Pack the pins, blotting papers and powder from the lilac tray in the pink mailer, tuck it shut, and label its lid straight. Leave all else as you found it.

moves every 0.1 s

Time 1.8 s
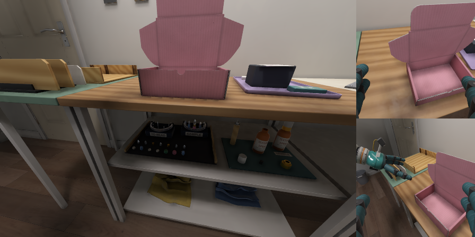C526 R525435300430536562568508573126t500425646i512574647m488574647e626459270 L467461333537557573590499455126t500575645i512426647m488426647e375427264

hold
R500498500 L500498500
R500494499e503491494 L500493500e501492497
R500488499e504483490 L500487499e501483495
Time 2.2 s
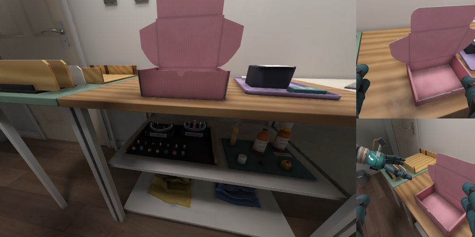C526 R525434299430536562568508573126t500425646i512574647m488574647e626459269 L467460333537557574590499455126t500575645i512426647m488426647e375427263

R500482499e504478490 L500482499e502476494
R500478500e503476491 L500478500e502473493
R500474500501500500500e501473493 L500474500501500500500e503472492
R500475499e501474494 L500474500e503473492
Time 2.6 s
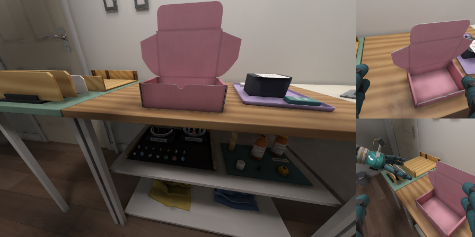C526 R525433299430535562568507573126t500425646i512574647m488574647e627455265 L467458332537556574589499455126t500575645i512426647m488426647e376423260

R500477499e501477494 L500477499e503474493
R500481500e501479494 L500481499e502475494
R500480500e501479494 L500481500e503474494
R500479499e500478494 L500479500e503473493
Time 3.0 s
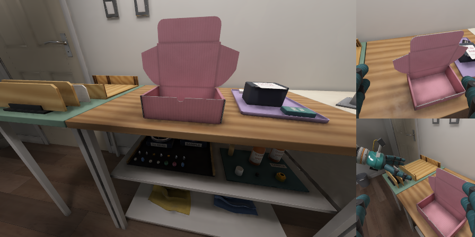C526 R525432297430535562568507573126t500425646i512574647m488574647e627454262 L467457331537556574589499455126t500575645i512426647m488426647e378421256

R500480499e501479494 L500479500e503472493
R500480499e501478493 L500479500e504470492
R500478500e500478493 L500479500e505469491
R500478499501500500500e500478493 L500478499e505469491
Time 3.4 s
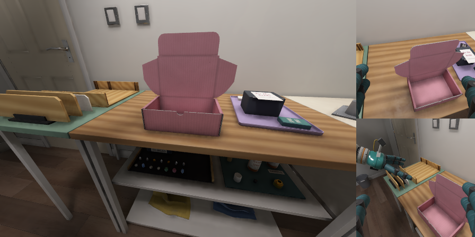C526 R525432296430535562568507573126t500425646i512574647m488574647e627455257 L467457330538556574589499455126t500575645i512426647m488426647e379419251

R499479499e500478491 L500478499501500500500e506468490
R500480499e501478491 L500480500e507467490
R500480500e500479491 L500480500e508467490
R500480500e500480490 L500480499e509466489
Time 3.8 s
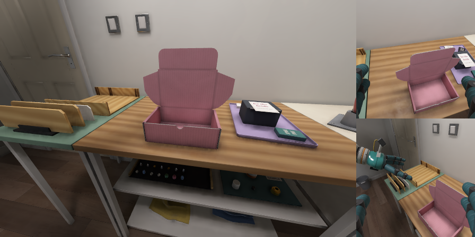C526 R525433294430535563568506573126t500425646i512574647m488574647e627456252 L467459328538555575589500455126t500575645i512426647m488426647e382415245

R500482500e500480489 L500482500e510465489
R500483500e499481488 L500483501e512465490
R500487502499500500500e499484487 L500488501499500500500e514465492
R501493503e499489487 L500494501e514470494
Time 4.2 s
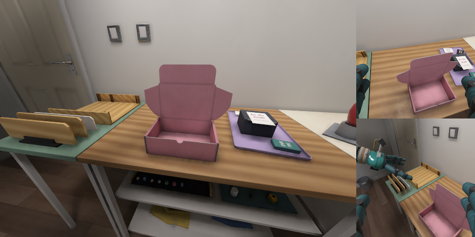C526 R525439293430535562568506573126t500425646i512574647m488574647e627461246 L466464327537555574589500455126t500575645i512426647m488426647e387412240

R501500504498500500500e500497493 L501502502498500500500
L500505502
R500501502
hold
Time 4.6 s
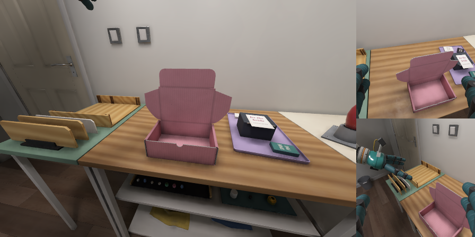C526 R525442294430536561568508573126t500425646i512574647m488574647e627462244 L466468328537557573589499455126t500575645i512426647m488426647e390410240

L500497499
R500498498
B500498503
B501494509
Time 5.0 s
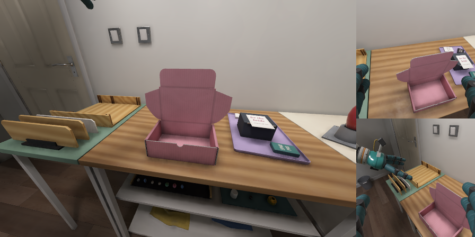C526 R525442294430536562568508573126t500425646i512574647m488574647e627462244 L466468328537557573589499455126t500575645i512426647m488426647e390410240

B501489517
B502484525
B502479532
B503474538
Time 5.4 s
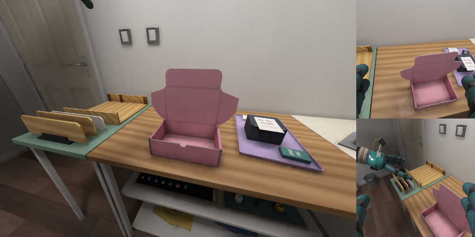C526 R525442294430536562568508573126t500425646i512574647m488574647e626462242 L466468328538557573589499455126t500575645i512426647m488426647e389410241

B503471543
B504468548
B505466552
B505465554
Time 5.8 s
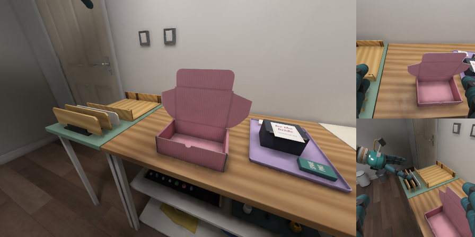C526 R525442294430536562568508573126t500425646i512574647m488574647e626462242 L466467328538557573589499455126t500575645i512426647m488426647e389410242

B505465555
B505464555
B505465553
B504467550
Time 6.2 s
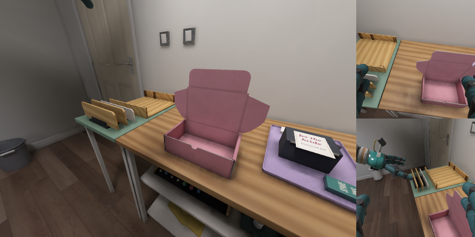C526 R525442294430536562568508573126t500425646i512574647m488574647e625462242 L466467328537557573589499455126t500575645i512426647m488426647e389410242

B504470547
B503473542
B503476536
B502480530
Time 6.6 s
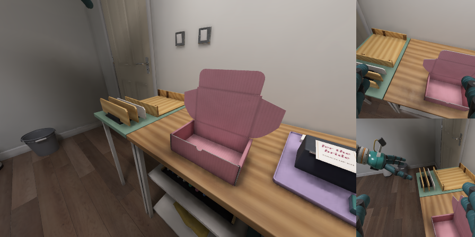C526 R525442294430536562568508573126t500425646i512574647m488574647e626462243 L466467328537557573589499455126t500575645i512426647m488426647e389410241

B502486522
B501491514
B500496507
hold
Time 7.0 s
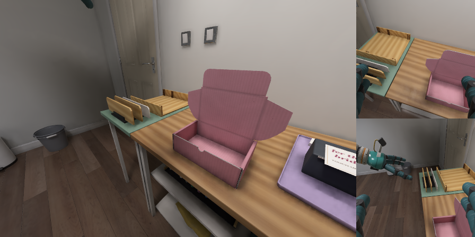C526 R525442294430536562568508573126t500425646i512574647m488574647e626462244 L466467328537557573589499455126t500575645i512426647m488426647e390410240

hold
hold
hold
R514516499500498500500t500502500i500498500m500498500 L491512497490496487500t500497500i500503500m500503500e479518502
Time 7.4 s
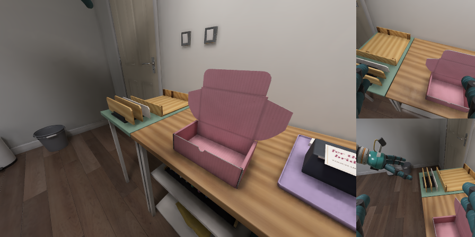C526 R525442294430536561568507573126t500425646i512574647m488574647e626462244 L466468327538557573590496456126t500575645i512426647m488426647e390410240

R526532498500497500500t500511500i500489500m500489500 L481523493480493474500t500489500i500511500m500511500e462535500
R530539497500497500500t500512500i500488500m500488500 L479525492477491468500t500488500i500512500m500512500e460542497
R530539497500496500500t500510499i500489499m500489499 L484520492478491467500t500490500i500511500m500511500e464543495
R532538498500496500500t500507499i500490499m500490499e506545463 L488514493480490465500t500493500i500511500m500511500e468543493
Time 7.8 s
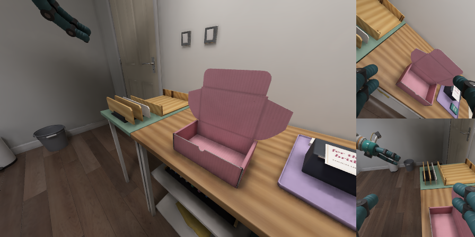C526 R539459293427536558564507577104t500438646i512559647m488559647e634476227 L458478324558556560579442478104t500562646i512440647m488440647e374426239

R532539498499497500500t500506500i500489500m500489500e501547466 L490510495481489463500t500494500i500511500m500511500
R527535498499498499500t500506500i500488500m500488500 L492506497484490467500t500494500i500511500m500511500
R521528498t500506500i500488500m500488500 L494503500488492474500t500494500i500511500m500511500
R518523497499499498500t500508500i500488500m500488500 L496500500490493477500t500493500i500511500m500511500
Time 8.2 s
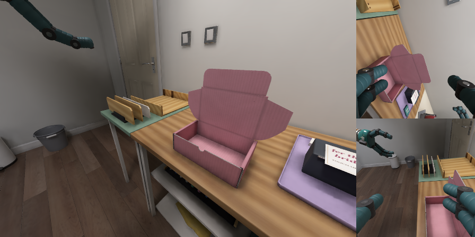C526 R550473292425537555562508578082t500446645i512545647m488545647e634493214 L456480323571538559545411504083t500554646i512454647m488454647e365441235

R517523498t500508500i500495500m500495500 L496500501490492477500t500492500i500511500m500511500
R518524497499499498500t500509500i500495500m500495500 L495499502489491476500t500491500i500512500m500512500
R518525497499500498500t500509500i500496500m500496500 L495498503489491475500t500491500i500512500m500512500
R519527497499500497500t500509500 L496498503488491473500t500491500i500512500m500512500
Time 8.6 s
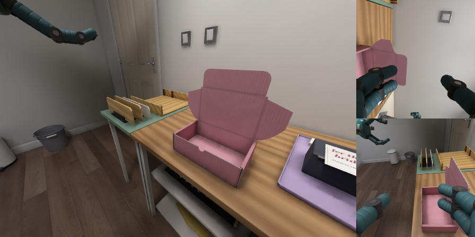C526 R557482290426539554561507579067t500455646i512539647m488539647e632501205 L454479323574523563512403520061t500545646i512466647m488466647e361451233

R523532495499501495500i500492499m500492499 L495499505485489467500t500491500i500513500m500513500e491545498
R527538493498502494500t500502500i500499500m500499500 L495498507481487461500t500489500i500513500m500513500e494554498
R527541492497502494500t500501500 L496500508478487459500t500488500i500511500m500511500e498553501
R528541492497503493500 L498502509477488459500t500487499i500506499m500506499e503548505
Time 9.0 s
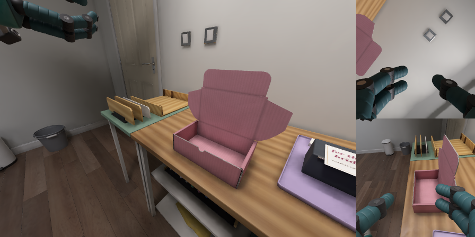C526 R570501287431548554564504577059t500461646i512536646m488536646e629508193 L452479327566499575448427545031t500530646i512482647m488482647e358472232

R528543492497503492500 L501506510475489459500t500487499i500504499m500504499e508546510
R528540492498503492500 L505507510474490460500t500496499i500503499m500503499
R528542492497503492500 L509513510472492462500t500489496i500511497m500511497
R527542492497503492500 L513515509471493464500t500495500i500500501m500500501
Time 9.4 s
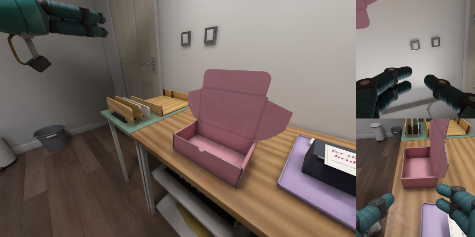C526 R581518284439556555567500574059t500461646i512537647m488537647e625511182 L454482331553495584416482552017t500521644i512487646m488487646e363491238

R527542492497503492500 L517517508470494467500t500497501i500498501m500498501
R528542492497503492500 L519520508470494470500t500499502
R529541492497503491500 L520523508469494472500t500499501
R529541493496503490500 L521525508468495474500i500499500m500499500
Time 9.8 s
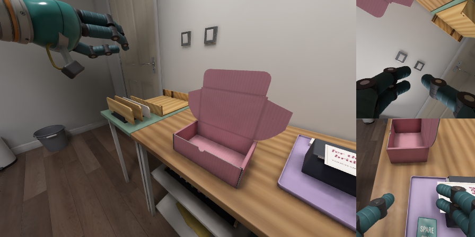C526 R595539279450567555570494571059t500461646i512537647m488537647e622512174 L463493335546515588420551533014t500517646i512485647m488485647e372504248

R529541495495502488500 L520526507467495477500
R527537496495501488500 L518524506469495481500
R517522497497501492500 L511515504481497489500
L504505501493499497500
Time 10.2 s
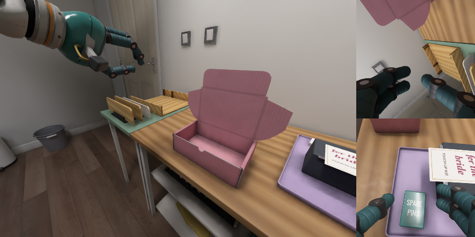C526 R604552278460576551570489571059t500461646i512537647m488537647e622511173 L469501337546534582434575506014t500516646i512485647m488485647e381509257

R500500500499500499500
hold
hold
R500500500
hold
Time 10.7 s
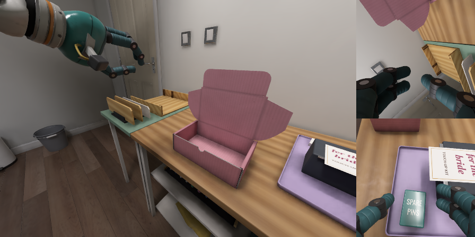C526 R605552278461577551570489571059t500461646i512537647m488537647e623511174 L469501337546535581434575505014t500516646i512485647m488485647e381509258

hold
L499500501
hold
hold
hold
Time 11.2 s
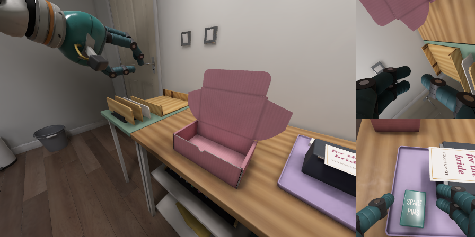C526 R605552278461577551570489571059t500461646i512537647m488537647e623511174 L469501337546535581434575505014t500516646i512485647m488485647e381509258

R500513499500501500500
R501526499
R502530499500501500500
R502526499
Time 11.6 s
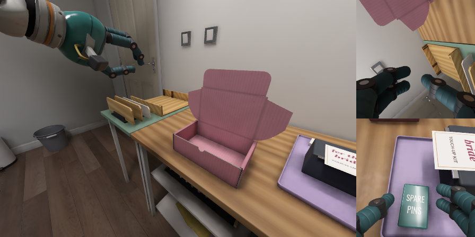C526 R605562277461577551570489570059t500461646i512537647m488537647e620515173 L469501337546535581434575505014t500516646i512485647m488485647e381509258

R501520499
R500515500t500504500i500496500m500496500
R500510500t500512500i500488500m500488500
R500507500t500512500i500488500m500488500
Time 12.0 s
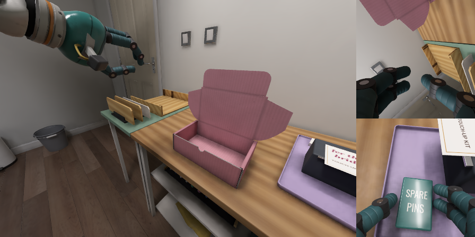C526 R605568277461577551570489570051t500465646i512533647m488533647e618517173 L469501337546535581434575505014t500516646i512485647m488485647e381509258

R500505500t500512500i500489500m500489500
R500505500t500501499i500501499m500499499
R500506500500501500500t500504498i500502499m500496498
R501506501t500506498i500500499m500493498
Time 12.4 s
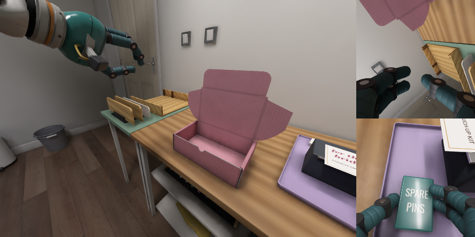C526 R605570277461577552571489570043t500469645i512527646m488531646e617518173 L469502337546535581434575505014t500516646i512485647m488485647e381509258

R501503500t500507498
Rt500509498i500496499m500491498
Rm500491499
Rm500490499
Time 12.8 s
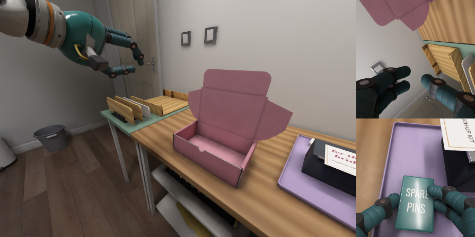C526 R605570277462576552571489570040t500470645i512523645m488531646e617519173 L469501337546535581434575506014t500516646i512485647m488485647e381509258

R500500500i500499500 L501502500498499499500
R498492499500500499500 L506511503485497493500
R493483499501500498500 L510521506472494486500
R478479498505501496500 L510525508466492484500
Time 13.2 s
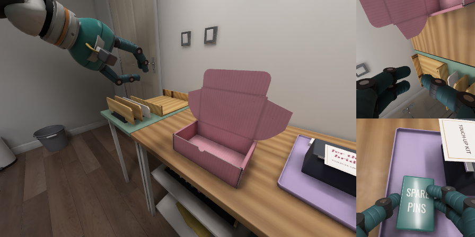C526 R603565277464577553571486569040t500471645i512523645m488532647e618517172 L472508338547550573445581479014t500516646i512485647m488485647e384510261

R463479498508502494500 L507524507464492484500
R456480504507506494500e482516491 L504519506463492484500
R457480514506510496500e477528505 L501515506462492483500
R460481525505514499500e473537522 L498510507462492480500
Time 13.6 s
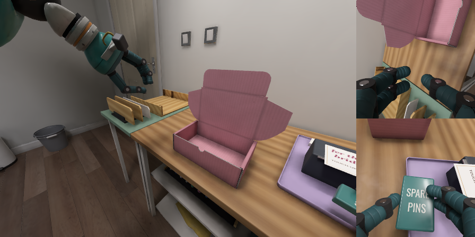C526 R585557281476573564577474559040t500471645i512523645m488532647e610524169 L474517341556570544471566431014t500516646i512485647m488485647e392510269

R463482533503518501500e468542538 L496505507462492477500
R464481536502519502500 L492496508463493474500
R465482537502520502500 L489488510465494471500
R465487537502521503500 L484481513466494467500
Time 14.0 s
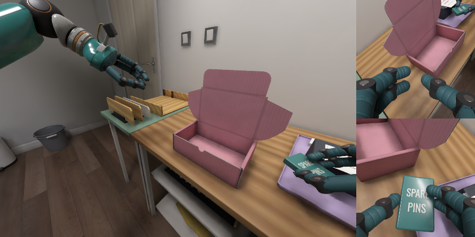C526 R569549297494570571591474533040t500471645i512523645m488532647e595541189 L470514344580558514500524403014t500516646i512485647m488485647e397511272

R465490538501521503500 L481477514469494466500
R465494538500521503500 L487485509481496478500
R464497538499522504500e446507554 L495495503
R464502539498523505500e446500551
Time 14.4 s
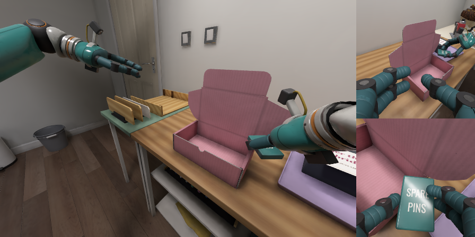C526 R553547314513571569598480502040t500471645i512523645m488532647e571548213 L466508347593537507508500400014t500516646i512485647m488485647e401512274

R464506540498523505500e446493548
R464508540497523505500e448487544
R465510539497523505500t500506499m500488497e451481542
R470518536498521505500e460480535
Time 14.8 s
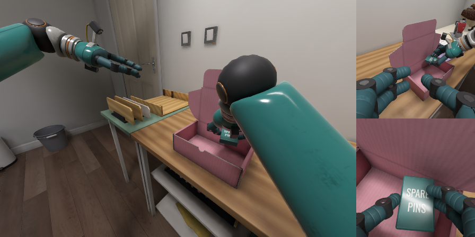C526 R538551330530575558594487469040t500470645i512523645m488532647e548543233 L466508347592537508508500400014t500516646i512485647m488485647e401512274

R479524530499518504500e472482527
R490517517499511502500
R498506506
hold
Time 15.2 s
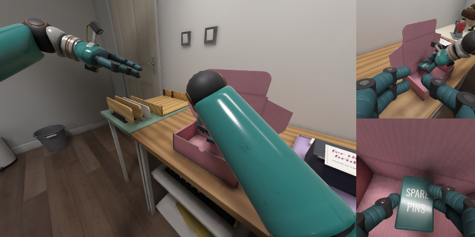C526 R533557337536577553589488456040t500470645i512523645m488531647e540538241 L466508347592538508508500400014t500516646i512485647m488485647e401512274

hold
hold
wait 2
R501500500 L501501500
hold
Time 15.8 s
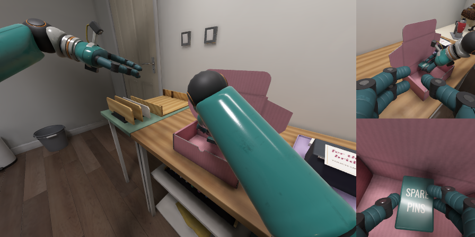C526 R534557337536577553589488457040t500470645i512523645m488531647e540538241 L466508347592537508508500400014t500516646i512485647m488485647e401512274

hold
hold
R500514501
R499527501
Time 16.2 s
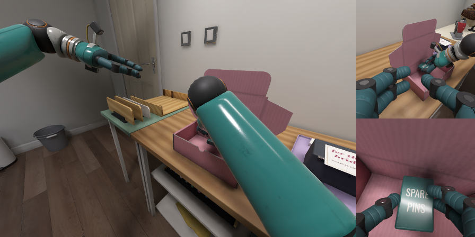C526 R534561337536577553589488456040t500470645i512523645m488531647e541538241 L466508347592537508508500400014t500516646i512485647m488485647e401512274

R499527500
R499520500
R500515500
R500512500t500506499m500492498
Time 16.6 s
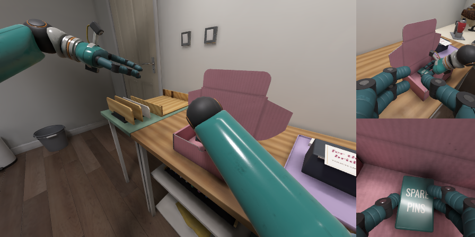C526 R534570337536577553589488456040t500470645i512523645m488531647e541539238 L466508347592538508508500400014t500516646i512485647m488485647e401512274

R500507500t500502500m500497500
Rt500499500i500501500m500501500
R500502500t500498500i500502500m500502500 L500500500
Rt500496500i500504500m500503500
Rt500496500i500505501m500504500
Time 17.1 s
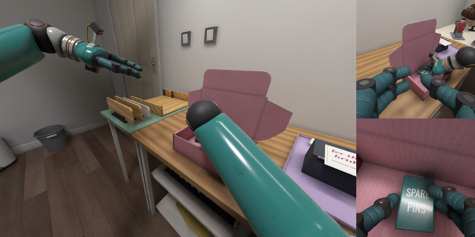C526 R533570337536577553589488457044t500468646i512524644m488534647e541539238 L466508347592538508508500400014t500516646i512485647m488485647e401512274

Ri500511502
Rt500498500i500514502m500501500
Ri500515502m500499500
Ri500512501
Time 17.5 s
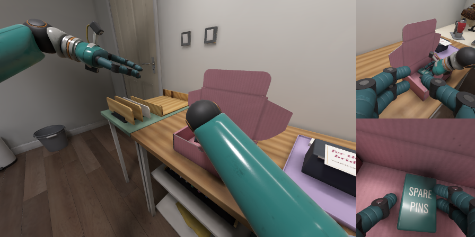C526 R533571337536577553589488457054t500465645i512535646m488536647e541539238 L466508347592537508508500400014t500516646i512485647m488485647e401512274

Ri500504501
Ri500497500m500499500
Rt500502500i500497500m500498500
Rt500506499i500495499m500495499
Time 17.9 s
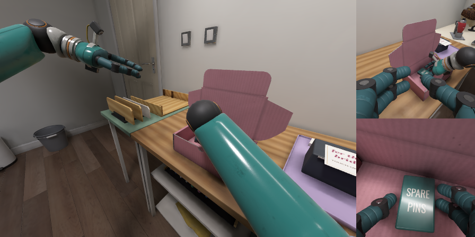C526 R533571337536577553589489457055t500464645i512538647m488536647e541540238 L466508347592537508508500400014t500516646i512485647m488485647e401512274

Rt500509499i500494499m500492499
R500499500t500506499m500493499
R501490499t500501500i500499500m500497500
R503478496501500499500t500496500i500502500m500501500
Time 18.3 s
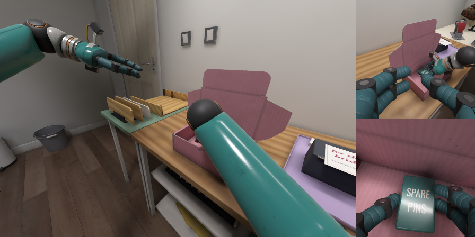C526 R534569337536577553589488457046t500470645i512533646m488533646e541540238 L466508347592538508508500400014t500516646i512485647m488485647e401512274

R510468489504500498500t500485501i500511501m500511501e507505494
R517463480505501496500t500475500i500520500m500521500e511509488
R522463475505502495500t500478500i500520500m500521500e512510485
R525465474505501495500
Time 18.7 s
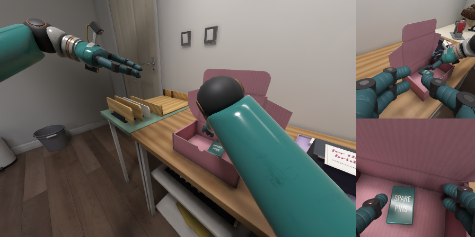C526 R540553329540571557588487455086t500448646i512550647m488551647e545543233 L466508347592537508508500400014t500516646i512485647m488485647e401512274

R530472473504500496500
R535481472503500497500m500502500
R539491471502499498500e526510473
R542499471501498498500e531510469
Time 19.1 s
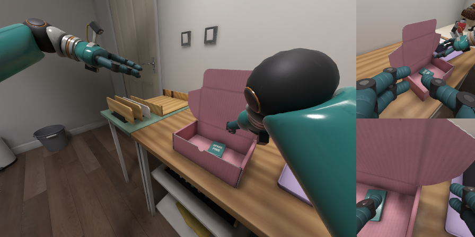C526 R555545317542567561588485455096t500443645i512556646m488556647e553547223 L466508347592537508508500400014t500516646i512485647m488485647e401512274

R545503473501498499500e531508468
R546505477e529505470
R546504485500501500500e526501478
R546505493499502500500e523499487
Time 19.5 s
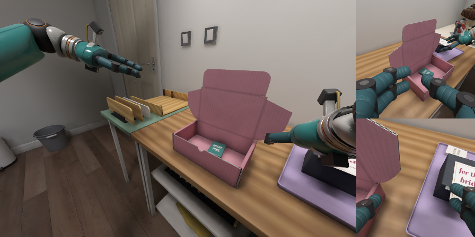C526 R575546307542566563589485456096t500443645i512556646m488557647e566549211 L466508347592537508508500400014t500516646i512485647m488485647e401512274

R546505503499504501500e520498498
R546504511500506502500e517496509
R546502520500508502500e515494519
R546503526500510502500e514491527
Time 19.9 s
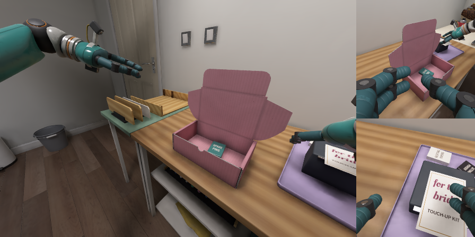C526 R596548311545568558585487449096t500443645i512556646m488557647e574548214 L466508347592537508508500400014t500516646i512485647m488485647e401512274

R546502529500510502500e514489532
R546502530500510503500e513487533
R547502530500510503500e514485534
R546501530500510502500e514482535
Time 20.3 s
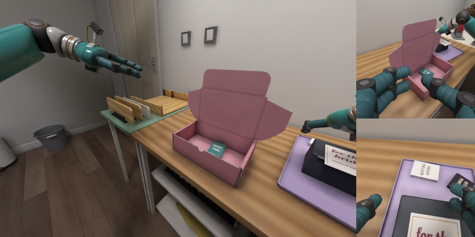C526 R614549323550569552578490438096t500443645i512556646m488557647e581542228 L466508347592538508508500400014t500516646i512485647m488485647e401512274

R546503530499510503500e514480535
R545505529499510503500e514476535
R539517526497508504500
R531526522496505505500
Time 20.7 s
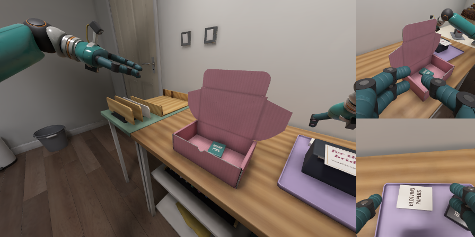C526 R634552335554573542568492427096t500443645i512556646m488557647e586532243 L466508347592538508508500400014t500516646i512485647m488485647e401512274

R517520512497502503500
R505507504
hold
hold
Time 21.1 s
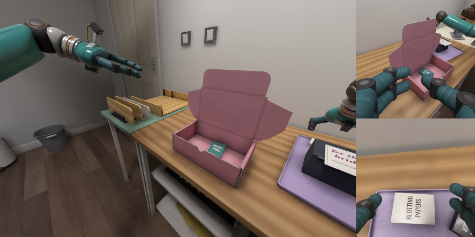C526 R640558340552577538566492426096t500443645i512556646m488557647e588528247 L466508347592538508508500400014t500516646i512485647m488485647e401512274

hold
hold
hold
R499500500
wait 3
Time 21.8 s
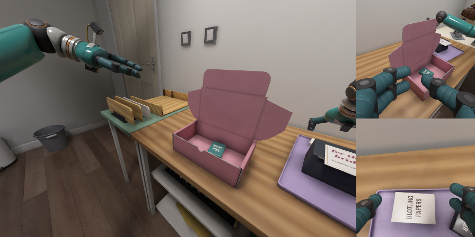C526 R640558340552576538566492426096t500443645i512556646m488557647e588529247 L466508347592537508508500400014t500516646i512485647m488485647e401512274

R498513500
R497525499
R498525499
R499518500t500506500i500495500m500497500
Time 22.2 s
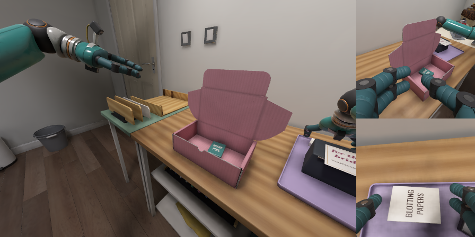C526 R639567339552576538566492426096t500443645i512556646m488556647e586530246 L466508347592538508508500400014t500516646i512485647m488485647e401512274

R499514500t500514500i500487500m500489500
R500512500t500512500i500487500m500489500
R500507500i500487500m500489500
Rt500497500i500495500m500501500
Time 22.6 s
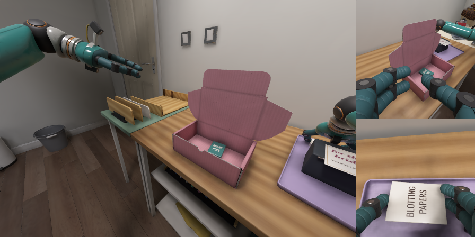C526 R639571339552576538566492426073t500454645i512541646m488548647e585531246 L466508347592537508508500400014t500516646i512485647m488485647e401512274

R500502500t500491500i500495500m500501500
Rt500497500i500499500m500498500
Rt500506500i500495500m500492500
Rt500511500i500493500m500489500
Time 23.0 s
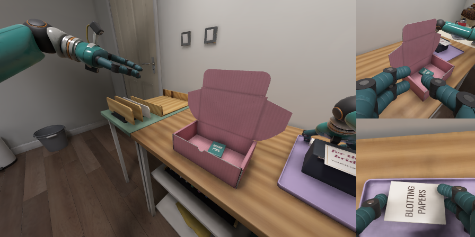C526 R639571339552576538566491426073t500453646i512537646m488547647e585531246 L466508347592537508508500400014t500516646i512485647m488485647e401512274

R500501500500500501500t500510500i500492500m500489500
Rt500508500m500488500
Rt500509499i500495499m500488499
R500501500m500488499
R499495499m500487499
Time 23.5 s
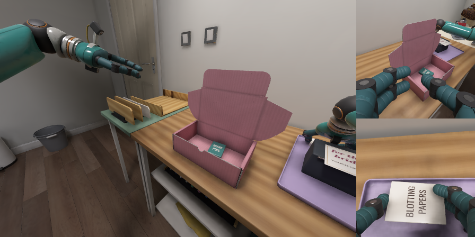C526 R639571339552576538567491426067t500455645i512531646m488546647e585531246 L466508347592537508508500400014t500516646i512485647m488485647e401512274

R498485498501500500500m500488499
R493473494503499497500i500498500m500487500
R483464487506498494500e497515479
R475462481507497493500
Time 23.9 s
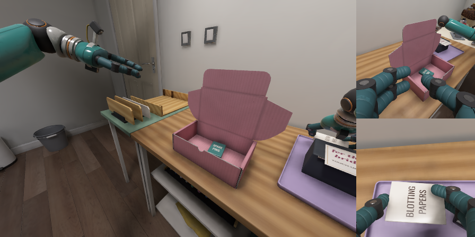C526 R637562337554574541567492426066t500455645i512529646m488546647e585534241 L466508347592537508508500400014t500516646i512485647m488485647e401512274

R471464478507496493500
R467471476505495494500
R463481474502494497500
R459490472499493499500e489514474
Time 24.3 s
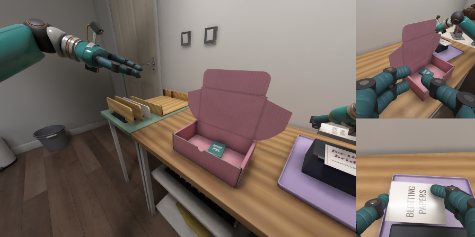C526 R621547326556564552572492431065t500455645i512529646m488546647e580542229 L466508347592537508508500400014t500516646i512485647m488485647e401512274

R456497470498493501500e489512474
R455500469497492502500
R454501470496492502500
R454502472496493502500
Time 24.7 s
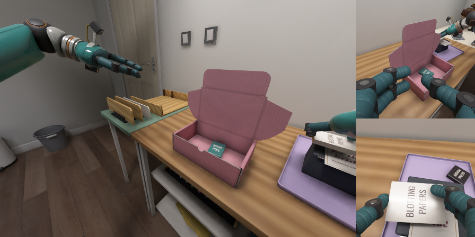C526 R602546313549567556580491440065t500455645i512529646m488546647e574547218 L466508347592537508508500400014t500516646i512485647m488485647e401512274

R454502475496493503500e484506484
R455501482496494503500e484504491
R455501490496496502500e480502501
R455501499496499503500e477500510
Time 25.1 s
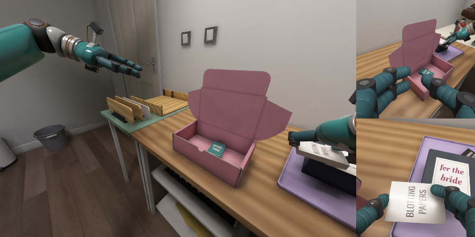C526 R581546305542572556585491448065t500455645i512529646m488546647e565549213 L466508347592537508508500400014t500516646i512485647m488485647e401512274

R456502508496501503500e475498519
R456501517496502503500e472495527
R456501525496503503500e470491534
R456501532497505503500e470486537
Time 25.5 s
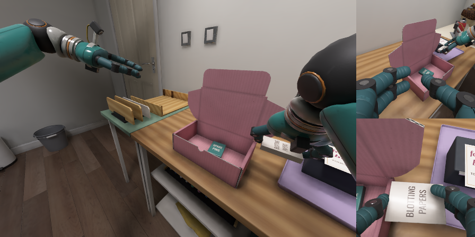C526 R562547311540576550584492446065t500455645i512529646m488546647e553547224 L466508347592538508508500400014t500516646i512485647m488485647e401512274

R457502534497505503500e470483536
R459505534497503502500e473483531
R461511533499499501500e479485524
R463517533501494500500e487489515
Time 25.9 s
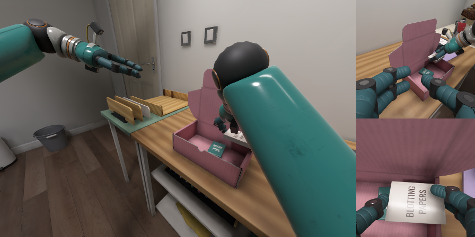C526 R544549326541579546581491442065t500455645i512529646m488546647e542540238 L466508347592538508508500400014t500516646i512485647m488485647e401512274

R465524533503490499500e493493510
R472523526504490499500
R487513512
R497502503
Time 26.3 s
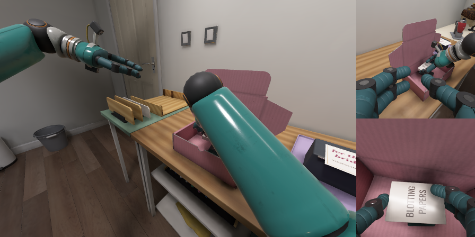C526 R532557337537577553587492452065t500455645i512529646m488546647e539537241 L466508347592538508508500400014t500516646i512485647m488485647e401512274

hold
R501500500500499500500
hold
hold
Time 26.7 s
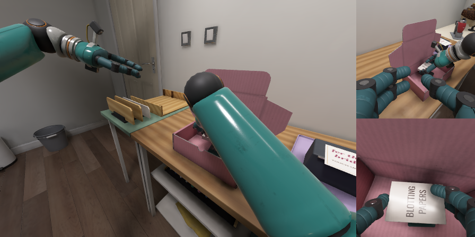C526 R532557337536577553588492452065t500455645i512529646m488546647e540537241 L466508347592538508508500400014t500516646i512485647m488485647e401512274

hold
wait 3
R501511500
R502522500
R501522500
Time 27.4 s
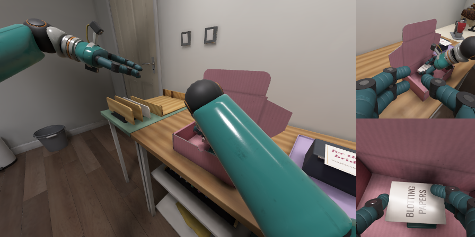C526 R532561337536577553588492453065t500455645i512529646m488546647e540538240 L466508347592537508508500400014t500516646i512485647m488485647e401512274

R500516500t500506500m500491499
R500509500t500502500m500497500
Rt500499500i500501500m500501500
Rt500498500i500502500m500502500
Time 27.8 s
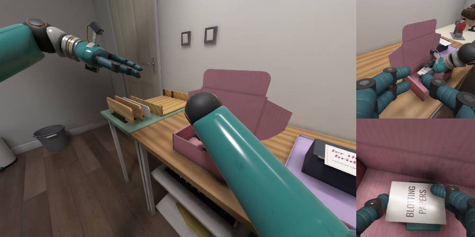C526 R533566337536577553588492453067t500454645i512529646m488547647e540539239 L466508347592537508508500400014t500516646i512485647m488485647e401512274

Rt500497500i500504500m500503500
Rt500496500i500505500m500504500
Rt500494500i500519501m500507500
Rt500497500i500524500m500504500
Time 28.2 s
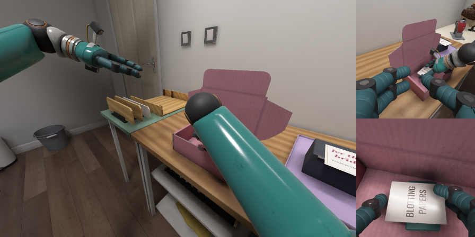C526 R533567337536577553588492453074t500451645i512533646m488551647e540539239 L466508347592537508508500400014t500516646i512485647m488485647e401512274

Ri500524499m500499500
Ri500511499m500496500
Ri500499500
Ri500494501
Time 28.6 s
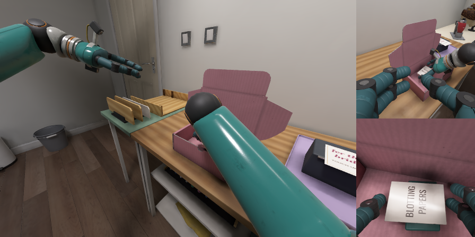C526 R533567337536577553588492453088t500449645i512556646m488551647e540539239 L466508347592537508508500400014t500516646i512485647m488485647e401512274

hold
hold
R500491498t500497500i500502500m500503500
R501480494t500502500i500496500m500496500
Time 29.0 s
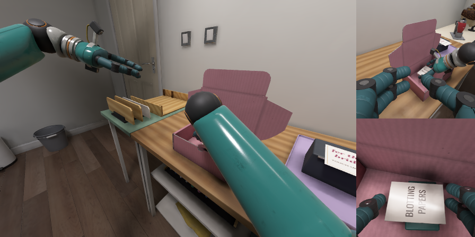C526 R533566337536577553588492453085t500449645i512551647m488550647e540539239 L466508347592537508508500400014t500516646i512485647m488485647e401512274

R503473484500499500500t500504500i500495500e504504494
R507472473500498500500t500505500
R512472465500496500500t500504500i500496500m500496500
R517474463501494499500i500497500
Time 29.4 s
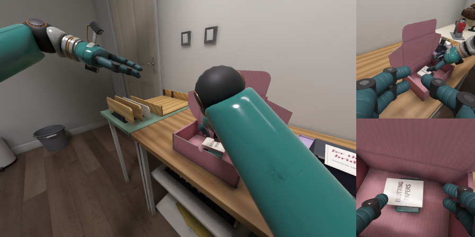C526 R536553326534577555589493456077t500452645i512546647m488546647e542542233 L466508347592537508508500400014t500516646i512485647m488485647e401512274

R526480464504491496500t500502500e526516469
R534487468506489495500t500499500e537516465
R541493477505490496500t500503500i500496500m500496500e540511467
R546496486504491497500t500501500i500499500m500499500e540506474
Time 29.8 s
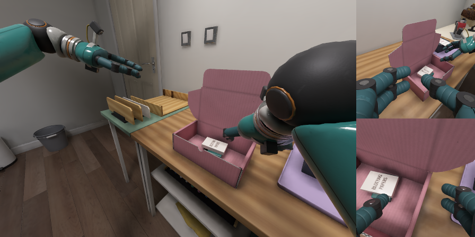C526 R547547314529571564594491467074t500453645i512544647m488544647e556548219 L466508347592537508508500400014t500516646i512485647m488485647e401512274

R549498494502492498500t500505500i500496500m500496500e540502481
R551501498500493499500t500501500i500501500m500501500e538499486
R552500501500494499500t500499500e538496488
R552502500499494499500t500498500e538494487
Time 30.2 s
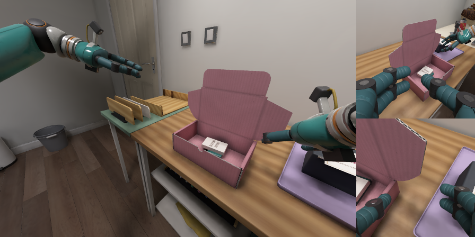C526 R572546311523569569597489479070t500456645i512543647m488543647e574548212 L466508347592537508508500400014t500516646i512485647m488485647e401512274

R552501500499493500500t500499500e537492488
R552501501500493500500e536490487
R552502501500494500500e535488487
R551501500500494499500
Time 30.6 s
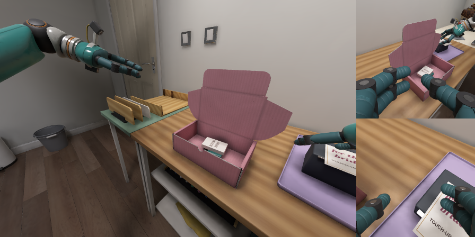C526 R595547312515570570599489489071t500455645i512543646m488543647e590544206 L466508347592537508508500400014t500516646i512485647m488485647e401512274

R551502500500494499500
R552502501499494500500
R552501501499494500500
R552501500500493500500
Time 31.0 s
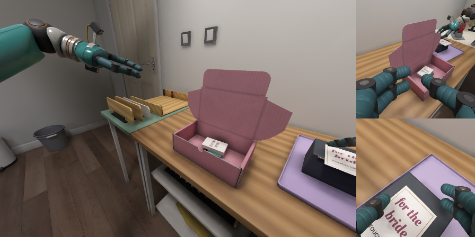C526 R618547312509570571599488499071t500455645i512543646m488543647e603537203 L466508347592537508508500400014t500516646i512485647m488485647e401512274

R552502500500493499500
R552502500500494499500
R551502501500494500500
R547506502500492500500
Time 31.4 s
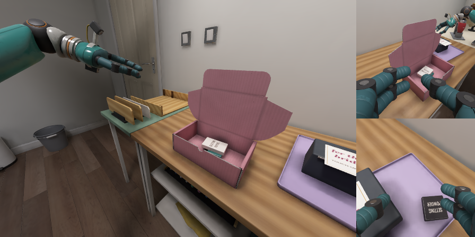C526 R640548312502570571599488509071t500455645i512543646m488543647e613528204 L466508347592537508508500400014t500516646i512485647m488485647e401512274

R535520506499489499500
R521532509499487500500
R509523507500491500500
R502508503
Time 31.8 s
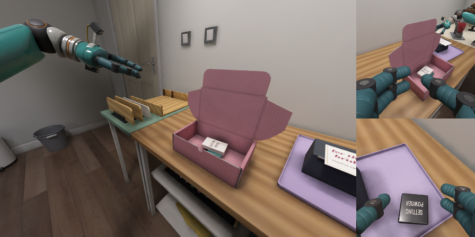C526 R650558315490570570596489525071t500455645i512543646m488543647e617524211 L466508347592538508508500400014t500516646i512485647m488485647e401512273

hold
hold
hold
hold
R500501500
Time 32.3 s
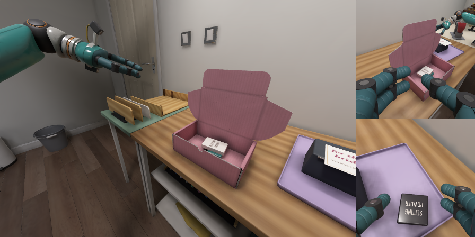C526 R650558315490571570596488525071t500455645i512543646m488543647e617524211 L466508347592538508508500400014t500516646i512485647m488485647e401512274

hold
hold
hold
R500513499500499500500
R500525498
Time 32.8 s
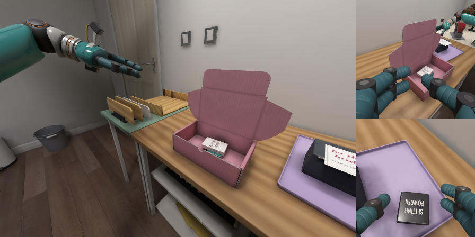C526 R650562314489571570596489526071t500455645i512543646m488543647e616524211 L466508347592537508508500400014t500516646i512485647m488485647e401512274

R499525499
R500517500t500504500i500496500m500496500
R500513500t500512500i500488500m500488500
R500511500t500512500i500488500
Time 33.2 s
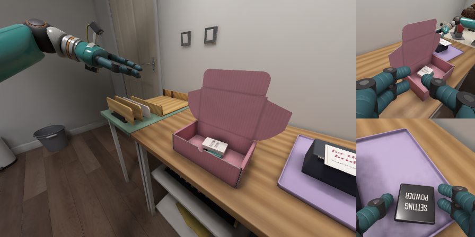C526 R650570314489571570596489526057t500462646i512537647m488537647e614527212 L466508347592537508508500400014t500516646i512485647m488485647e401512274

R500508500t500512500i500488500m500488500
Rt500501500i500499500m500499500
Rt500503499i500500499m500496499
Rt500506498i500498499m500493498
Rt500508498
Rt500509499i500495500m500491499
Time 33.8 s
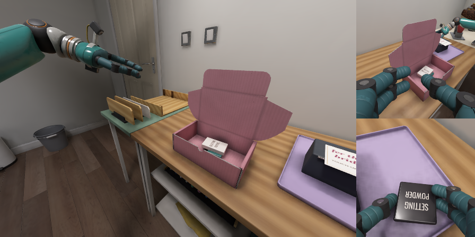C526 R650571314489570570596488526048t500467645i512530646m488535647e613527212 L466508347592537508508500400014t500516646i512485647m488485647e401512274

R501499500m500490499
R501490501499501500500i500497500
R501479503499502500500t500508498i500498499m500488498
R501467511498507501500
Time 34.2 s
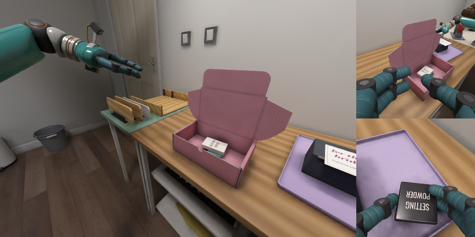C526 R650566315490571570596489525046t500468645i512526646m488535647e614526212 L466508347592537508508500400014t500516646i512485647m488485647e401512274

R500462517497513503500
R493463517498513503500
R482471511498511502500
R467481501499507501500
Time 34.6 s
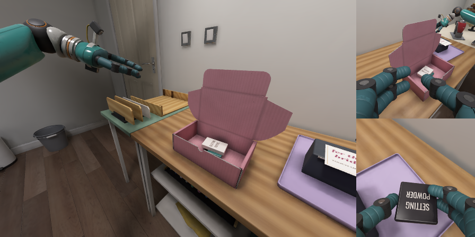C526 R649553321499573568599492509045t500468645i512525645m488535647e616523215 L466508347592537508508500400014t500516646i512485647m488485647e401512274

R455490493500503500500
R449495489501501499500
R447495489501501499500
R448495488501501500500
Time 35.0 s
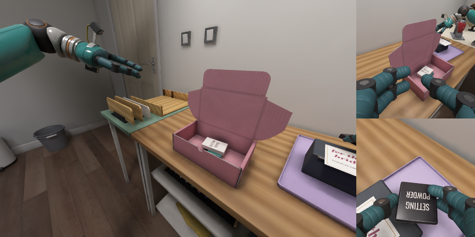C526 R629548318504573568600491504045t500468645i512525645m488535647e610530209 L466508347592537508508500400014t500516646i512485647m488485647e401512274

R448496488501500500500
R448496488501500500500
R448495489501501499500
R448496489
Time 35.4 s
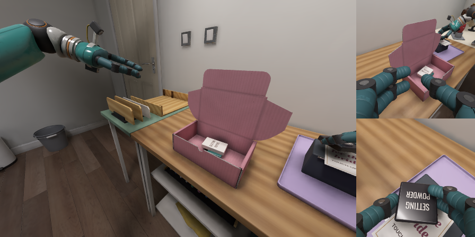C526 R604546312506572569599490502045t500468645i512525645m488535647e602537205 L466508347592537508508500400014t500516646i512485647m488485647e401512274

R448496489501500500500
R448496488501500500500
R449495488501501499500e478511503
R449495489501501499500e477510506
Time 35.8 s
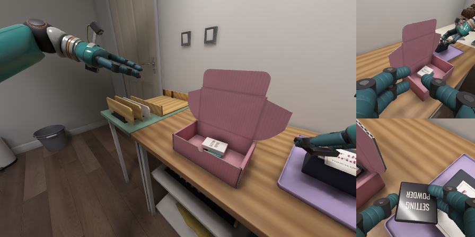C526 R583544308507571570599489501045t500468645i512525645m488535647e592543205 L466508347592538508508500400014t500516646i512485647m488485647e401512274

R450497491501501499500e474510509
R452499497501503500500e470510513
R455502503500505500500e467508517
R459505511500508500500e465506521
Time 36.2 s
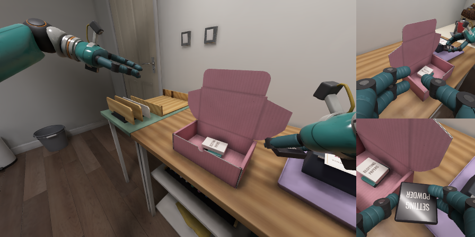C526 R562543305511570571599488497045t500468645i512525645m488535647e579547211 L466508347592538508508500400014t500516646i512485647m488485647e401512274

R463509519500510500500e463504524
R467512527500512500500e462501527
R470514534501514500500e462497531
R473517539501516501500e461492534
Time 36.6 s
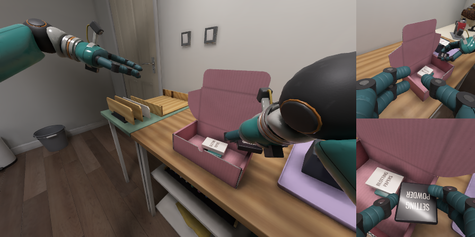C526 R545548317525569568597487477045t500468645i512525645m488535647e562547223 L466508347592538508508500400014t500516646i512485647m488485647e401512274

R474518542500517501500e461487537
R473513543499515501500e462481541
R475509540498512502500e467478539
R485504524499507502500
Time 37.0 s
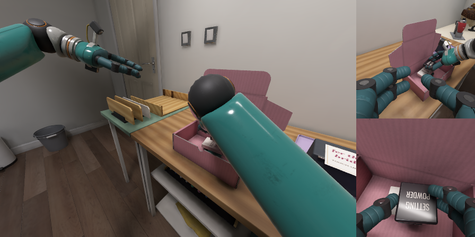C526 R533554334539570559589488456045t500468645i512525645m488535647e546540239 L466508347592538508508500400014t500516646i512485647m488485647e401512274

R496501508
R501501500
hold
hold
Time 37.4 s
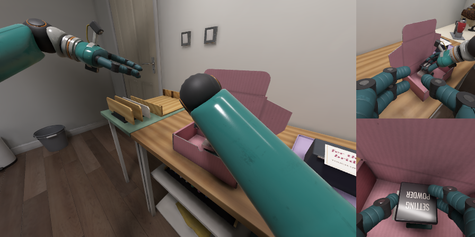C526 R532554336539571559588488455045t500468645i512525645m488535647e544538241 L466508347592538508508500400014t500516646i512485647m488485647e401512274

hold
R501500500
R502500501
R501500501
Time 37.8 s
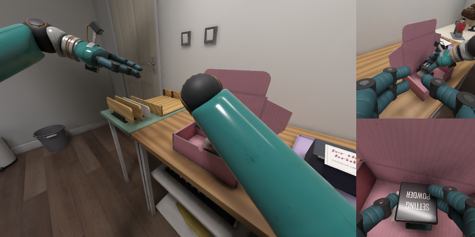C526 R533554337539571559588488455045t500468645i512525645m488535647e544539241 L466508347592537508508500400014t500516646i512485647m488485647e401512274

hold
hold
R500511501
R500521501
R500521501
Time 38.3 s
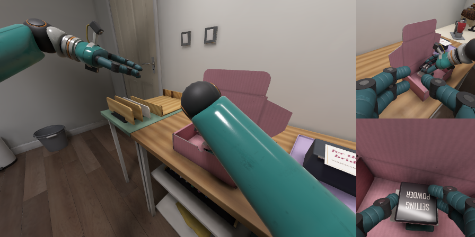C526 R533558337539571559588488455045t500468645i512525645m488535647e545539240 L466508347592537508508500400014t500516646i512485647m488485647e401512274

R499515501t500506499m500490498
R499509500t500502500m500497500
Rt500499500i500501500m500501500
Rt500498500i500502500m500502500
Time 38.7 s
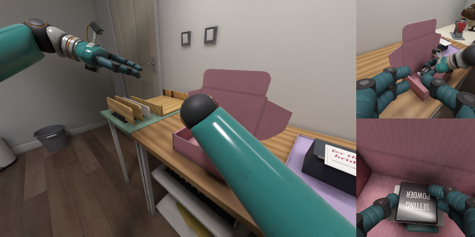C526 R532563337539571559588488455047t500467645i512525645m488536647e544540239 L466508347592537508508500400014t500516646i512485647m488485647e401512274

R501501500t500497500i500504500m500503500
Rt500496500i500505500m500504500
Rt500496500i500509501m500505500
Rt500497500i500509501m500505500
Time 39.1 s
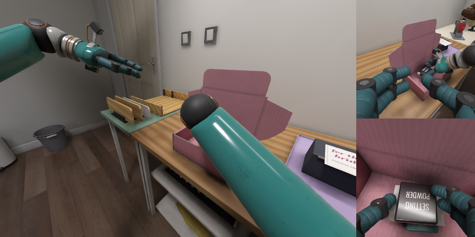C526 R532563337539571559588488455055t500463645i512531645m488539647e545540239 L466508347592537508508500400014t500516646i512485647m488485647e401512274

Rt500498500i500507501
Rm500503500
Rm500499500
Rm500496500
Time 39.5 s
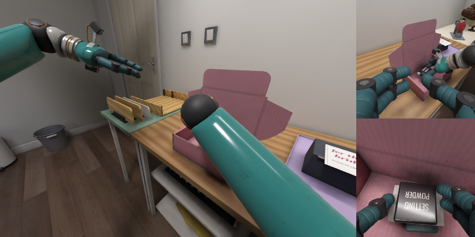C526 R532563337539571559588488455061t500461645i512537646m488542647e545540239 L466508347592537508508500400014t500516646i512485647m488485647e401512274

hold
Rm500497500
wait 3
R499500500
hold
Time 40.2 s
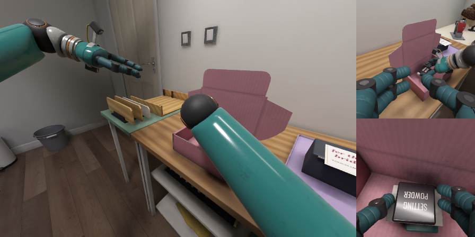C526 R532563337539571559588488455060t500461645i512537646m488539647e545540239 L466508347592538508508500400014t500516646i512485647m488485647e401512274

hold
hold
R500490498t500496501i500504501m500502500
R502481496500498500500t500504501i500496501m500496500e505500501
R506474487502493502500t500512500i500488500m500488500e514507491
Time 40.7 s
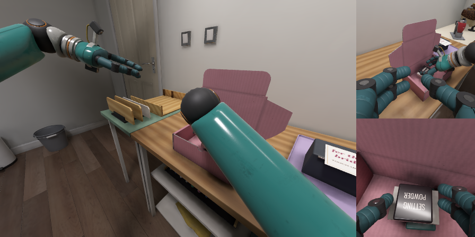C526 R532559336538571559589489456062t500460646i512539647m488539647e545540239 L466508347592537508508500400014t500516646i512485647m488485647e401512274

R512471477503488503500e522513479
R517470469504484503500t500513500i500487500m500488500e529516471
R519469466506482503500t500513500i500488500m500487500e535514468
R521471465506481504500t500511500i500489500m500488500
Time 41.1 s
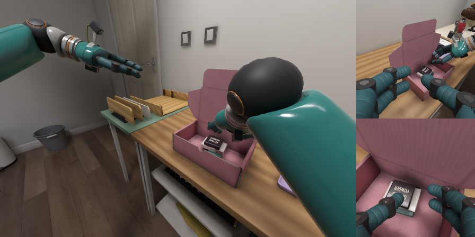C526 R539546324520568570597495476030t500477646i512523647m488524647e558546228 L466508347592537508508500400014t500516646i512485647m488485647e401512274

R520472468506482504500t500504499i500496499m500496499
R512483480504489502500t500503500i500497500m500497500
Rt500503499i500498499m500498499
R500499500t500506498i500495499m500495499
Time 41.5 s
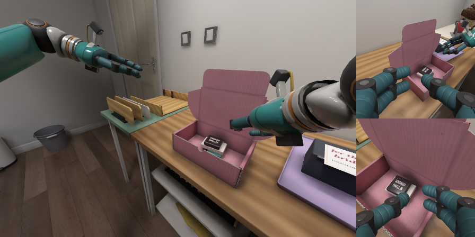C526 R544538316505564576600500494018t500483646i512517647m488518647e567548219 L466508347592537508508500400014t500516646i512485647m488485647e400512274

R500500501t500501500i500499500m500499500
Rt500498501m500499501
B500503497
B501507492
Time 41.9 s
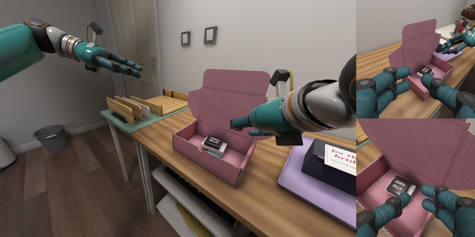C526 R544538316505564576600500493015t500484645i512515646m488516647e567548219 L466508347592538508508500400014t500516646i512485647m488485647e400512274

B502511486
B503515481
B504519476
B504523471
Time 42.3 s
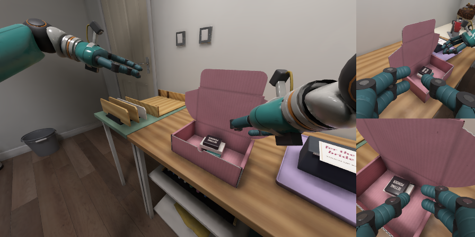C526 R544538316505564576600500493015t500483646i512515646m488516647e566548219 L466508347592538508508500400014t500516646i512485647m488485647e400512275

B505527467
B506530464
B506532460
B506533457
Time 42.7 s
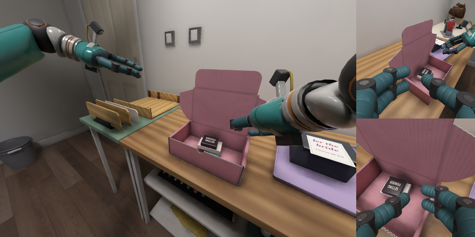C526 R544538316505564576600500493015t500483646i512515646m488516647e566548219 L466508347592538508508500400014t500516646i512485647m488485647e400512276

B507535455
B508537454
B508537454
B507537454
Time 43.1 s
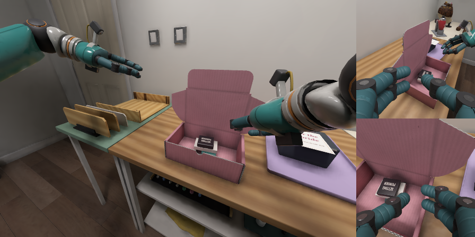C526 R544538316505564576600500493015t500483646i512515646m488516647e565548219 L466508347592538508508500400014t500516646i512485647m488485647e400512276

B507536454
B507535456
B507533458
B506531461
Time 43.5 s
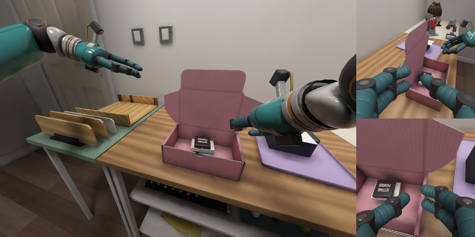C526 R544538316505564576600500493015t500483646i512515646m488516647e566548219 L466508347592537508508500400014t500516646i512485647m488485647e400512276

B506529464
B505526468
B504522472
B503518477
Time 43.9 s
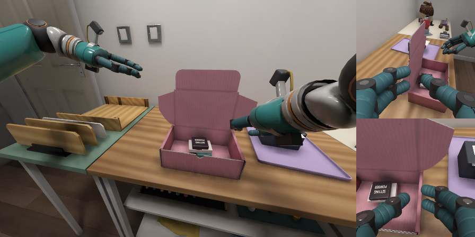C526 R544538316505564576600500493015t500483646i512515646m488516647e567548219 L466508347592537508508500400014t500516646i512485647m488485647e401512274

B502514483
B502510488
B501505493
hold
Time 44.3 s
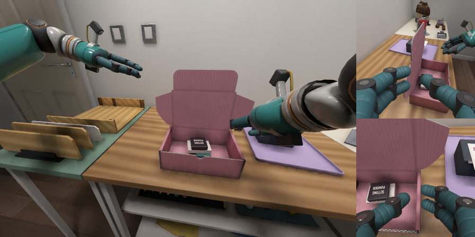C526 R544538316505564576600500493015t500483646i512515646m488516647e567548219 L466508347592537508508500400014t500516646i512485647m488485647e401512274

hold
hold
hold
hold
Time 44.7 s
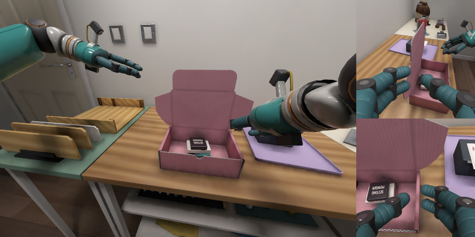C526 R544538316505564576600500493015t500483646i512515646m488516647e567548219 L466508347592537508508500400014t500516646i512485647m488485647e401512274

R514498512500490500500 L519502507500508499500
R528496524500480499500 L539504513500516498500
R535495529501477499500 L548501517500516498500
R533495527501477500500 L544497516500511498500
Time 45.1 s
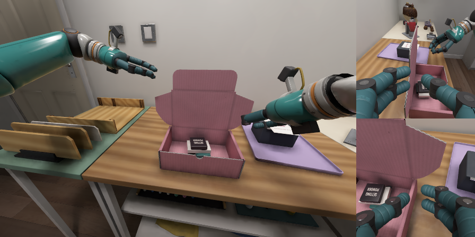C526 R553537324488564576599499516015t500483646i512516646m488516647e580544223 L480509351593535491491500400014t500516646i512485647m488485647e414506284

R528493524500477500500 L525496508500506499500
R524494521500476500500 L507499502
R520496518500476500500
R516496515500477500500
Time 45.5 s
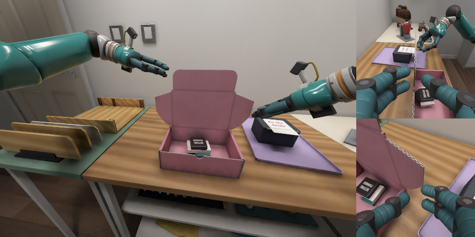C526 R563535333466564568589499545015t500483646i512516646m488516647e597534230 L486508353593534486485500401014t500516646i512485647m488485647e421501289

R511496511500477500500
R507498508500477500500
R505498508500477500500
R505498508500477500500
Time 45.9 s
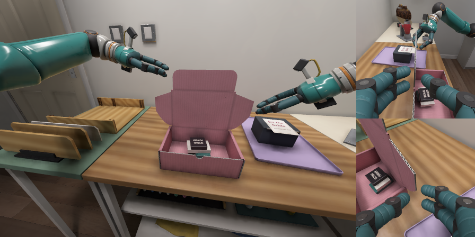C526 R567534337442564550565500576015t500483646i512516646m488516647e603524239 L486508353593534486485500401014t500516646i512485647m488485647e420501289

R505498507500477500500
R504498507500477499500
R504498508500477499500
R504498507500479499500
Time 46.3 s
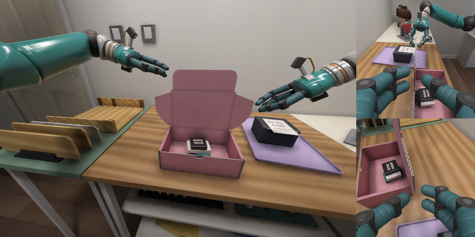C526 R568533340428564527534500594015t500483646i512516646m488516647e602513253 L486508353593534486485500401014t500516646i512485647m488485647e420501289

R503499504500487500500
hold
R500501500
hold
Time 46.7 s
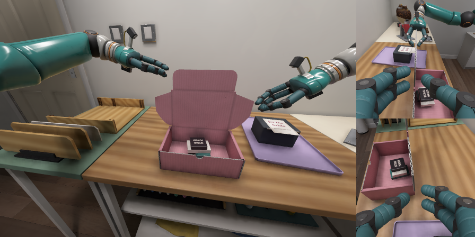C526 R569532341425564518523500597015t500483646i512516646m488516647e601508258 L486508353593534486485500401014t500516646i512485647m488485647e420501289

L502500500
L511504498
L520507497t500495500i500504500m500504500
L524509496i500505500m500505500
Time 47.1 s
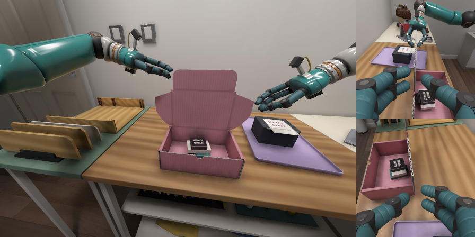C526 R569532341425564518523500597015t500483646i512516646m488516647e601508258 L491510352593534486485500401013t500515646i512485647m488485647e422503288

L522508497t500495500i500505500m500505500
L513505498t500495500i500505500m500505500
Lt500495500i500505500m500505500
L500501500t500495500i500505500m500505500
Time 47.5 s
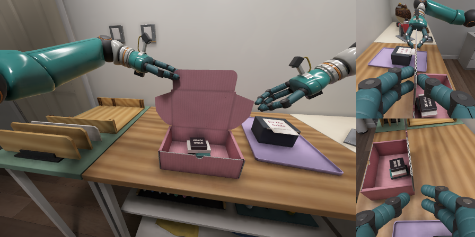C526 R569532341425564518523500597015t500483646i512516646m488516647e601508258 L497512351593534486485500401001t500509646i512491647m488491647e425505288

L500501499502500500500t500498499i500501499m500501499
L500501496509500499500t500495497i500503498m500503498
L499502493517500497500t500492496i500506497m500506497
L498503491522500496500t500492496i500507497
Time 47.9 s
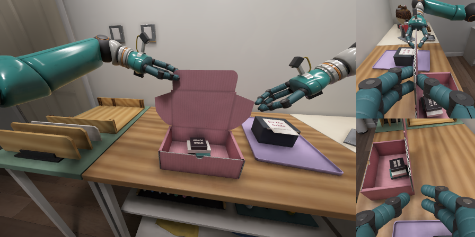C526 R569532341425564518523500597015t500483646i512516646m488516647e601508258 L497512350593534489485509402000t500508645i512491647m488492646e423509285

L497504490525500496500t500492496i500508497
L497506489527500496500i500509496
L498507490527499496500i500510496
L498509491527499496500m500503499
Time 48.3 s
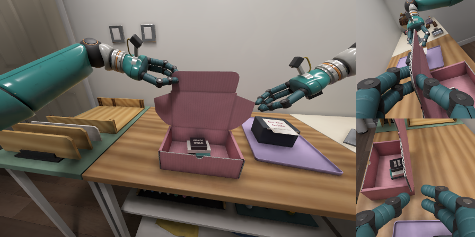C526 R569532341425564518523500597015t500483646i512516646m488516647e601508258 L496513346596529503488551415000t500507645i512488647m488494646e418519277

L498511492528500497500
L498513492528500497500
L498514493528500496500
L499515495528500496500t500495498m500502499
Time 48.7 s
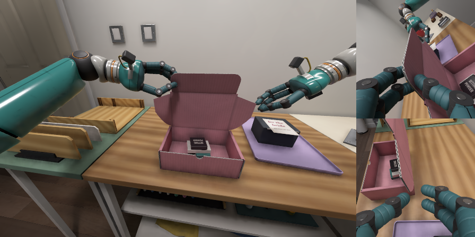C526 R569532341425564518523500597015t500483646i512516646m488516647e601508258 L496515343597521513492578438000t500506644i512484649m488494646e418529267

L499516496528500497500
L499516497528499497500
L499516499529499496500
L499517500528500497500
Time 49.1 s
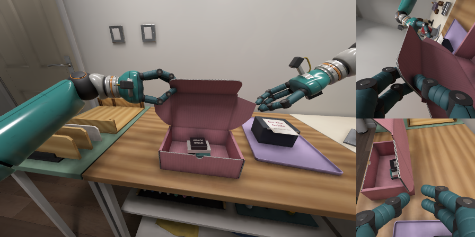C526 R569532341425564518523500597015t500483646i512516646m488516647e601508258 L495520340598507519497597476001t500505644i512481650m488493646e422536259

L499517501528500497500
L499517502528499496500
L499518503528499496500t500499500i500520493
L500517505528499497500i500520492m500506498
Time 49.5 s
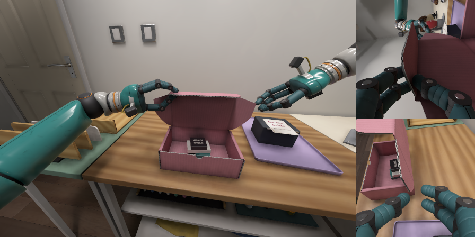C526 R569532341425564518523500597015t500483646i512516646m488516647e601508258 L495525340598491519505597523000t500504644i512485649m488490647e428539256

L500514505524499498500i500519492m500508497
L499506502504500500500m500509496
L499498499484500503500i500514493m500510496
L499493497474500505500m500510496
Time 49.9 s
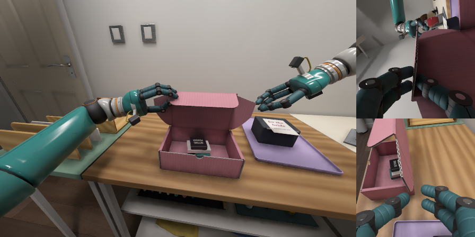C526 R569532341425564518523500597015t500483646i512516646m488516647e601508258 L495526341598489518505595532000t500506645i512491647m488490647e429539257

L499491498472501505500i500509496m500507497
L500491499472501504500t500498499i500502499m500501499e481493505
L500490500472500504500t500500499i500499501m500498501e481491508
L500489501472500505500t500501499i500498500m500496500e485489511
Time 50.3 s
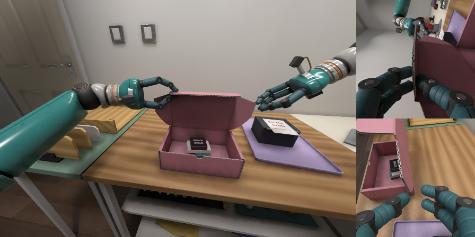C526 R569532341425564518523500597015t500483646i512516646m488516647e601508258 L495522340598503520499599490001t500508645i512489647m488491647e422536258

L501489502473501504500t500503500i500497500m500495501e488487515
L501489503473501504500t500504500i500496499m500494500e490485517
L499490503474500504500t500507500i500495499
L488490502481500503500i500497500
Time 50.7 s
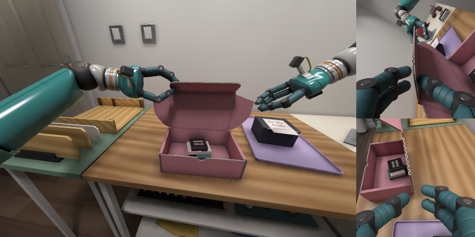C526 R569532341425564518523500597015t500483646i512516646m488516647e601508258 L495518341597516516493589456008t500511645i512486647m488486647e417530265

L476494501488500502500t500504501i500499500
L470502505488498504500
L470509513484496507500
L472514520479495509500
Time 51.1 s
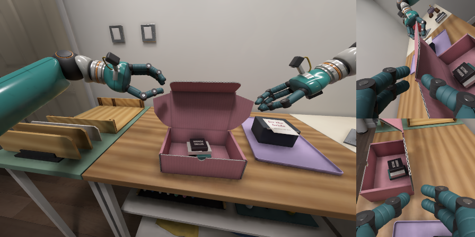C526 R569532341425564518523500597015t500483646i512516646m488516647e601508258 L483518344595527514489574434015t500517646i512484647m488484647e410525267

L473518522476494511500
L476519521475494512500
L481518517474493512500
L488516512475493512500
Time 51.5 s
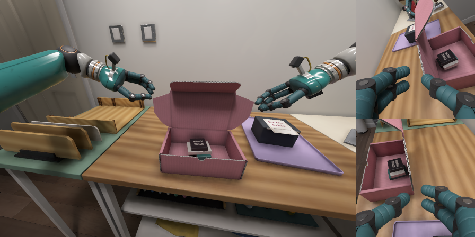C526 R569532341425564518523500597015t500483646i512516646m488516647e601508258 L472527353588547509487542410015t500517646i512484647m488484647e407514276

L493514508475493512500
L496513506475493512500
L498512504477493512500m500501500
R500500500 L499507502486496508500
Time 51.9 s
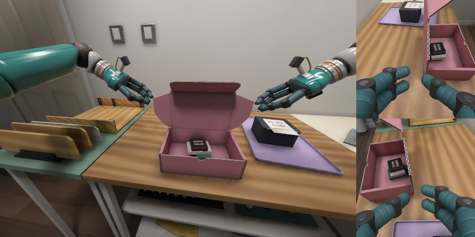C526 R569532341425564518523500597015t500483646i512516646m488516647e601508258 L470533355578563497493504400015t500517646i512484647m488484647e411505284

hold
L500501500499500500500
hold
hold
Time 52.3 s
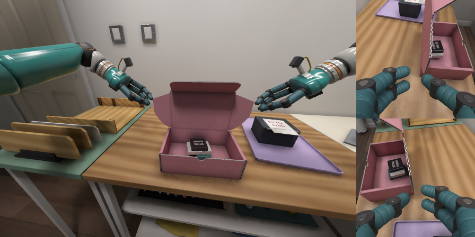C526 R569532341425564518523500597015t500483646i512516646m488516647e601508258 L470534355576564495494500400015t500517646i512484647m488485647e413503285

hold
hold
R497500499500498500500 L500500492501498500500
R494499499501496500500 L502500485502496500500
R489499499 L506500486
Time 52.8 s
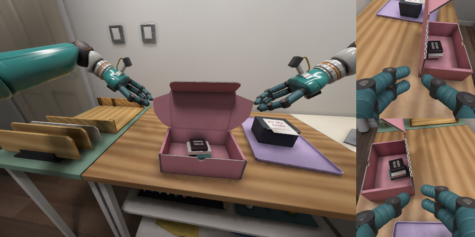C526 R568532341425564517522500598015t500483646i512516646m488516647e600508258 L470534353576564497496501400015t500517646i512484647m488485647e409507281

R486499500501498499500 L511499491500499500500
R485501501 L515500495500499500500
R484500502t500505500i500496500m500495499 L517501498t500495500i500505500m500505500
R482500502m500494499 L518501498t500494500m500506500
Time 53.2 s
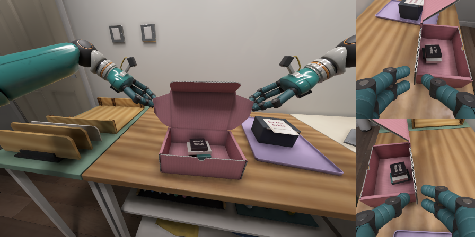C526 R561532341425564516519498598014t500484646i512515646m488515647e598509259 L476533350576565500499502400013t500516646i512485647m488486647e410510280

R483500502t500505500i500495500m500494500 L517500498t500494500i500506500m500506500
R490500501t500505500i500495500m500495500 L510500499t500494500i500506500m500506500
R496500500t500505500i500495500m500495500 L504500500t500494500i500506500m500506500
Rt500505500i500495500m500494500 Lt500499500i500506500m500502500
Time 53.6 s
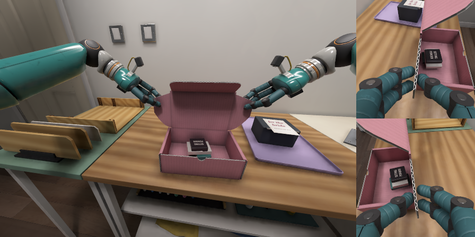C526 R557532342425565516519498598003t500490646i512510647m488509647e596510259 L481533349576564500498502400001t500509646i512491647m488491648e412511281

R499501499500501501500t500500499i500495500m500499500 L501500499500499500500t500495497i500503498m500505497
R499501497500506501500t500505498i500498499m500496498 L501501496500495500500t500491495i500505496m500508495
R498501494500511500500t500509495i500495497m500492496 L500501493500489499500t500487494i500507496m500510495
R496501489500517500500t500513494i500493496m500490495 L501501490499482499500
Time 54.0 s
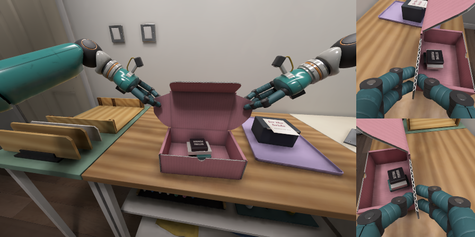C526 R556532340427564522527498596000t500492645i512507646m488509647e598514255 L481534348576564507507502400000t500508645i512493646m488492647e409514277

R494501487500523501500m500489495 L502501487499477500500t500489495m500511496
R493501486500525501500 L504501485500475500500
R490500487500525501500m500488495 L506501485500475499500m500512495
R488500489500525502500 L509502486499475498500
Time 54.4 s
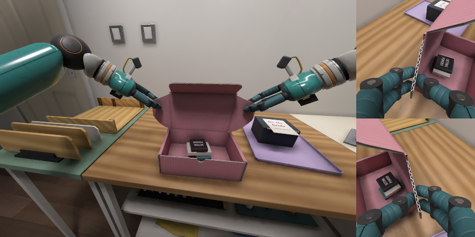C526 R555532336440564547560498580000t500493645i512507646m488510647e600526241 L481534343569564534542502409000t500507645i512493646m488491647e402522266

R485501491500525502500 L512502487499475499500
R484501492500525501500t500509496i500492496m500487494 L514502489499475499500
R483501494500525501500 L515503491500475499500
R484501496500525501500i500489496m500489496 L515503493500474499500i500510496
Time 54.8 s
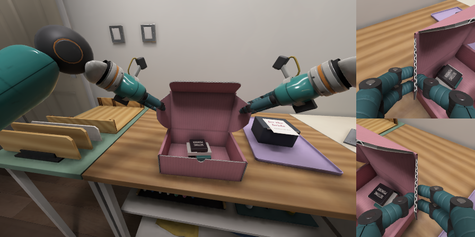C526 R550532332461563567586498551000t500493645i512509646m488508646e594534233 L485533339552563557573502432000t500507645i512491647m488492646e408531259

R484501497500525501500 L515503494499474499500
R483501499500526501500 L516503496499474500500
R484500501500525501500 L516503498499476500500
R486500503499518501500 L514502500499482500500
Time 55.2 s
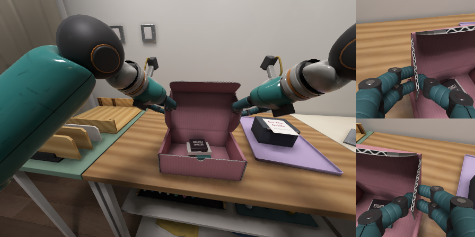C526 R545532332489563577599499515000t500493645i512510647m488507646e578541233 L490533337528562573593500464000t500507645i512491647m488493646e425538257

R489499503499510500500 L511502500499489500500t500490495m500508496
R493499502500505500500i500487495m500492497 L507502500499495501500
R495500501
hold
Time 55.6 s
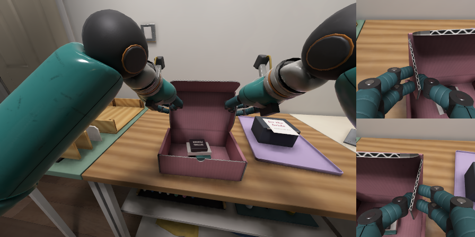C526 R542532332497563578600500504000t500492645i512510647m488506647e573541235 L492533337519563575597500475000t500508645i512490647m488494646e431538258

hold
R495505492503498499500 L502506492503502500500
R494510484506498498500 L502510484507503500500
R493514479509499498500t500511495i500488495 L500515479509503500500i500511496m500507498e481512471
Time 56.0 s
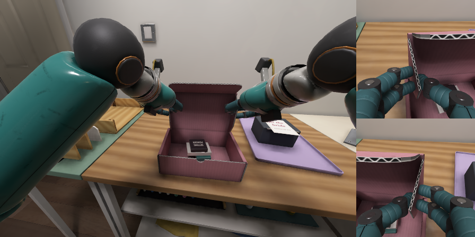C526 R542533329497559581600499504000t500492646i512510647m488506647e573544229 L492534334521558579597501474000t500508645i512490647m488494646e429541253

R494518478511498498500 L499519479510504499500e477512467
R496521479509493498500 L498522480509507500500e472508468
R498523481506488497500 L497524482507511502500e466502474
R500524485503483496500e541491474 L496524486504517504500e457492486
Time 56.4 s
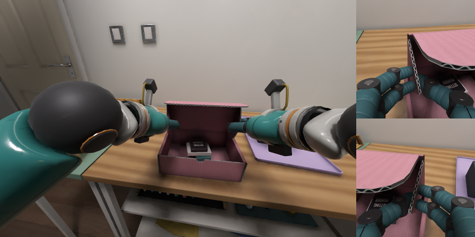C526 R541540320492546588599495511000t500492646i512511646m488506647e579547210 L491541325528546584594505466000t500508645i512489647m488493647e417544240

R501524488500479495500 L495524489501522505500e452484498
R501522492499479495500m500494497 L496521493500521505500e456479506
R500519495498482496500 L497518496500518505500
R499511498498489497500 L499511498500511503500
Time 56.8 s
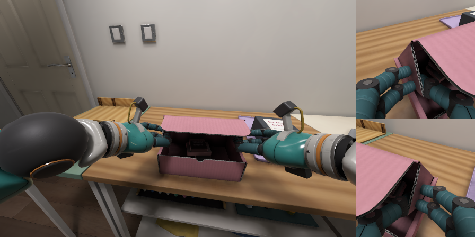C526 R542547316474546585593489534001t500492646i512513647m488506646e598539206 L489548322545547576582511444001t500508645i512487648m488494647e399536240

R498506499
hold
hold
Rt500510495i500485495m500495498 L502502500t500492496i500512496m500504498
Rt500508496i500486495m500497498 L501501500t500497499i500504499m500501500
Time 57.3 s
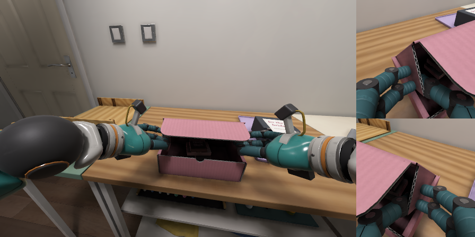C526 R543549315471547583591488539001t500492646i512514647m488506646e600538206 L488550321549547574579512440001t500509646i512486648m488494647e397536240

Rt500507497i500488496m500498499 L501500500t500501500i500499500m500499500
Rt500506497m500499499 L501500499499502501500t500502500i500498500m500498500
Rt500505498m500499500 L500501496t500503500i500497500m500497500
R498504501499498499500i500489497 L498502491t500504500i500497500m500496500
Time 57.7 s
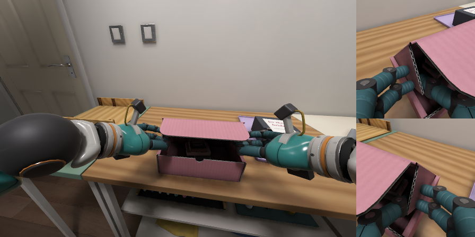C526 R542549315470547583591488539002t500491646i512514647m488507646e600538206 L488549321550547573579511439006t500510646i512483648m488491647e396535240

Rt500505498m500499500 L494504481t500512499i500491498m500486499
Ri500490497m500499500 L489503475498501502500t500517499i500484497m500478498
Rt500505498i500491497m500501500 L481498486490504505500t500514500i500487498m500483499e473476512
L473491502481507508500i500496500m500492500e461448546
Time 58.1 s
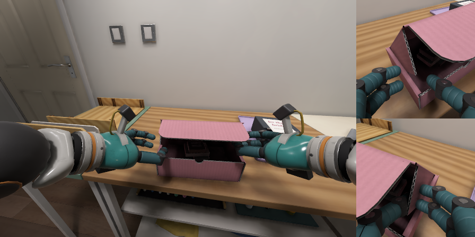C526 R542549315469547583591488540002t500491646i512513647m488507647e600538207 L483550312550553568576510436038t500526645i512469646m488473646e390532237

L473486512478511507500i500502501m500499501e463435553
Rt500504498m500497499 L480483515480514503500i500504501e473438544
R501503500 L487480518483516500500e484447535
L495477522485518496500e499470527
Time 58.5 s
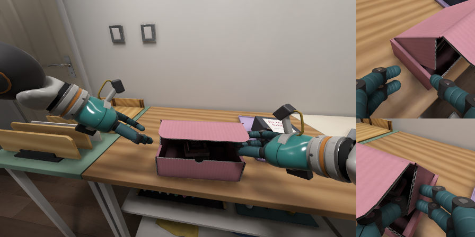C526 R542549315469547583591488541002t500490646i512512647m488506646e600538206 L474544317557573539562494422040t500529646i512471647m488471647e378506256

L503475525487520492500e515496522
Rm500499500 L509477523487521489500e528513524
L518479522487520488500e537512531
L529485520487517488500
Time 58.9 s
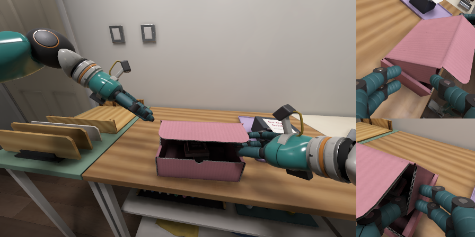C526 R542549315469548582591488541002t500490646i512512647m488506646e600538206 L477535326572569510538473412040t500529646i512472647m488472647e389508267

L539492517488512489500
L544500513489507491500
L546503511490504493500
L548504511490503494500
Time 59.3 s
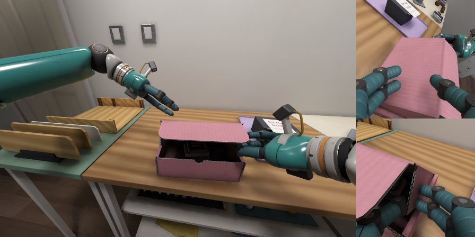C526 R542549315469548582591488541002t500490646i512512647m488506646e600538206 L497532333582555484516451415040t500529646i512472647m488472647e409510280

L547506509490503494500
L546507506491502495500
L542509501495501497500
L536510496498500498500
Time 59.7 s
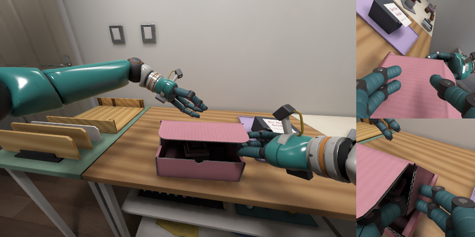C526 R542549315469548582591488541002t500490646i512512647m488506646e600538206 L518535335585546474509439421040t500529646i512472647m488472647e429509286

L520507496
hold
hold
hold
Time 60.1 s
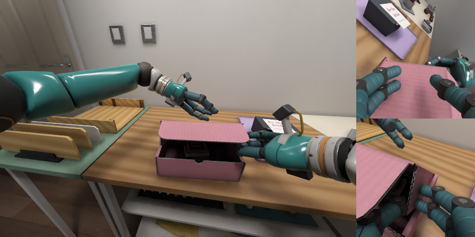C526 R542549315469548582591488541002t500490646i512512647m488506646e600538206 L523537334585545474509439421040t500529646i512472647m488472647e433510286

Rt500507497i500490496m500499499 L495506495501498501500
Ri500491497m500498499 L491511490501497501500
R501501500t500502499i500497499m500499500 L493511489502499501500
R502499500t500499500i500501500m500501500 L498507493503501501500
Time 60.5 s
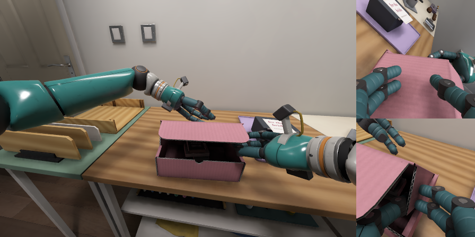C526 R542549315469548582591488541002t500490646i512512647m488505646e601538206 L520540330585547477511441420040t500529646i512472647m488472647e428514283

Rt500498500i500502500m500503500 L500503497502501501500
R501500499t500497500i500504500m500504500
R501500495t500496499i500505500m500505500 L500501499
R501501490t500488499i500511500m500513501
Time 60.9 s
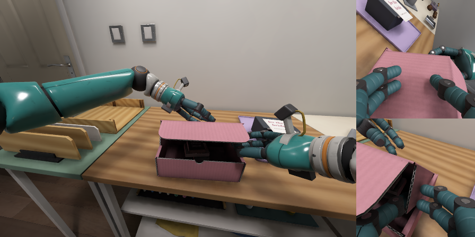C526 R542549314469548582590488541009t500486646i512515647m488509646e601538206 L520541330585548477511442419040t500529646i512472647m488472647e427514282

R502502480t500484499i500515499m500519500
R504502472498499500500t500499499i500501499m500505500 L500501499500500500500
R515498480488496498500t500496500i500504500m500507500
R526491492477492495500t500490500i500510500m500512500
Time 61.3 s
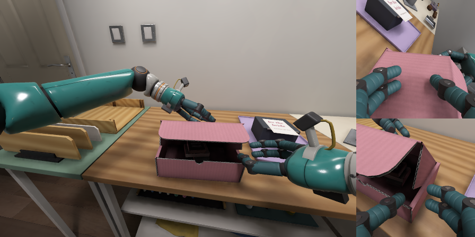C526 R546550305468554578589490544028t500477646i512523646m488521646e607534200 L520541329585548478511443419040t500529646i512472647m488472647e427515283

R527483500477487493500t500484500i500515500m500517500 Lm500501500
R521476502483483493500
R511466505493479494500
R500460507502476495500i500502500
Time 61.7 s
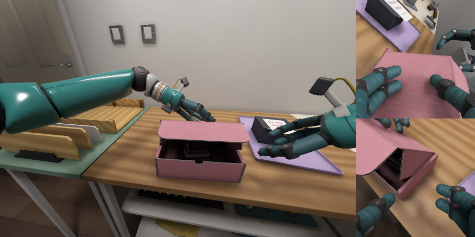C526 R554542305461574555578495562057t500462646i512537647m488536647e624512217 L520541329585548478511442419039t500529646i512472647m488473647e427515282

R490462508508476496500 L500500500m500499500
R481470507511479496500
R470483505514486495500
R460494503517491496500
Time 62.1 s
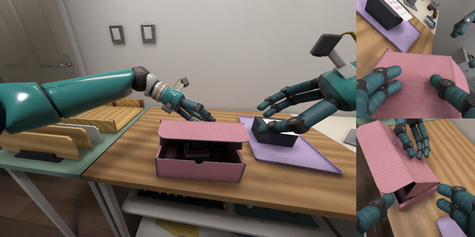C526 R546526308449569551551478583060t500461646i512538647m488538646e625507226 L520541329585548477511442419039t500529646i512472647m488473647e427515282

R454500502519494496500
R456504502519496497500
R473511501513498498500
R491519500506500499500
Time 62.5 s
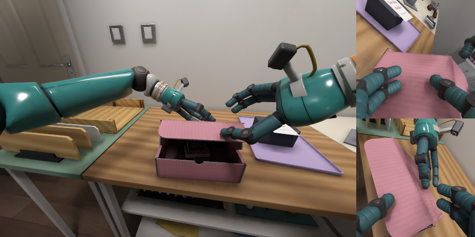C526 R529528309448558563544455578060t500461646i512538647m488538646e616518229 L520541329585548477511442419039t500529646i512472647m488473647e427515282

R500519501504501500500 L500500499501500500500m500498500
R501515502504501499500 L500501499501501501500m500499500
R500512503504500499500 L500501499501501501500
R500511504505500499500 L500502499502501501500
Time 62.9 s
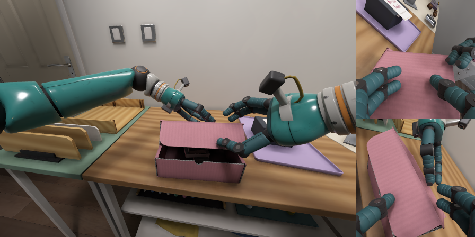C526 R529535310449554567544450574059t500461645i512538647m488538646e614523225 L520541329584549477511444418040t500529646i512472647m488472646e427514282

R501511505506501499500 L500502499503501501500
R501512506506501499500t500499500 L500502498503501501500
R501511507507500499500 L500502497503501501500
R501509507507500499500 L500502497504501501500
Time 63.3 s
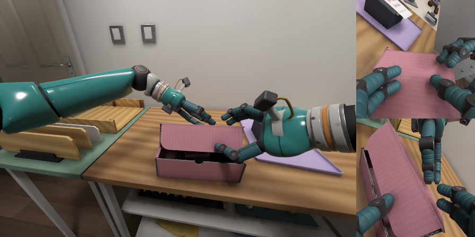C526 R529539312450549572543442569060t500460645i512538647m488538646e612526220 L520542328583551478510448415040t500529646i512472647m488471646e426515282

R500507507505501499500 L500502498503501501500
R500504507504501499500 L500502499502501500500
R500502505
Rt500501500 Lm500501501
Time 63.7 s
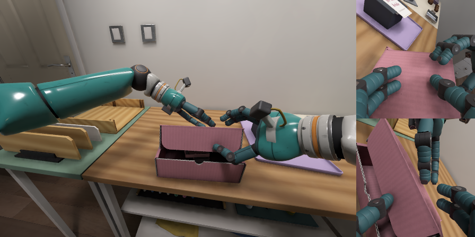C526 R529541315451545575543438566061t500460645i512538647m488538646e610528219 L520542328583553479509451413040t500529646i512472647m488472646e425515282

hold
hold
R500506500t500502501e501500499 L501505496505501501500e493501498
R500511498 L501509492512502502500
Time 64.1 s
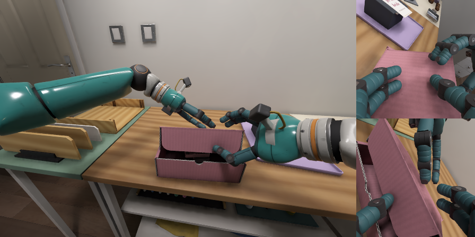C526 R529543314451545575543438566061t500460646i512538647m488538646e610528219 L520543327582554482509457410039t500529646i512472647m488473647e424515282

R500509497 L501512490520503504500
R499505496t500502500 L501514489525504505500m500499500
R499503496 L500514490522502504500
R499503496t500504499 L499512492517501502500
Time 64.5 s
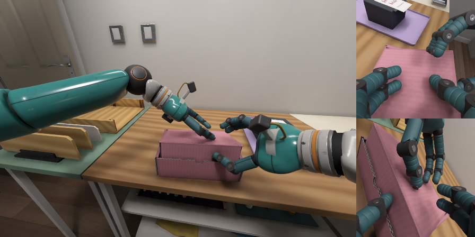C526 R529546312451545575543438566062t500459646i512538647m488538646e610529216 L520548324578562498507488401038t500528645i512472647m488472647e418517278

R499502496 L499511494513501500500t500502500
R501499496 L499510495511501500500
R509493493500499500500t500503500 L499509495510500500500t500502500
R520488491499497499500t500501500i500496500m500496500 L500508497509500500500
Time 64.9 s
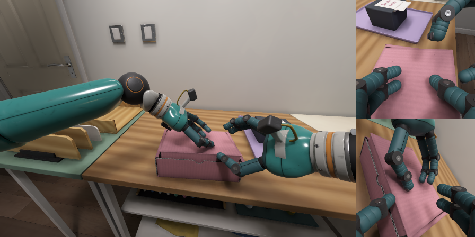C526 R532544309451545574542438566058t500463645i512538647m488538646e612528214 L520551322579561508507504400039t500528645i512472647m488472647e414521274

R531488496497492497500t500499500i500488500m500488500 L500508497510500501500t500503501
R539490505496487494500i500488500m500488500 L500508497512500502500
R544495512498488492500i500488500m500488500 L500509497512500503500
R546499515501494490500i500488500m500488500 L500508498511500503500
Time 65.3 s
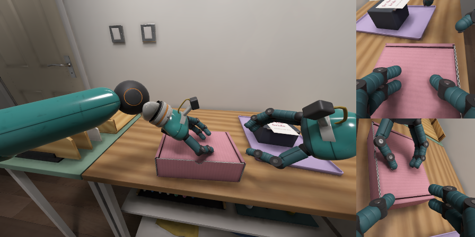C526 R549541312445553565525437573046t500462645i512524647m488524647e629502218 L520554321577562518506521402040t500529646i512472647m488472647e412523271

R545505516505502489500t500503500i500499500m500499500 L500505498509500502500
R543511516509508487500t500511499i500497499m500497499 L500503499507500502500
R541515516512512486500t500507500i500495500m500495500 L498495501
R541515517513513486500t500511500i500495500m500495500 L494486504501499500500t500497501i500505500m500505500
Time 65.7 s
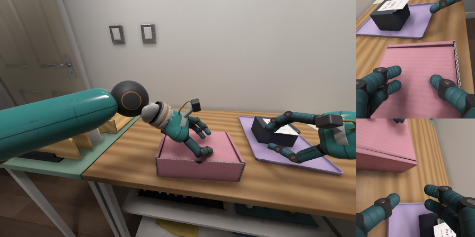C526 R568545319464552578519423561032t500470645i512519647m488519646e631501213 L519552321576561523505529404040t500530646i512472647m488472647e411524270

R542514517513514487500t500511500i500496500m500496500 L486482510501499497500t500497499i500503499m500503499
R542514516514514487500t500511500m500498500 L476488515501499496500t500490497i500507498m500507498
R542516516514514486500t500502499i500496499m500496499 L469494518500498495500t500497500i500502500m500502500e477490496
R539515516512513487500t500507497i500491497m500491497 L468496520500498495500t500495499i500504499m500504499
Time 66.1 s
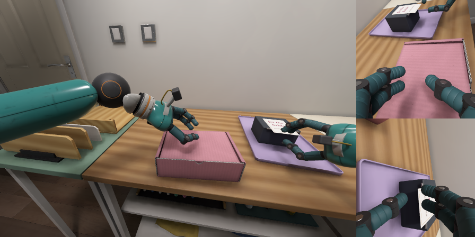C526 R587552326490540591512409541018t500479645i512515646m488515646e622518205 L509547328579557525510529405028t500523645i512477646m488477646e404520269

R524510509507509492500t500500501i500499500m500500501 L467496521501498495500t500502501i500499501m500499501
R508504503503504497500t500506499i500498499m500498499 L467496520501498495500
R501500500t500499502i500505502m500505502 L467496520500498494500i500499501m500499501
Rt500502500i500500501m500500499 L469497519500498495500
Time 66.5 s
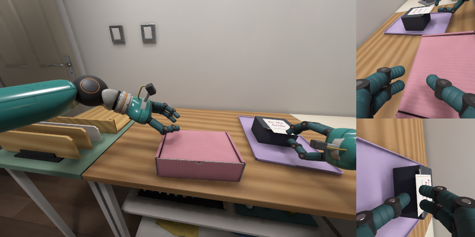C526 R592553328497536593510407536012t500483644i512513645m488513646e617524203 L496546335582551527514529405030t500524645i512477647m488477647e396518266

Rt500499501i500503501m500503501 L481498512500499497500
hold
L500501500
hold
R500501501
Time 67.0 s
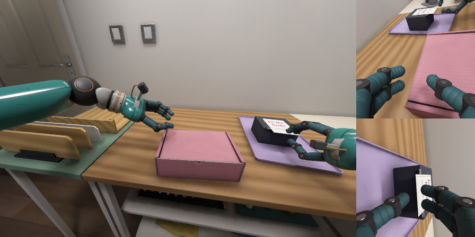C526 R592553328497536593510407536016t500483645i512515646m488515646e617525202 L491545339583549528516528405030t500524645i512477647m488477647e395518265

R503505507
R506508512
R506506514
R505502515t500504500i500496500m500496500
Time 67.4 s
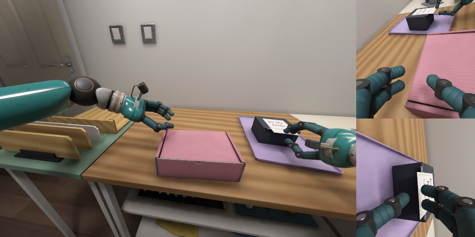C526 R594556332497536593510407536016t500483645i512516646m488515646e616525206 L491545339583549528516528405030t500524645i512477647m488477647e395518265

R504500515m500495500
R504500513t500504500i500495500m500495500
R502500508t500504500i500495500m500495500
R501500502t500504500i500495500m500495500
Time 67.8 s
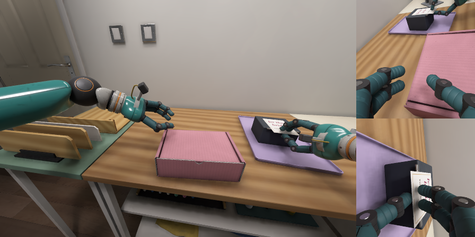C526 R595556337497536593510407536006t500487645i512510647m488510647e616524211 L491545339583549528516528405030t500524645i512477647m488477647e395518265

Rt500504500i500495500m500495500
Rt500504500i500495500m500500499
Rt500505500m500500499
Rt500501500i500499500m500497499
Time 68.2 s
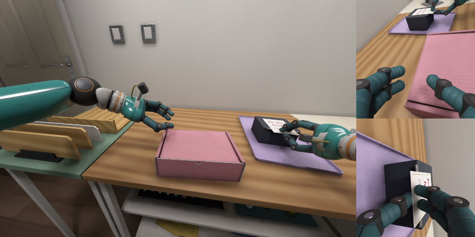C526 R595556337497536593510407536000t500491646i512506647m488509647e616524211 L491545339583549528516528405030t500524645i512477647m488477647e395518265

Rt500503498i500497498m500494498
Rt500506496i500495497m500491497
R500498501t500508496i500494497
R500490500e507491502
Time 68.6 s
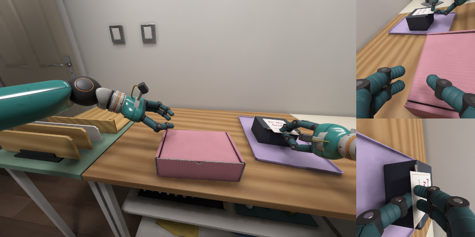C526 R595555337497536593510407536000t500491645i512505646m488507646e617524211 L491545339583549528516528405030t500524645i512477647m488477647e395518265

R500480500
R499473498
R498469497t500507497m500495498
R496466497500499500500
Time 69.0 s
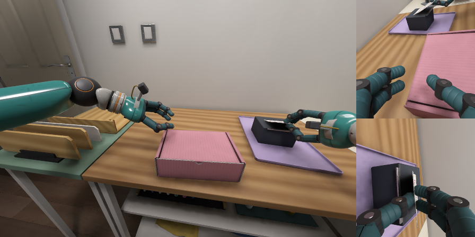C526 R595546337497536593510407536000t500492645i512505646m488506646e622518212 L491546339583549528516528405030t500524645i512477647m488477647e395518265

R493466496
R483474495499499500500
R473483493498498500500
R463492492498497500500
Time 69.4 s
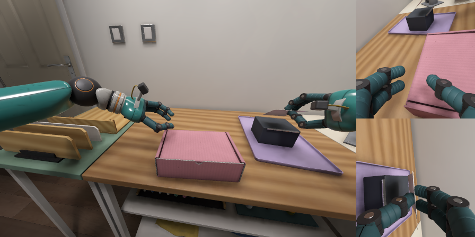C526 R589534335496537593509408537000t500492645i512505646m488506646e624513214 L491546338583549528516528405030t500524645i512477647m488477647e395518265

R456498491498497501500e490512511
R453501491498497501500e487515513
R452501491498497501500
R452500491498497500500
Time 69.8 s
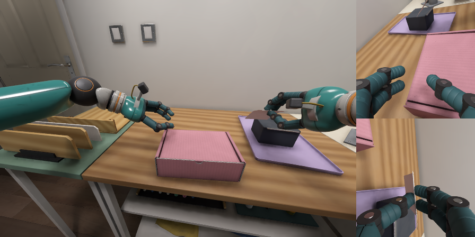C526 R567532331491540591509409541000t500492645i512505646m488506646e619519219 L491545339583549528516528405030t500524645i512477647m488477647e395517265

R453501490497497500500
R453501491497496501500
R454501491498496501500e478513518
R455501491498497500500
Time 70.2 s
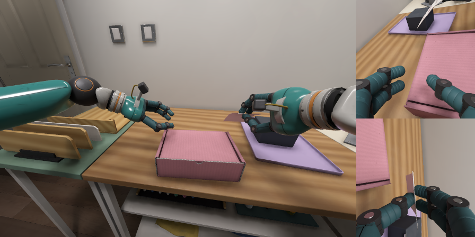C526 R546533326486543589507411545000t500492645i512505646m488506646e609527226 L491545339583549528516528405030t500524645i512477647m488477647e395517265

R455501491498497500500
R455501491497497500500
R457501492497497500500
R457500492498497501500e472508516 L499501499
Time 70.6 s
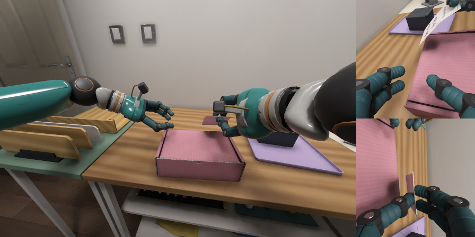C526 R527533323482547587505412548000t500492645i512505646m488506646e596533234 L491545339583549528516528405030t500524645i512477647m488477647e395517265

R460501492498497501500 L499501499500499500500
R476500495
R492501498i500494497 L499501500
hold
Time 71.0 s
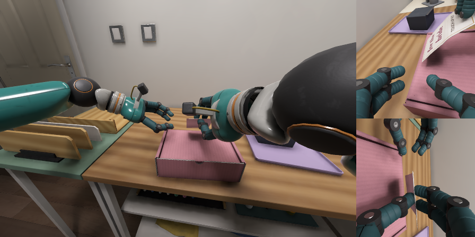C526 R515533320480548585504413550000t500492645i512505646m488506646e588535238 L491546338582549529516528405030t500524645i512477647m488477647e395518264

hold
hold
hold
hold
R501500500
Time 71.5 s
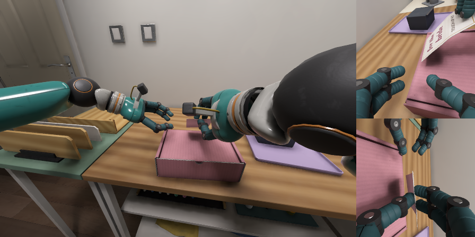C526 R515534320479548585504413550000t500492645i512505646m488506646e588535238 L491546338582549529516528406030t500524645i512477647m488477647e395518264

hold
hold
hold
R499507501500501501500
R498513502500503503500
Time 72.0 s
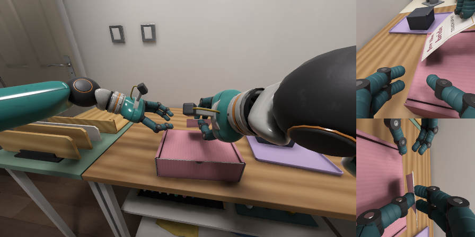C526 R516535320480548585505413550000t500492645i512505646m488506646e588535237 L491546338582549529516528406030t500524645i512477647m488477647e395518264

R498513501
R499511499
R499513494499500500500
R499516490498500501500 L502500500
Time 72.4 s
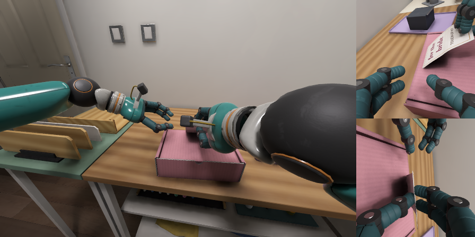C526 R515540320480548586508414550000t500492645i512505646m488506646e587538233 L491546338582549529516528406030t500524645i512477647m488477647e395518264

R499514491497500501500 L510502501
R500511494496500500500 L519504502
R500510496495500500500 L523506502
R500510497495500500500m500496499e502499501 L523505503
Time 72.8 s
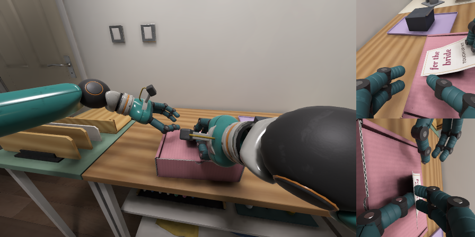C526 R515545317480552583508416554000t500492645i512505646m488506646e586539230 L496547339582549529516528405030t500524645i512477647m488477647e399519267

R500510498495500500500e502499502 L523505503
R500510499496500501500e501499502 L523505502
R500507500495500501500e500499504 L522506502
R500503501494500500500 L521505503
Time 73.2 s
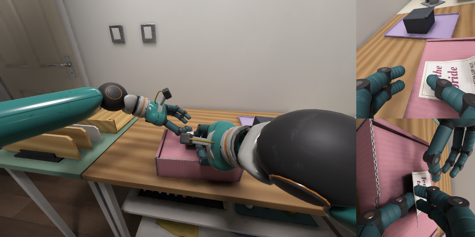C526 R515550316480558579509421561000t500492645i512505646m488507647e587538232 L508549340582549529516528405030t500524645i512477647m488477647e407521270

R500501501496500500500 L513502502
hold
hold
hold
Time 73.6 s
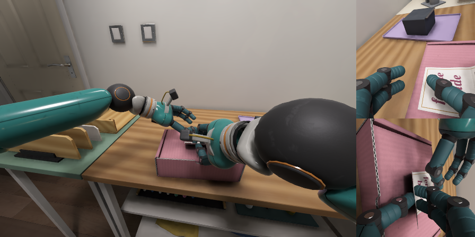C526 R515550316480561577509423563000t500492645i512505646m488506647e587538233 L511550341582549529516528406030t500524645i512477647m488477647e410521271

hold
R498500500500502500500
R497500500500504500500
R497500500500503500500 L500500500
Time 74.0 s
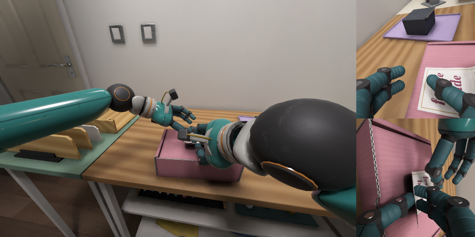C526 R514550316482561577511423563000t500492645i512505646m488507647e585539233 L511550340582549529516528406030t500524645i512477647m488477647e409521271

hold
hold
L498507500
L495514501500501500500
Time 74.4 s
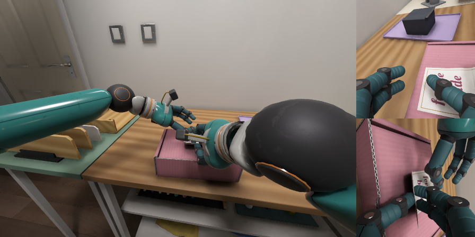C526 R514550316483561577512423563000t500492645i512504646m488507647e584539233 L511551341582549529516528406030t500524645i512477647m488477647e410522271

L496514501
Rm500494498 L499509500
L499507500
hold
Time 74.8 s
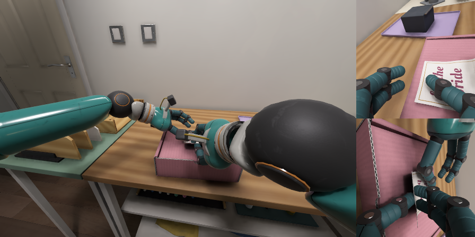C526 R514550316483561578512423563000t500492645i512504646m488506647e584539233 L510554341583548528516528405028t500523645i512477647m488477647e410523270

hold
Lt500502501
Rt500505498i500496499m500496498
R500499500t500502499i500499499m500499499
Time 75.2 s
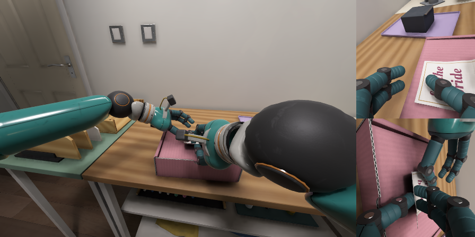C526 R514550316483561577512423563000t500492645i512504646m488506647e584539233 L510554341583548528516528405028t500523645i512477647m488477647e410523270

R500499499t500499500i500501500m500501500 Lt500503502
R500499497t500498500i500502500m500502500
R500499495t500496500i500504500m500503500
R499499493t500496500i500505500m500504500 Lt500504502
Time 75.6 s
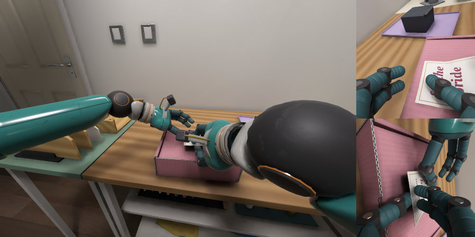C526 R514550315483561578512423563001t500490646i512506646m488508647e584539232 L510554341583548528516528405028t500523645i512477647m488477647e410523270

R499499490t500493499i500508500m500507499
R498499489t500493499i500507501m500506500 Lt500503501
R498499490t500494499m500504500 L499508501
R498499490
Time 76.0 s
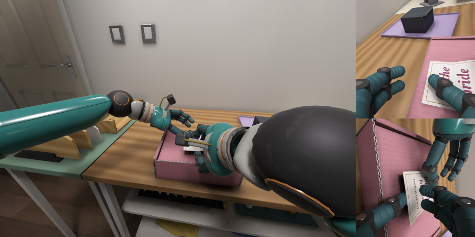C526 R514550313483560578512423563015t500482646i512514646m488515647e584540230 L510554340584547527516527405032t500527647i512477647m488477647e410523270

R498499490 Lt500499500
Rt500499499i500501500
Rt500500499 Lt500498500
hold
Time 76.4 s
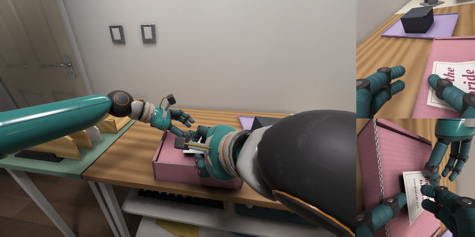C526 R514550310483560578512423563018t500480645i512515646m488516647e584541229 L510554340584547527516527405032t500526646i512477647m488477647e410523270

R499499497
Rt500501500 Lt500498500
R499499498497500500500t500496500i500504500m500504500 Lt500497499
R500498501492499501500 L499510502
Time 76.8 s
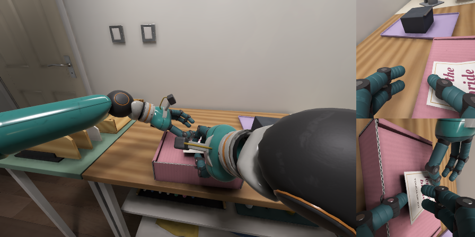C526 R513550310483562577512424564019t500480645i512516646m488516647e584541230 L510554340584548527516527405031t500525646i512477647m488477647e410523270

R500497503487498502500t500492499i500507500m500507500
R501497505486499501500t500497500 L498510502
R500498507486499501500t500496500i500507500m500507500
R500499507486499501500t500497501i500506500m500506500
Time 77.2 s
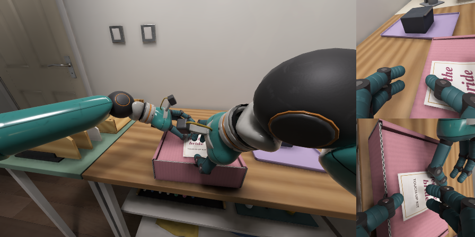C526 R513549311480573565512436576031t500474645i512522646m488522647e581538238 L510554341584547528516527405028t500523645i512477647m488477647e410523270

R501499506486499501500t500494500i500507500m500507500
R501499506486498501500t500495500i500506500m500506500e496489519 Lt500501501
R500500506486498501500t500495500i500506500m500506500
R501501506486499501500t500494500i500506500m500506500 Lt500502502
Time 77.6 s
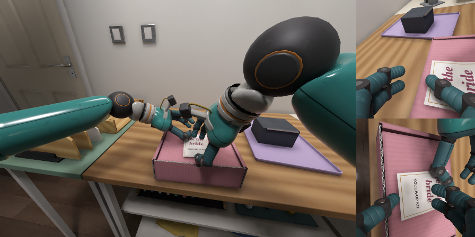C526 R513549313477586546511456589046t500468645i512531647m488531647e579534246 L510554341584547528516528405028t500523645i512477647m488477647e411523270

R500502504489499501500 Lt500502501
R500501503494499500500i500503500
R500500502 Lt500503501
hold
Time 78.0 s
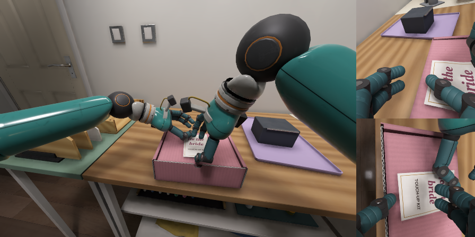C526 R513549314476590536510466593054t500464645i512535647m488535647e577532249 L510554341584547528516527405028t500523645i512477647m488477647e411523270

hold
Lt500503501
hold
R500501502
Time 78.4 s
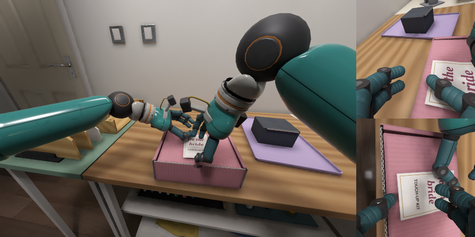C526 R513549314476590536510466593055t500463645i512535647m488535647e577532249 L510554341584547528516527405029t500524645i512477647m488477647e411523270

hold
hold
R513492498500498500500
R527483496500496500500t500504500i500496500m500495500 L498508501
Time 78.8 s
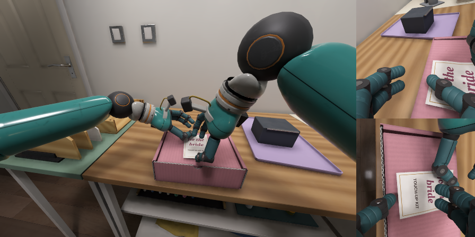C526 R516548313476590536509466593055t500463645i512535647m488535647e579531249 L510554341584547527516527405030t500524645i512477647m488477647e411523270

R533483498500496500500t500505500i500495500 L498501495t500502502
R534487502500496500500t500505500i500495500m500494500 L499493488
R535489505500495500500t500505500i500495500 L501488483t500503501
R536491507500495500500i500497499m500497499 L502486481500501501500t500500499
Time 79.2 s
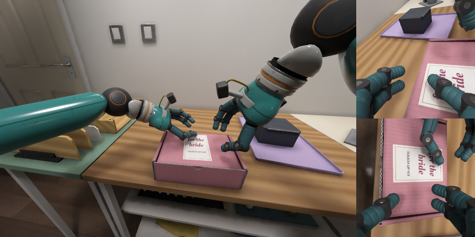C526 R530541313473590534503465594044t500469645i512530647m488529647e589528247 L510551336583548528516528405032t500526647i512477647m488477647e407522269

R536494508499496500500t500502500i500498500m500499500 L502493478498502502500t500498499
R536494508499496500500 L502498478497502502500t500498499
R536494508500495500500 L502501477497502502500
R534494507500495499500 L502502475496502503500
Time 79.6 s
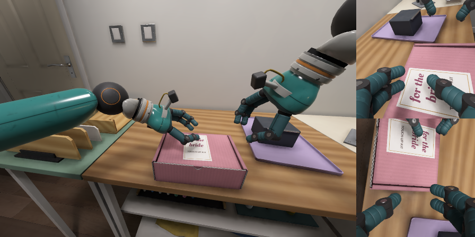C526 R546538317471590532496466594041t500471645i512528647m488528647e599524245 L511549326582552524513525404030t500524646i512477647m488477647e404522267

R521496504 L502503474496503503500
L502504477496503503500e495499498
L501511486e498501498
L501516496
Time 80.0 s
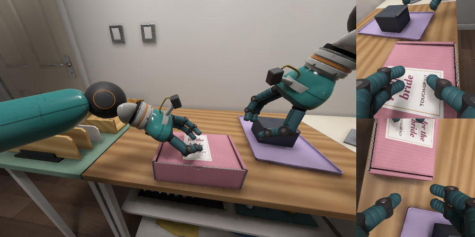C526 R552537318471590531494466594041t500471645i512528647m488528647e602522244 L511550318581556519509521403030t500524646i512477647m488477647e402522265

R500501500 L501517500
L500512500
L499508500
L499508500
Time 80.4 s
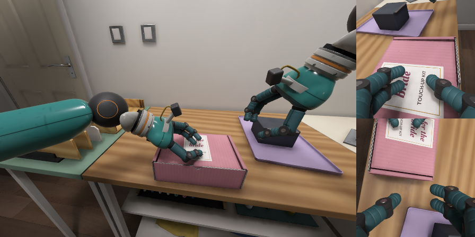C526 R552537318471590531494466594041t500471645i512528647m488528647e602522244 L512555317581555519509521403029t500523645i512477647m488477647e403524264

L499508500
hold
L499506500
L498493500t500502501m500501500
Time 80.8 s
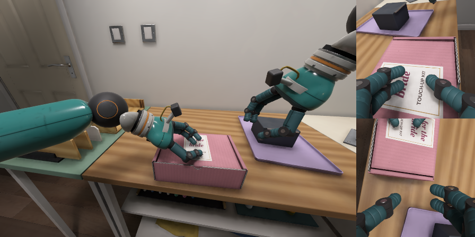C526 R552537318471590531494466594041t500471645i512528647m488528647e602522244 L512555317581555519509521403029t500523645i512477647m488476647e403524264

L495480499499499501500t500506501i500496500m500497500
L486472499498495501500t500506500i500495500m500495500
L474478496495492502500m500496500
L464484495493489502500
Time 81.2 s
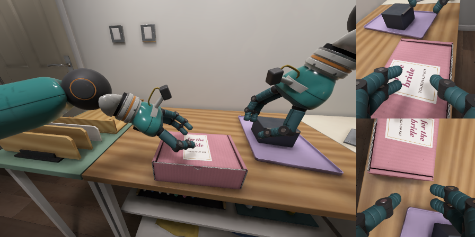C526 R552537318471590531494466594041t500471645i512528647m488528647e602522244 L503544316578558524517516403039t500529646i512473647m488473647e397520264

L458487495492486502500
L455488494491485502500
L455489494491486502500
L455489494492486502500
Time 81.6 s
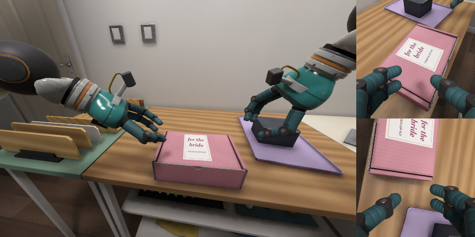C526 R552537318471590531494466594041t500471645i512528647m488528647e602522244 L486540314571563531536506407040t500530646i512472647m488472647e383515255

L459490495492487502500
L475494497495492501500
L492498499
hold
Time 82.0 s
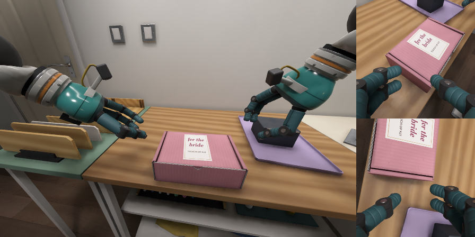C526 R552537318471590531494466594041t500471645i512528647m488528647e602522244 L474537313566567535547500412040t500530646i512472647m488472647e376510249

L501500500500500500500
hold
hold
hold
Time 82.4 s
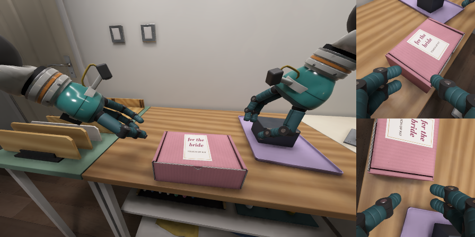C526 R552537318471590531494466594041t500471645i512528647m488528647e602522244 L474537313566567535547500412040t500530646i512472647m488472647e376510249

hold
hold
hold
hold
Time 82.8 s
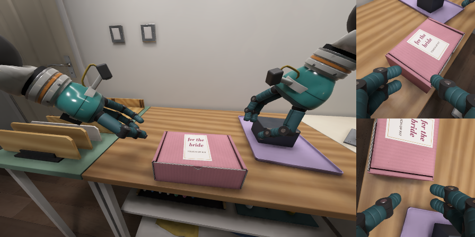C526 R552537318471590531494466594041t500471645i512528647m488528647e602522244 L474537313566567535547500412040t500530646i512472647m488472647e376510249

done
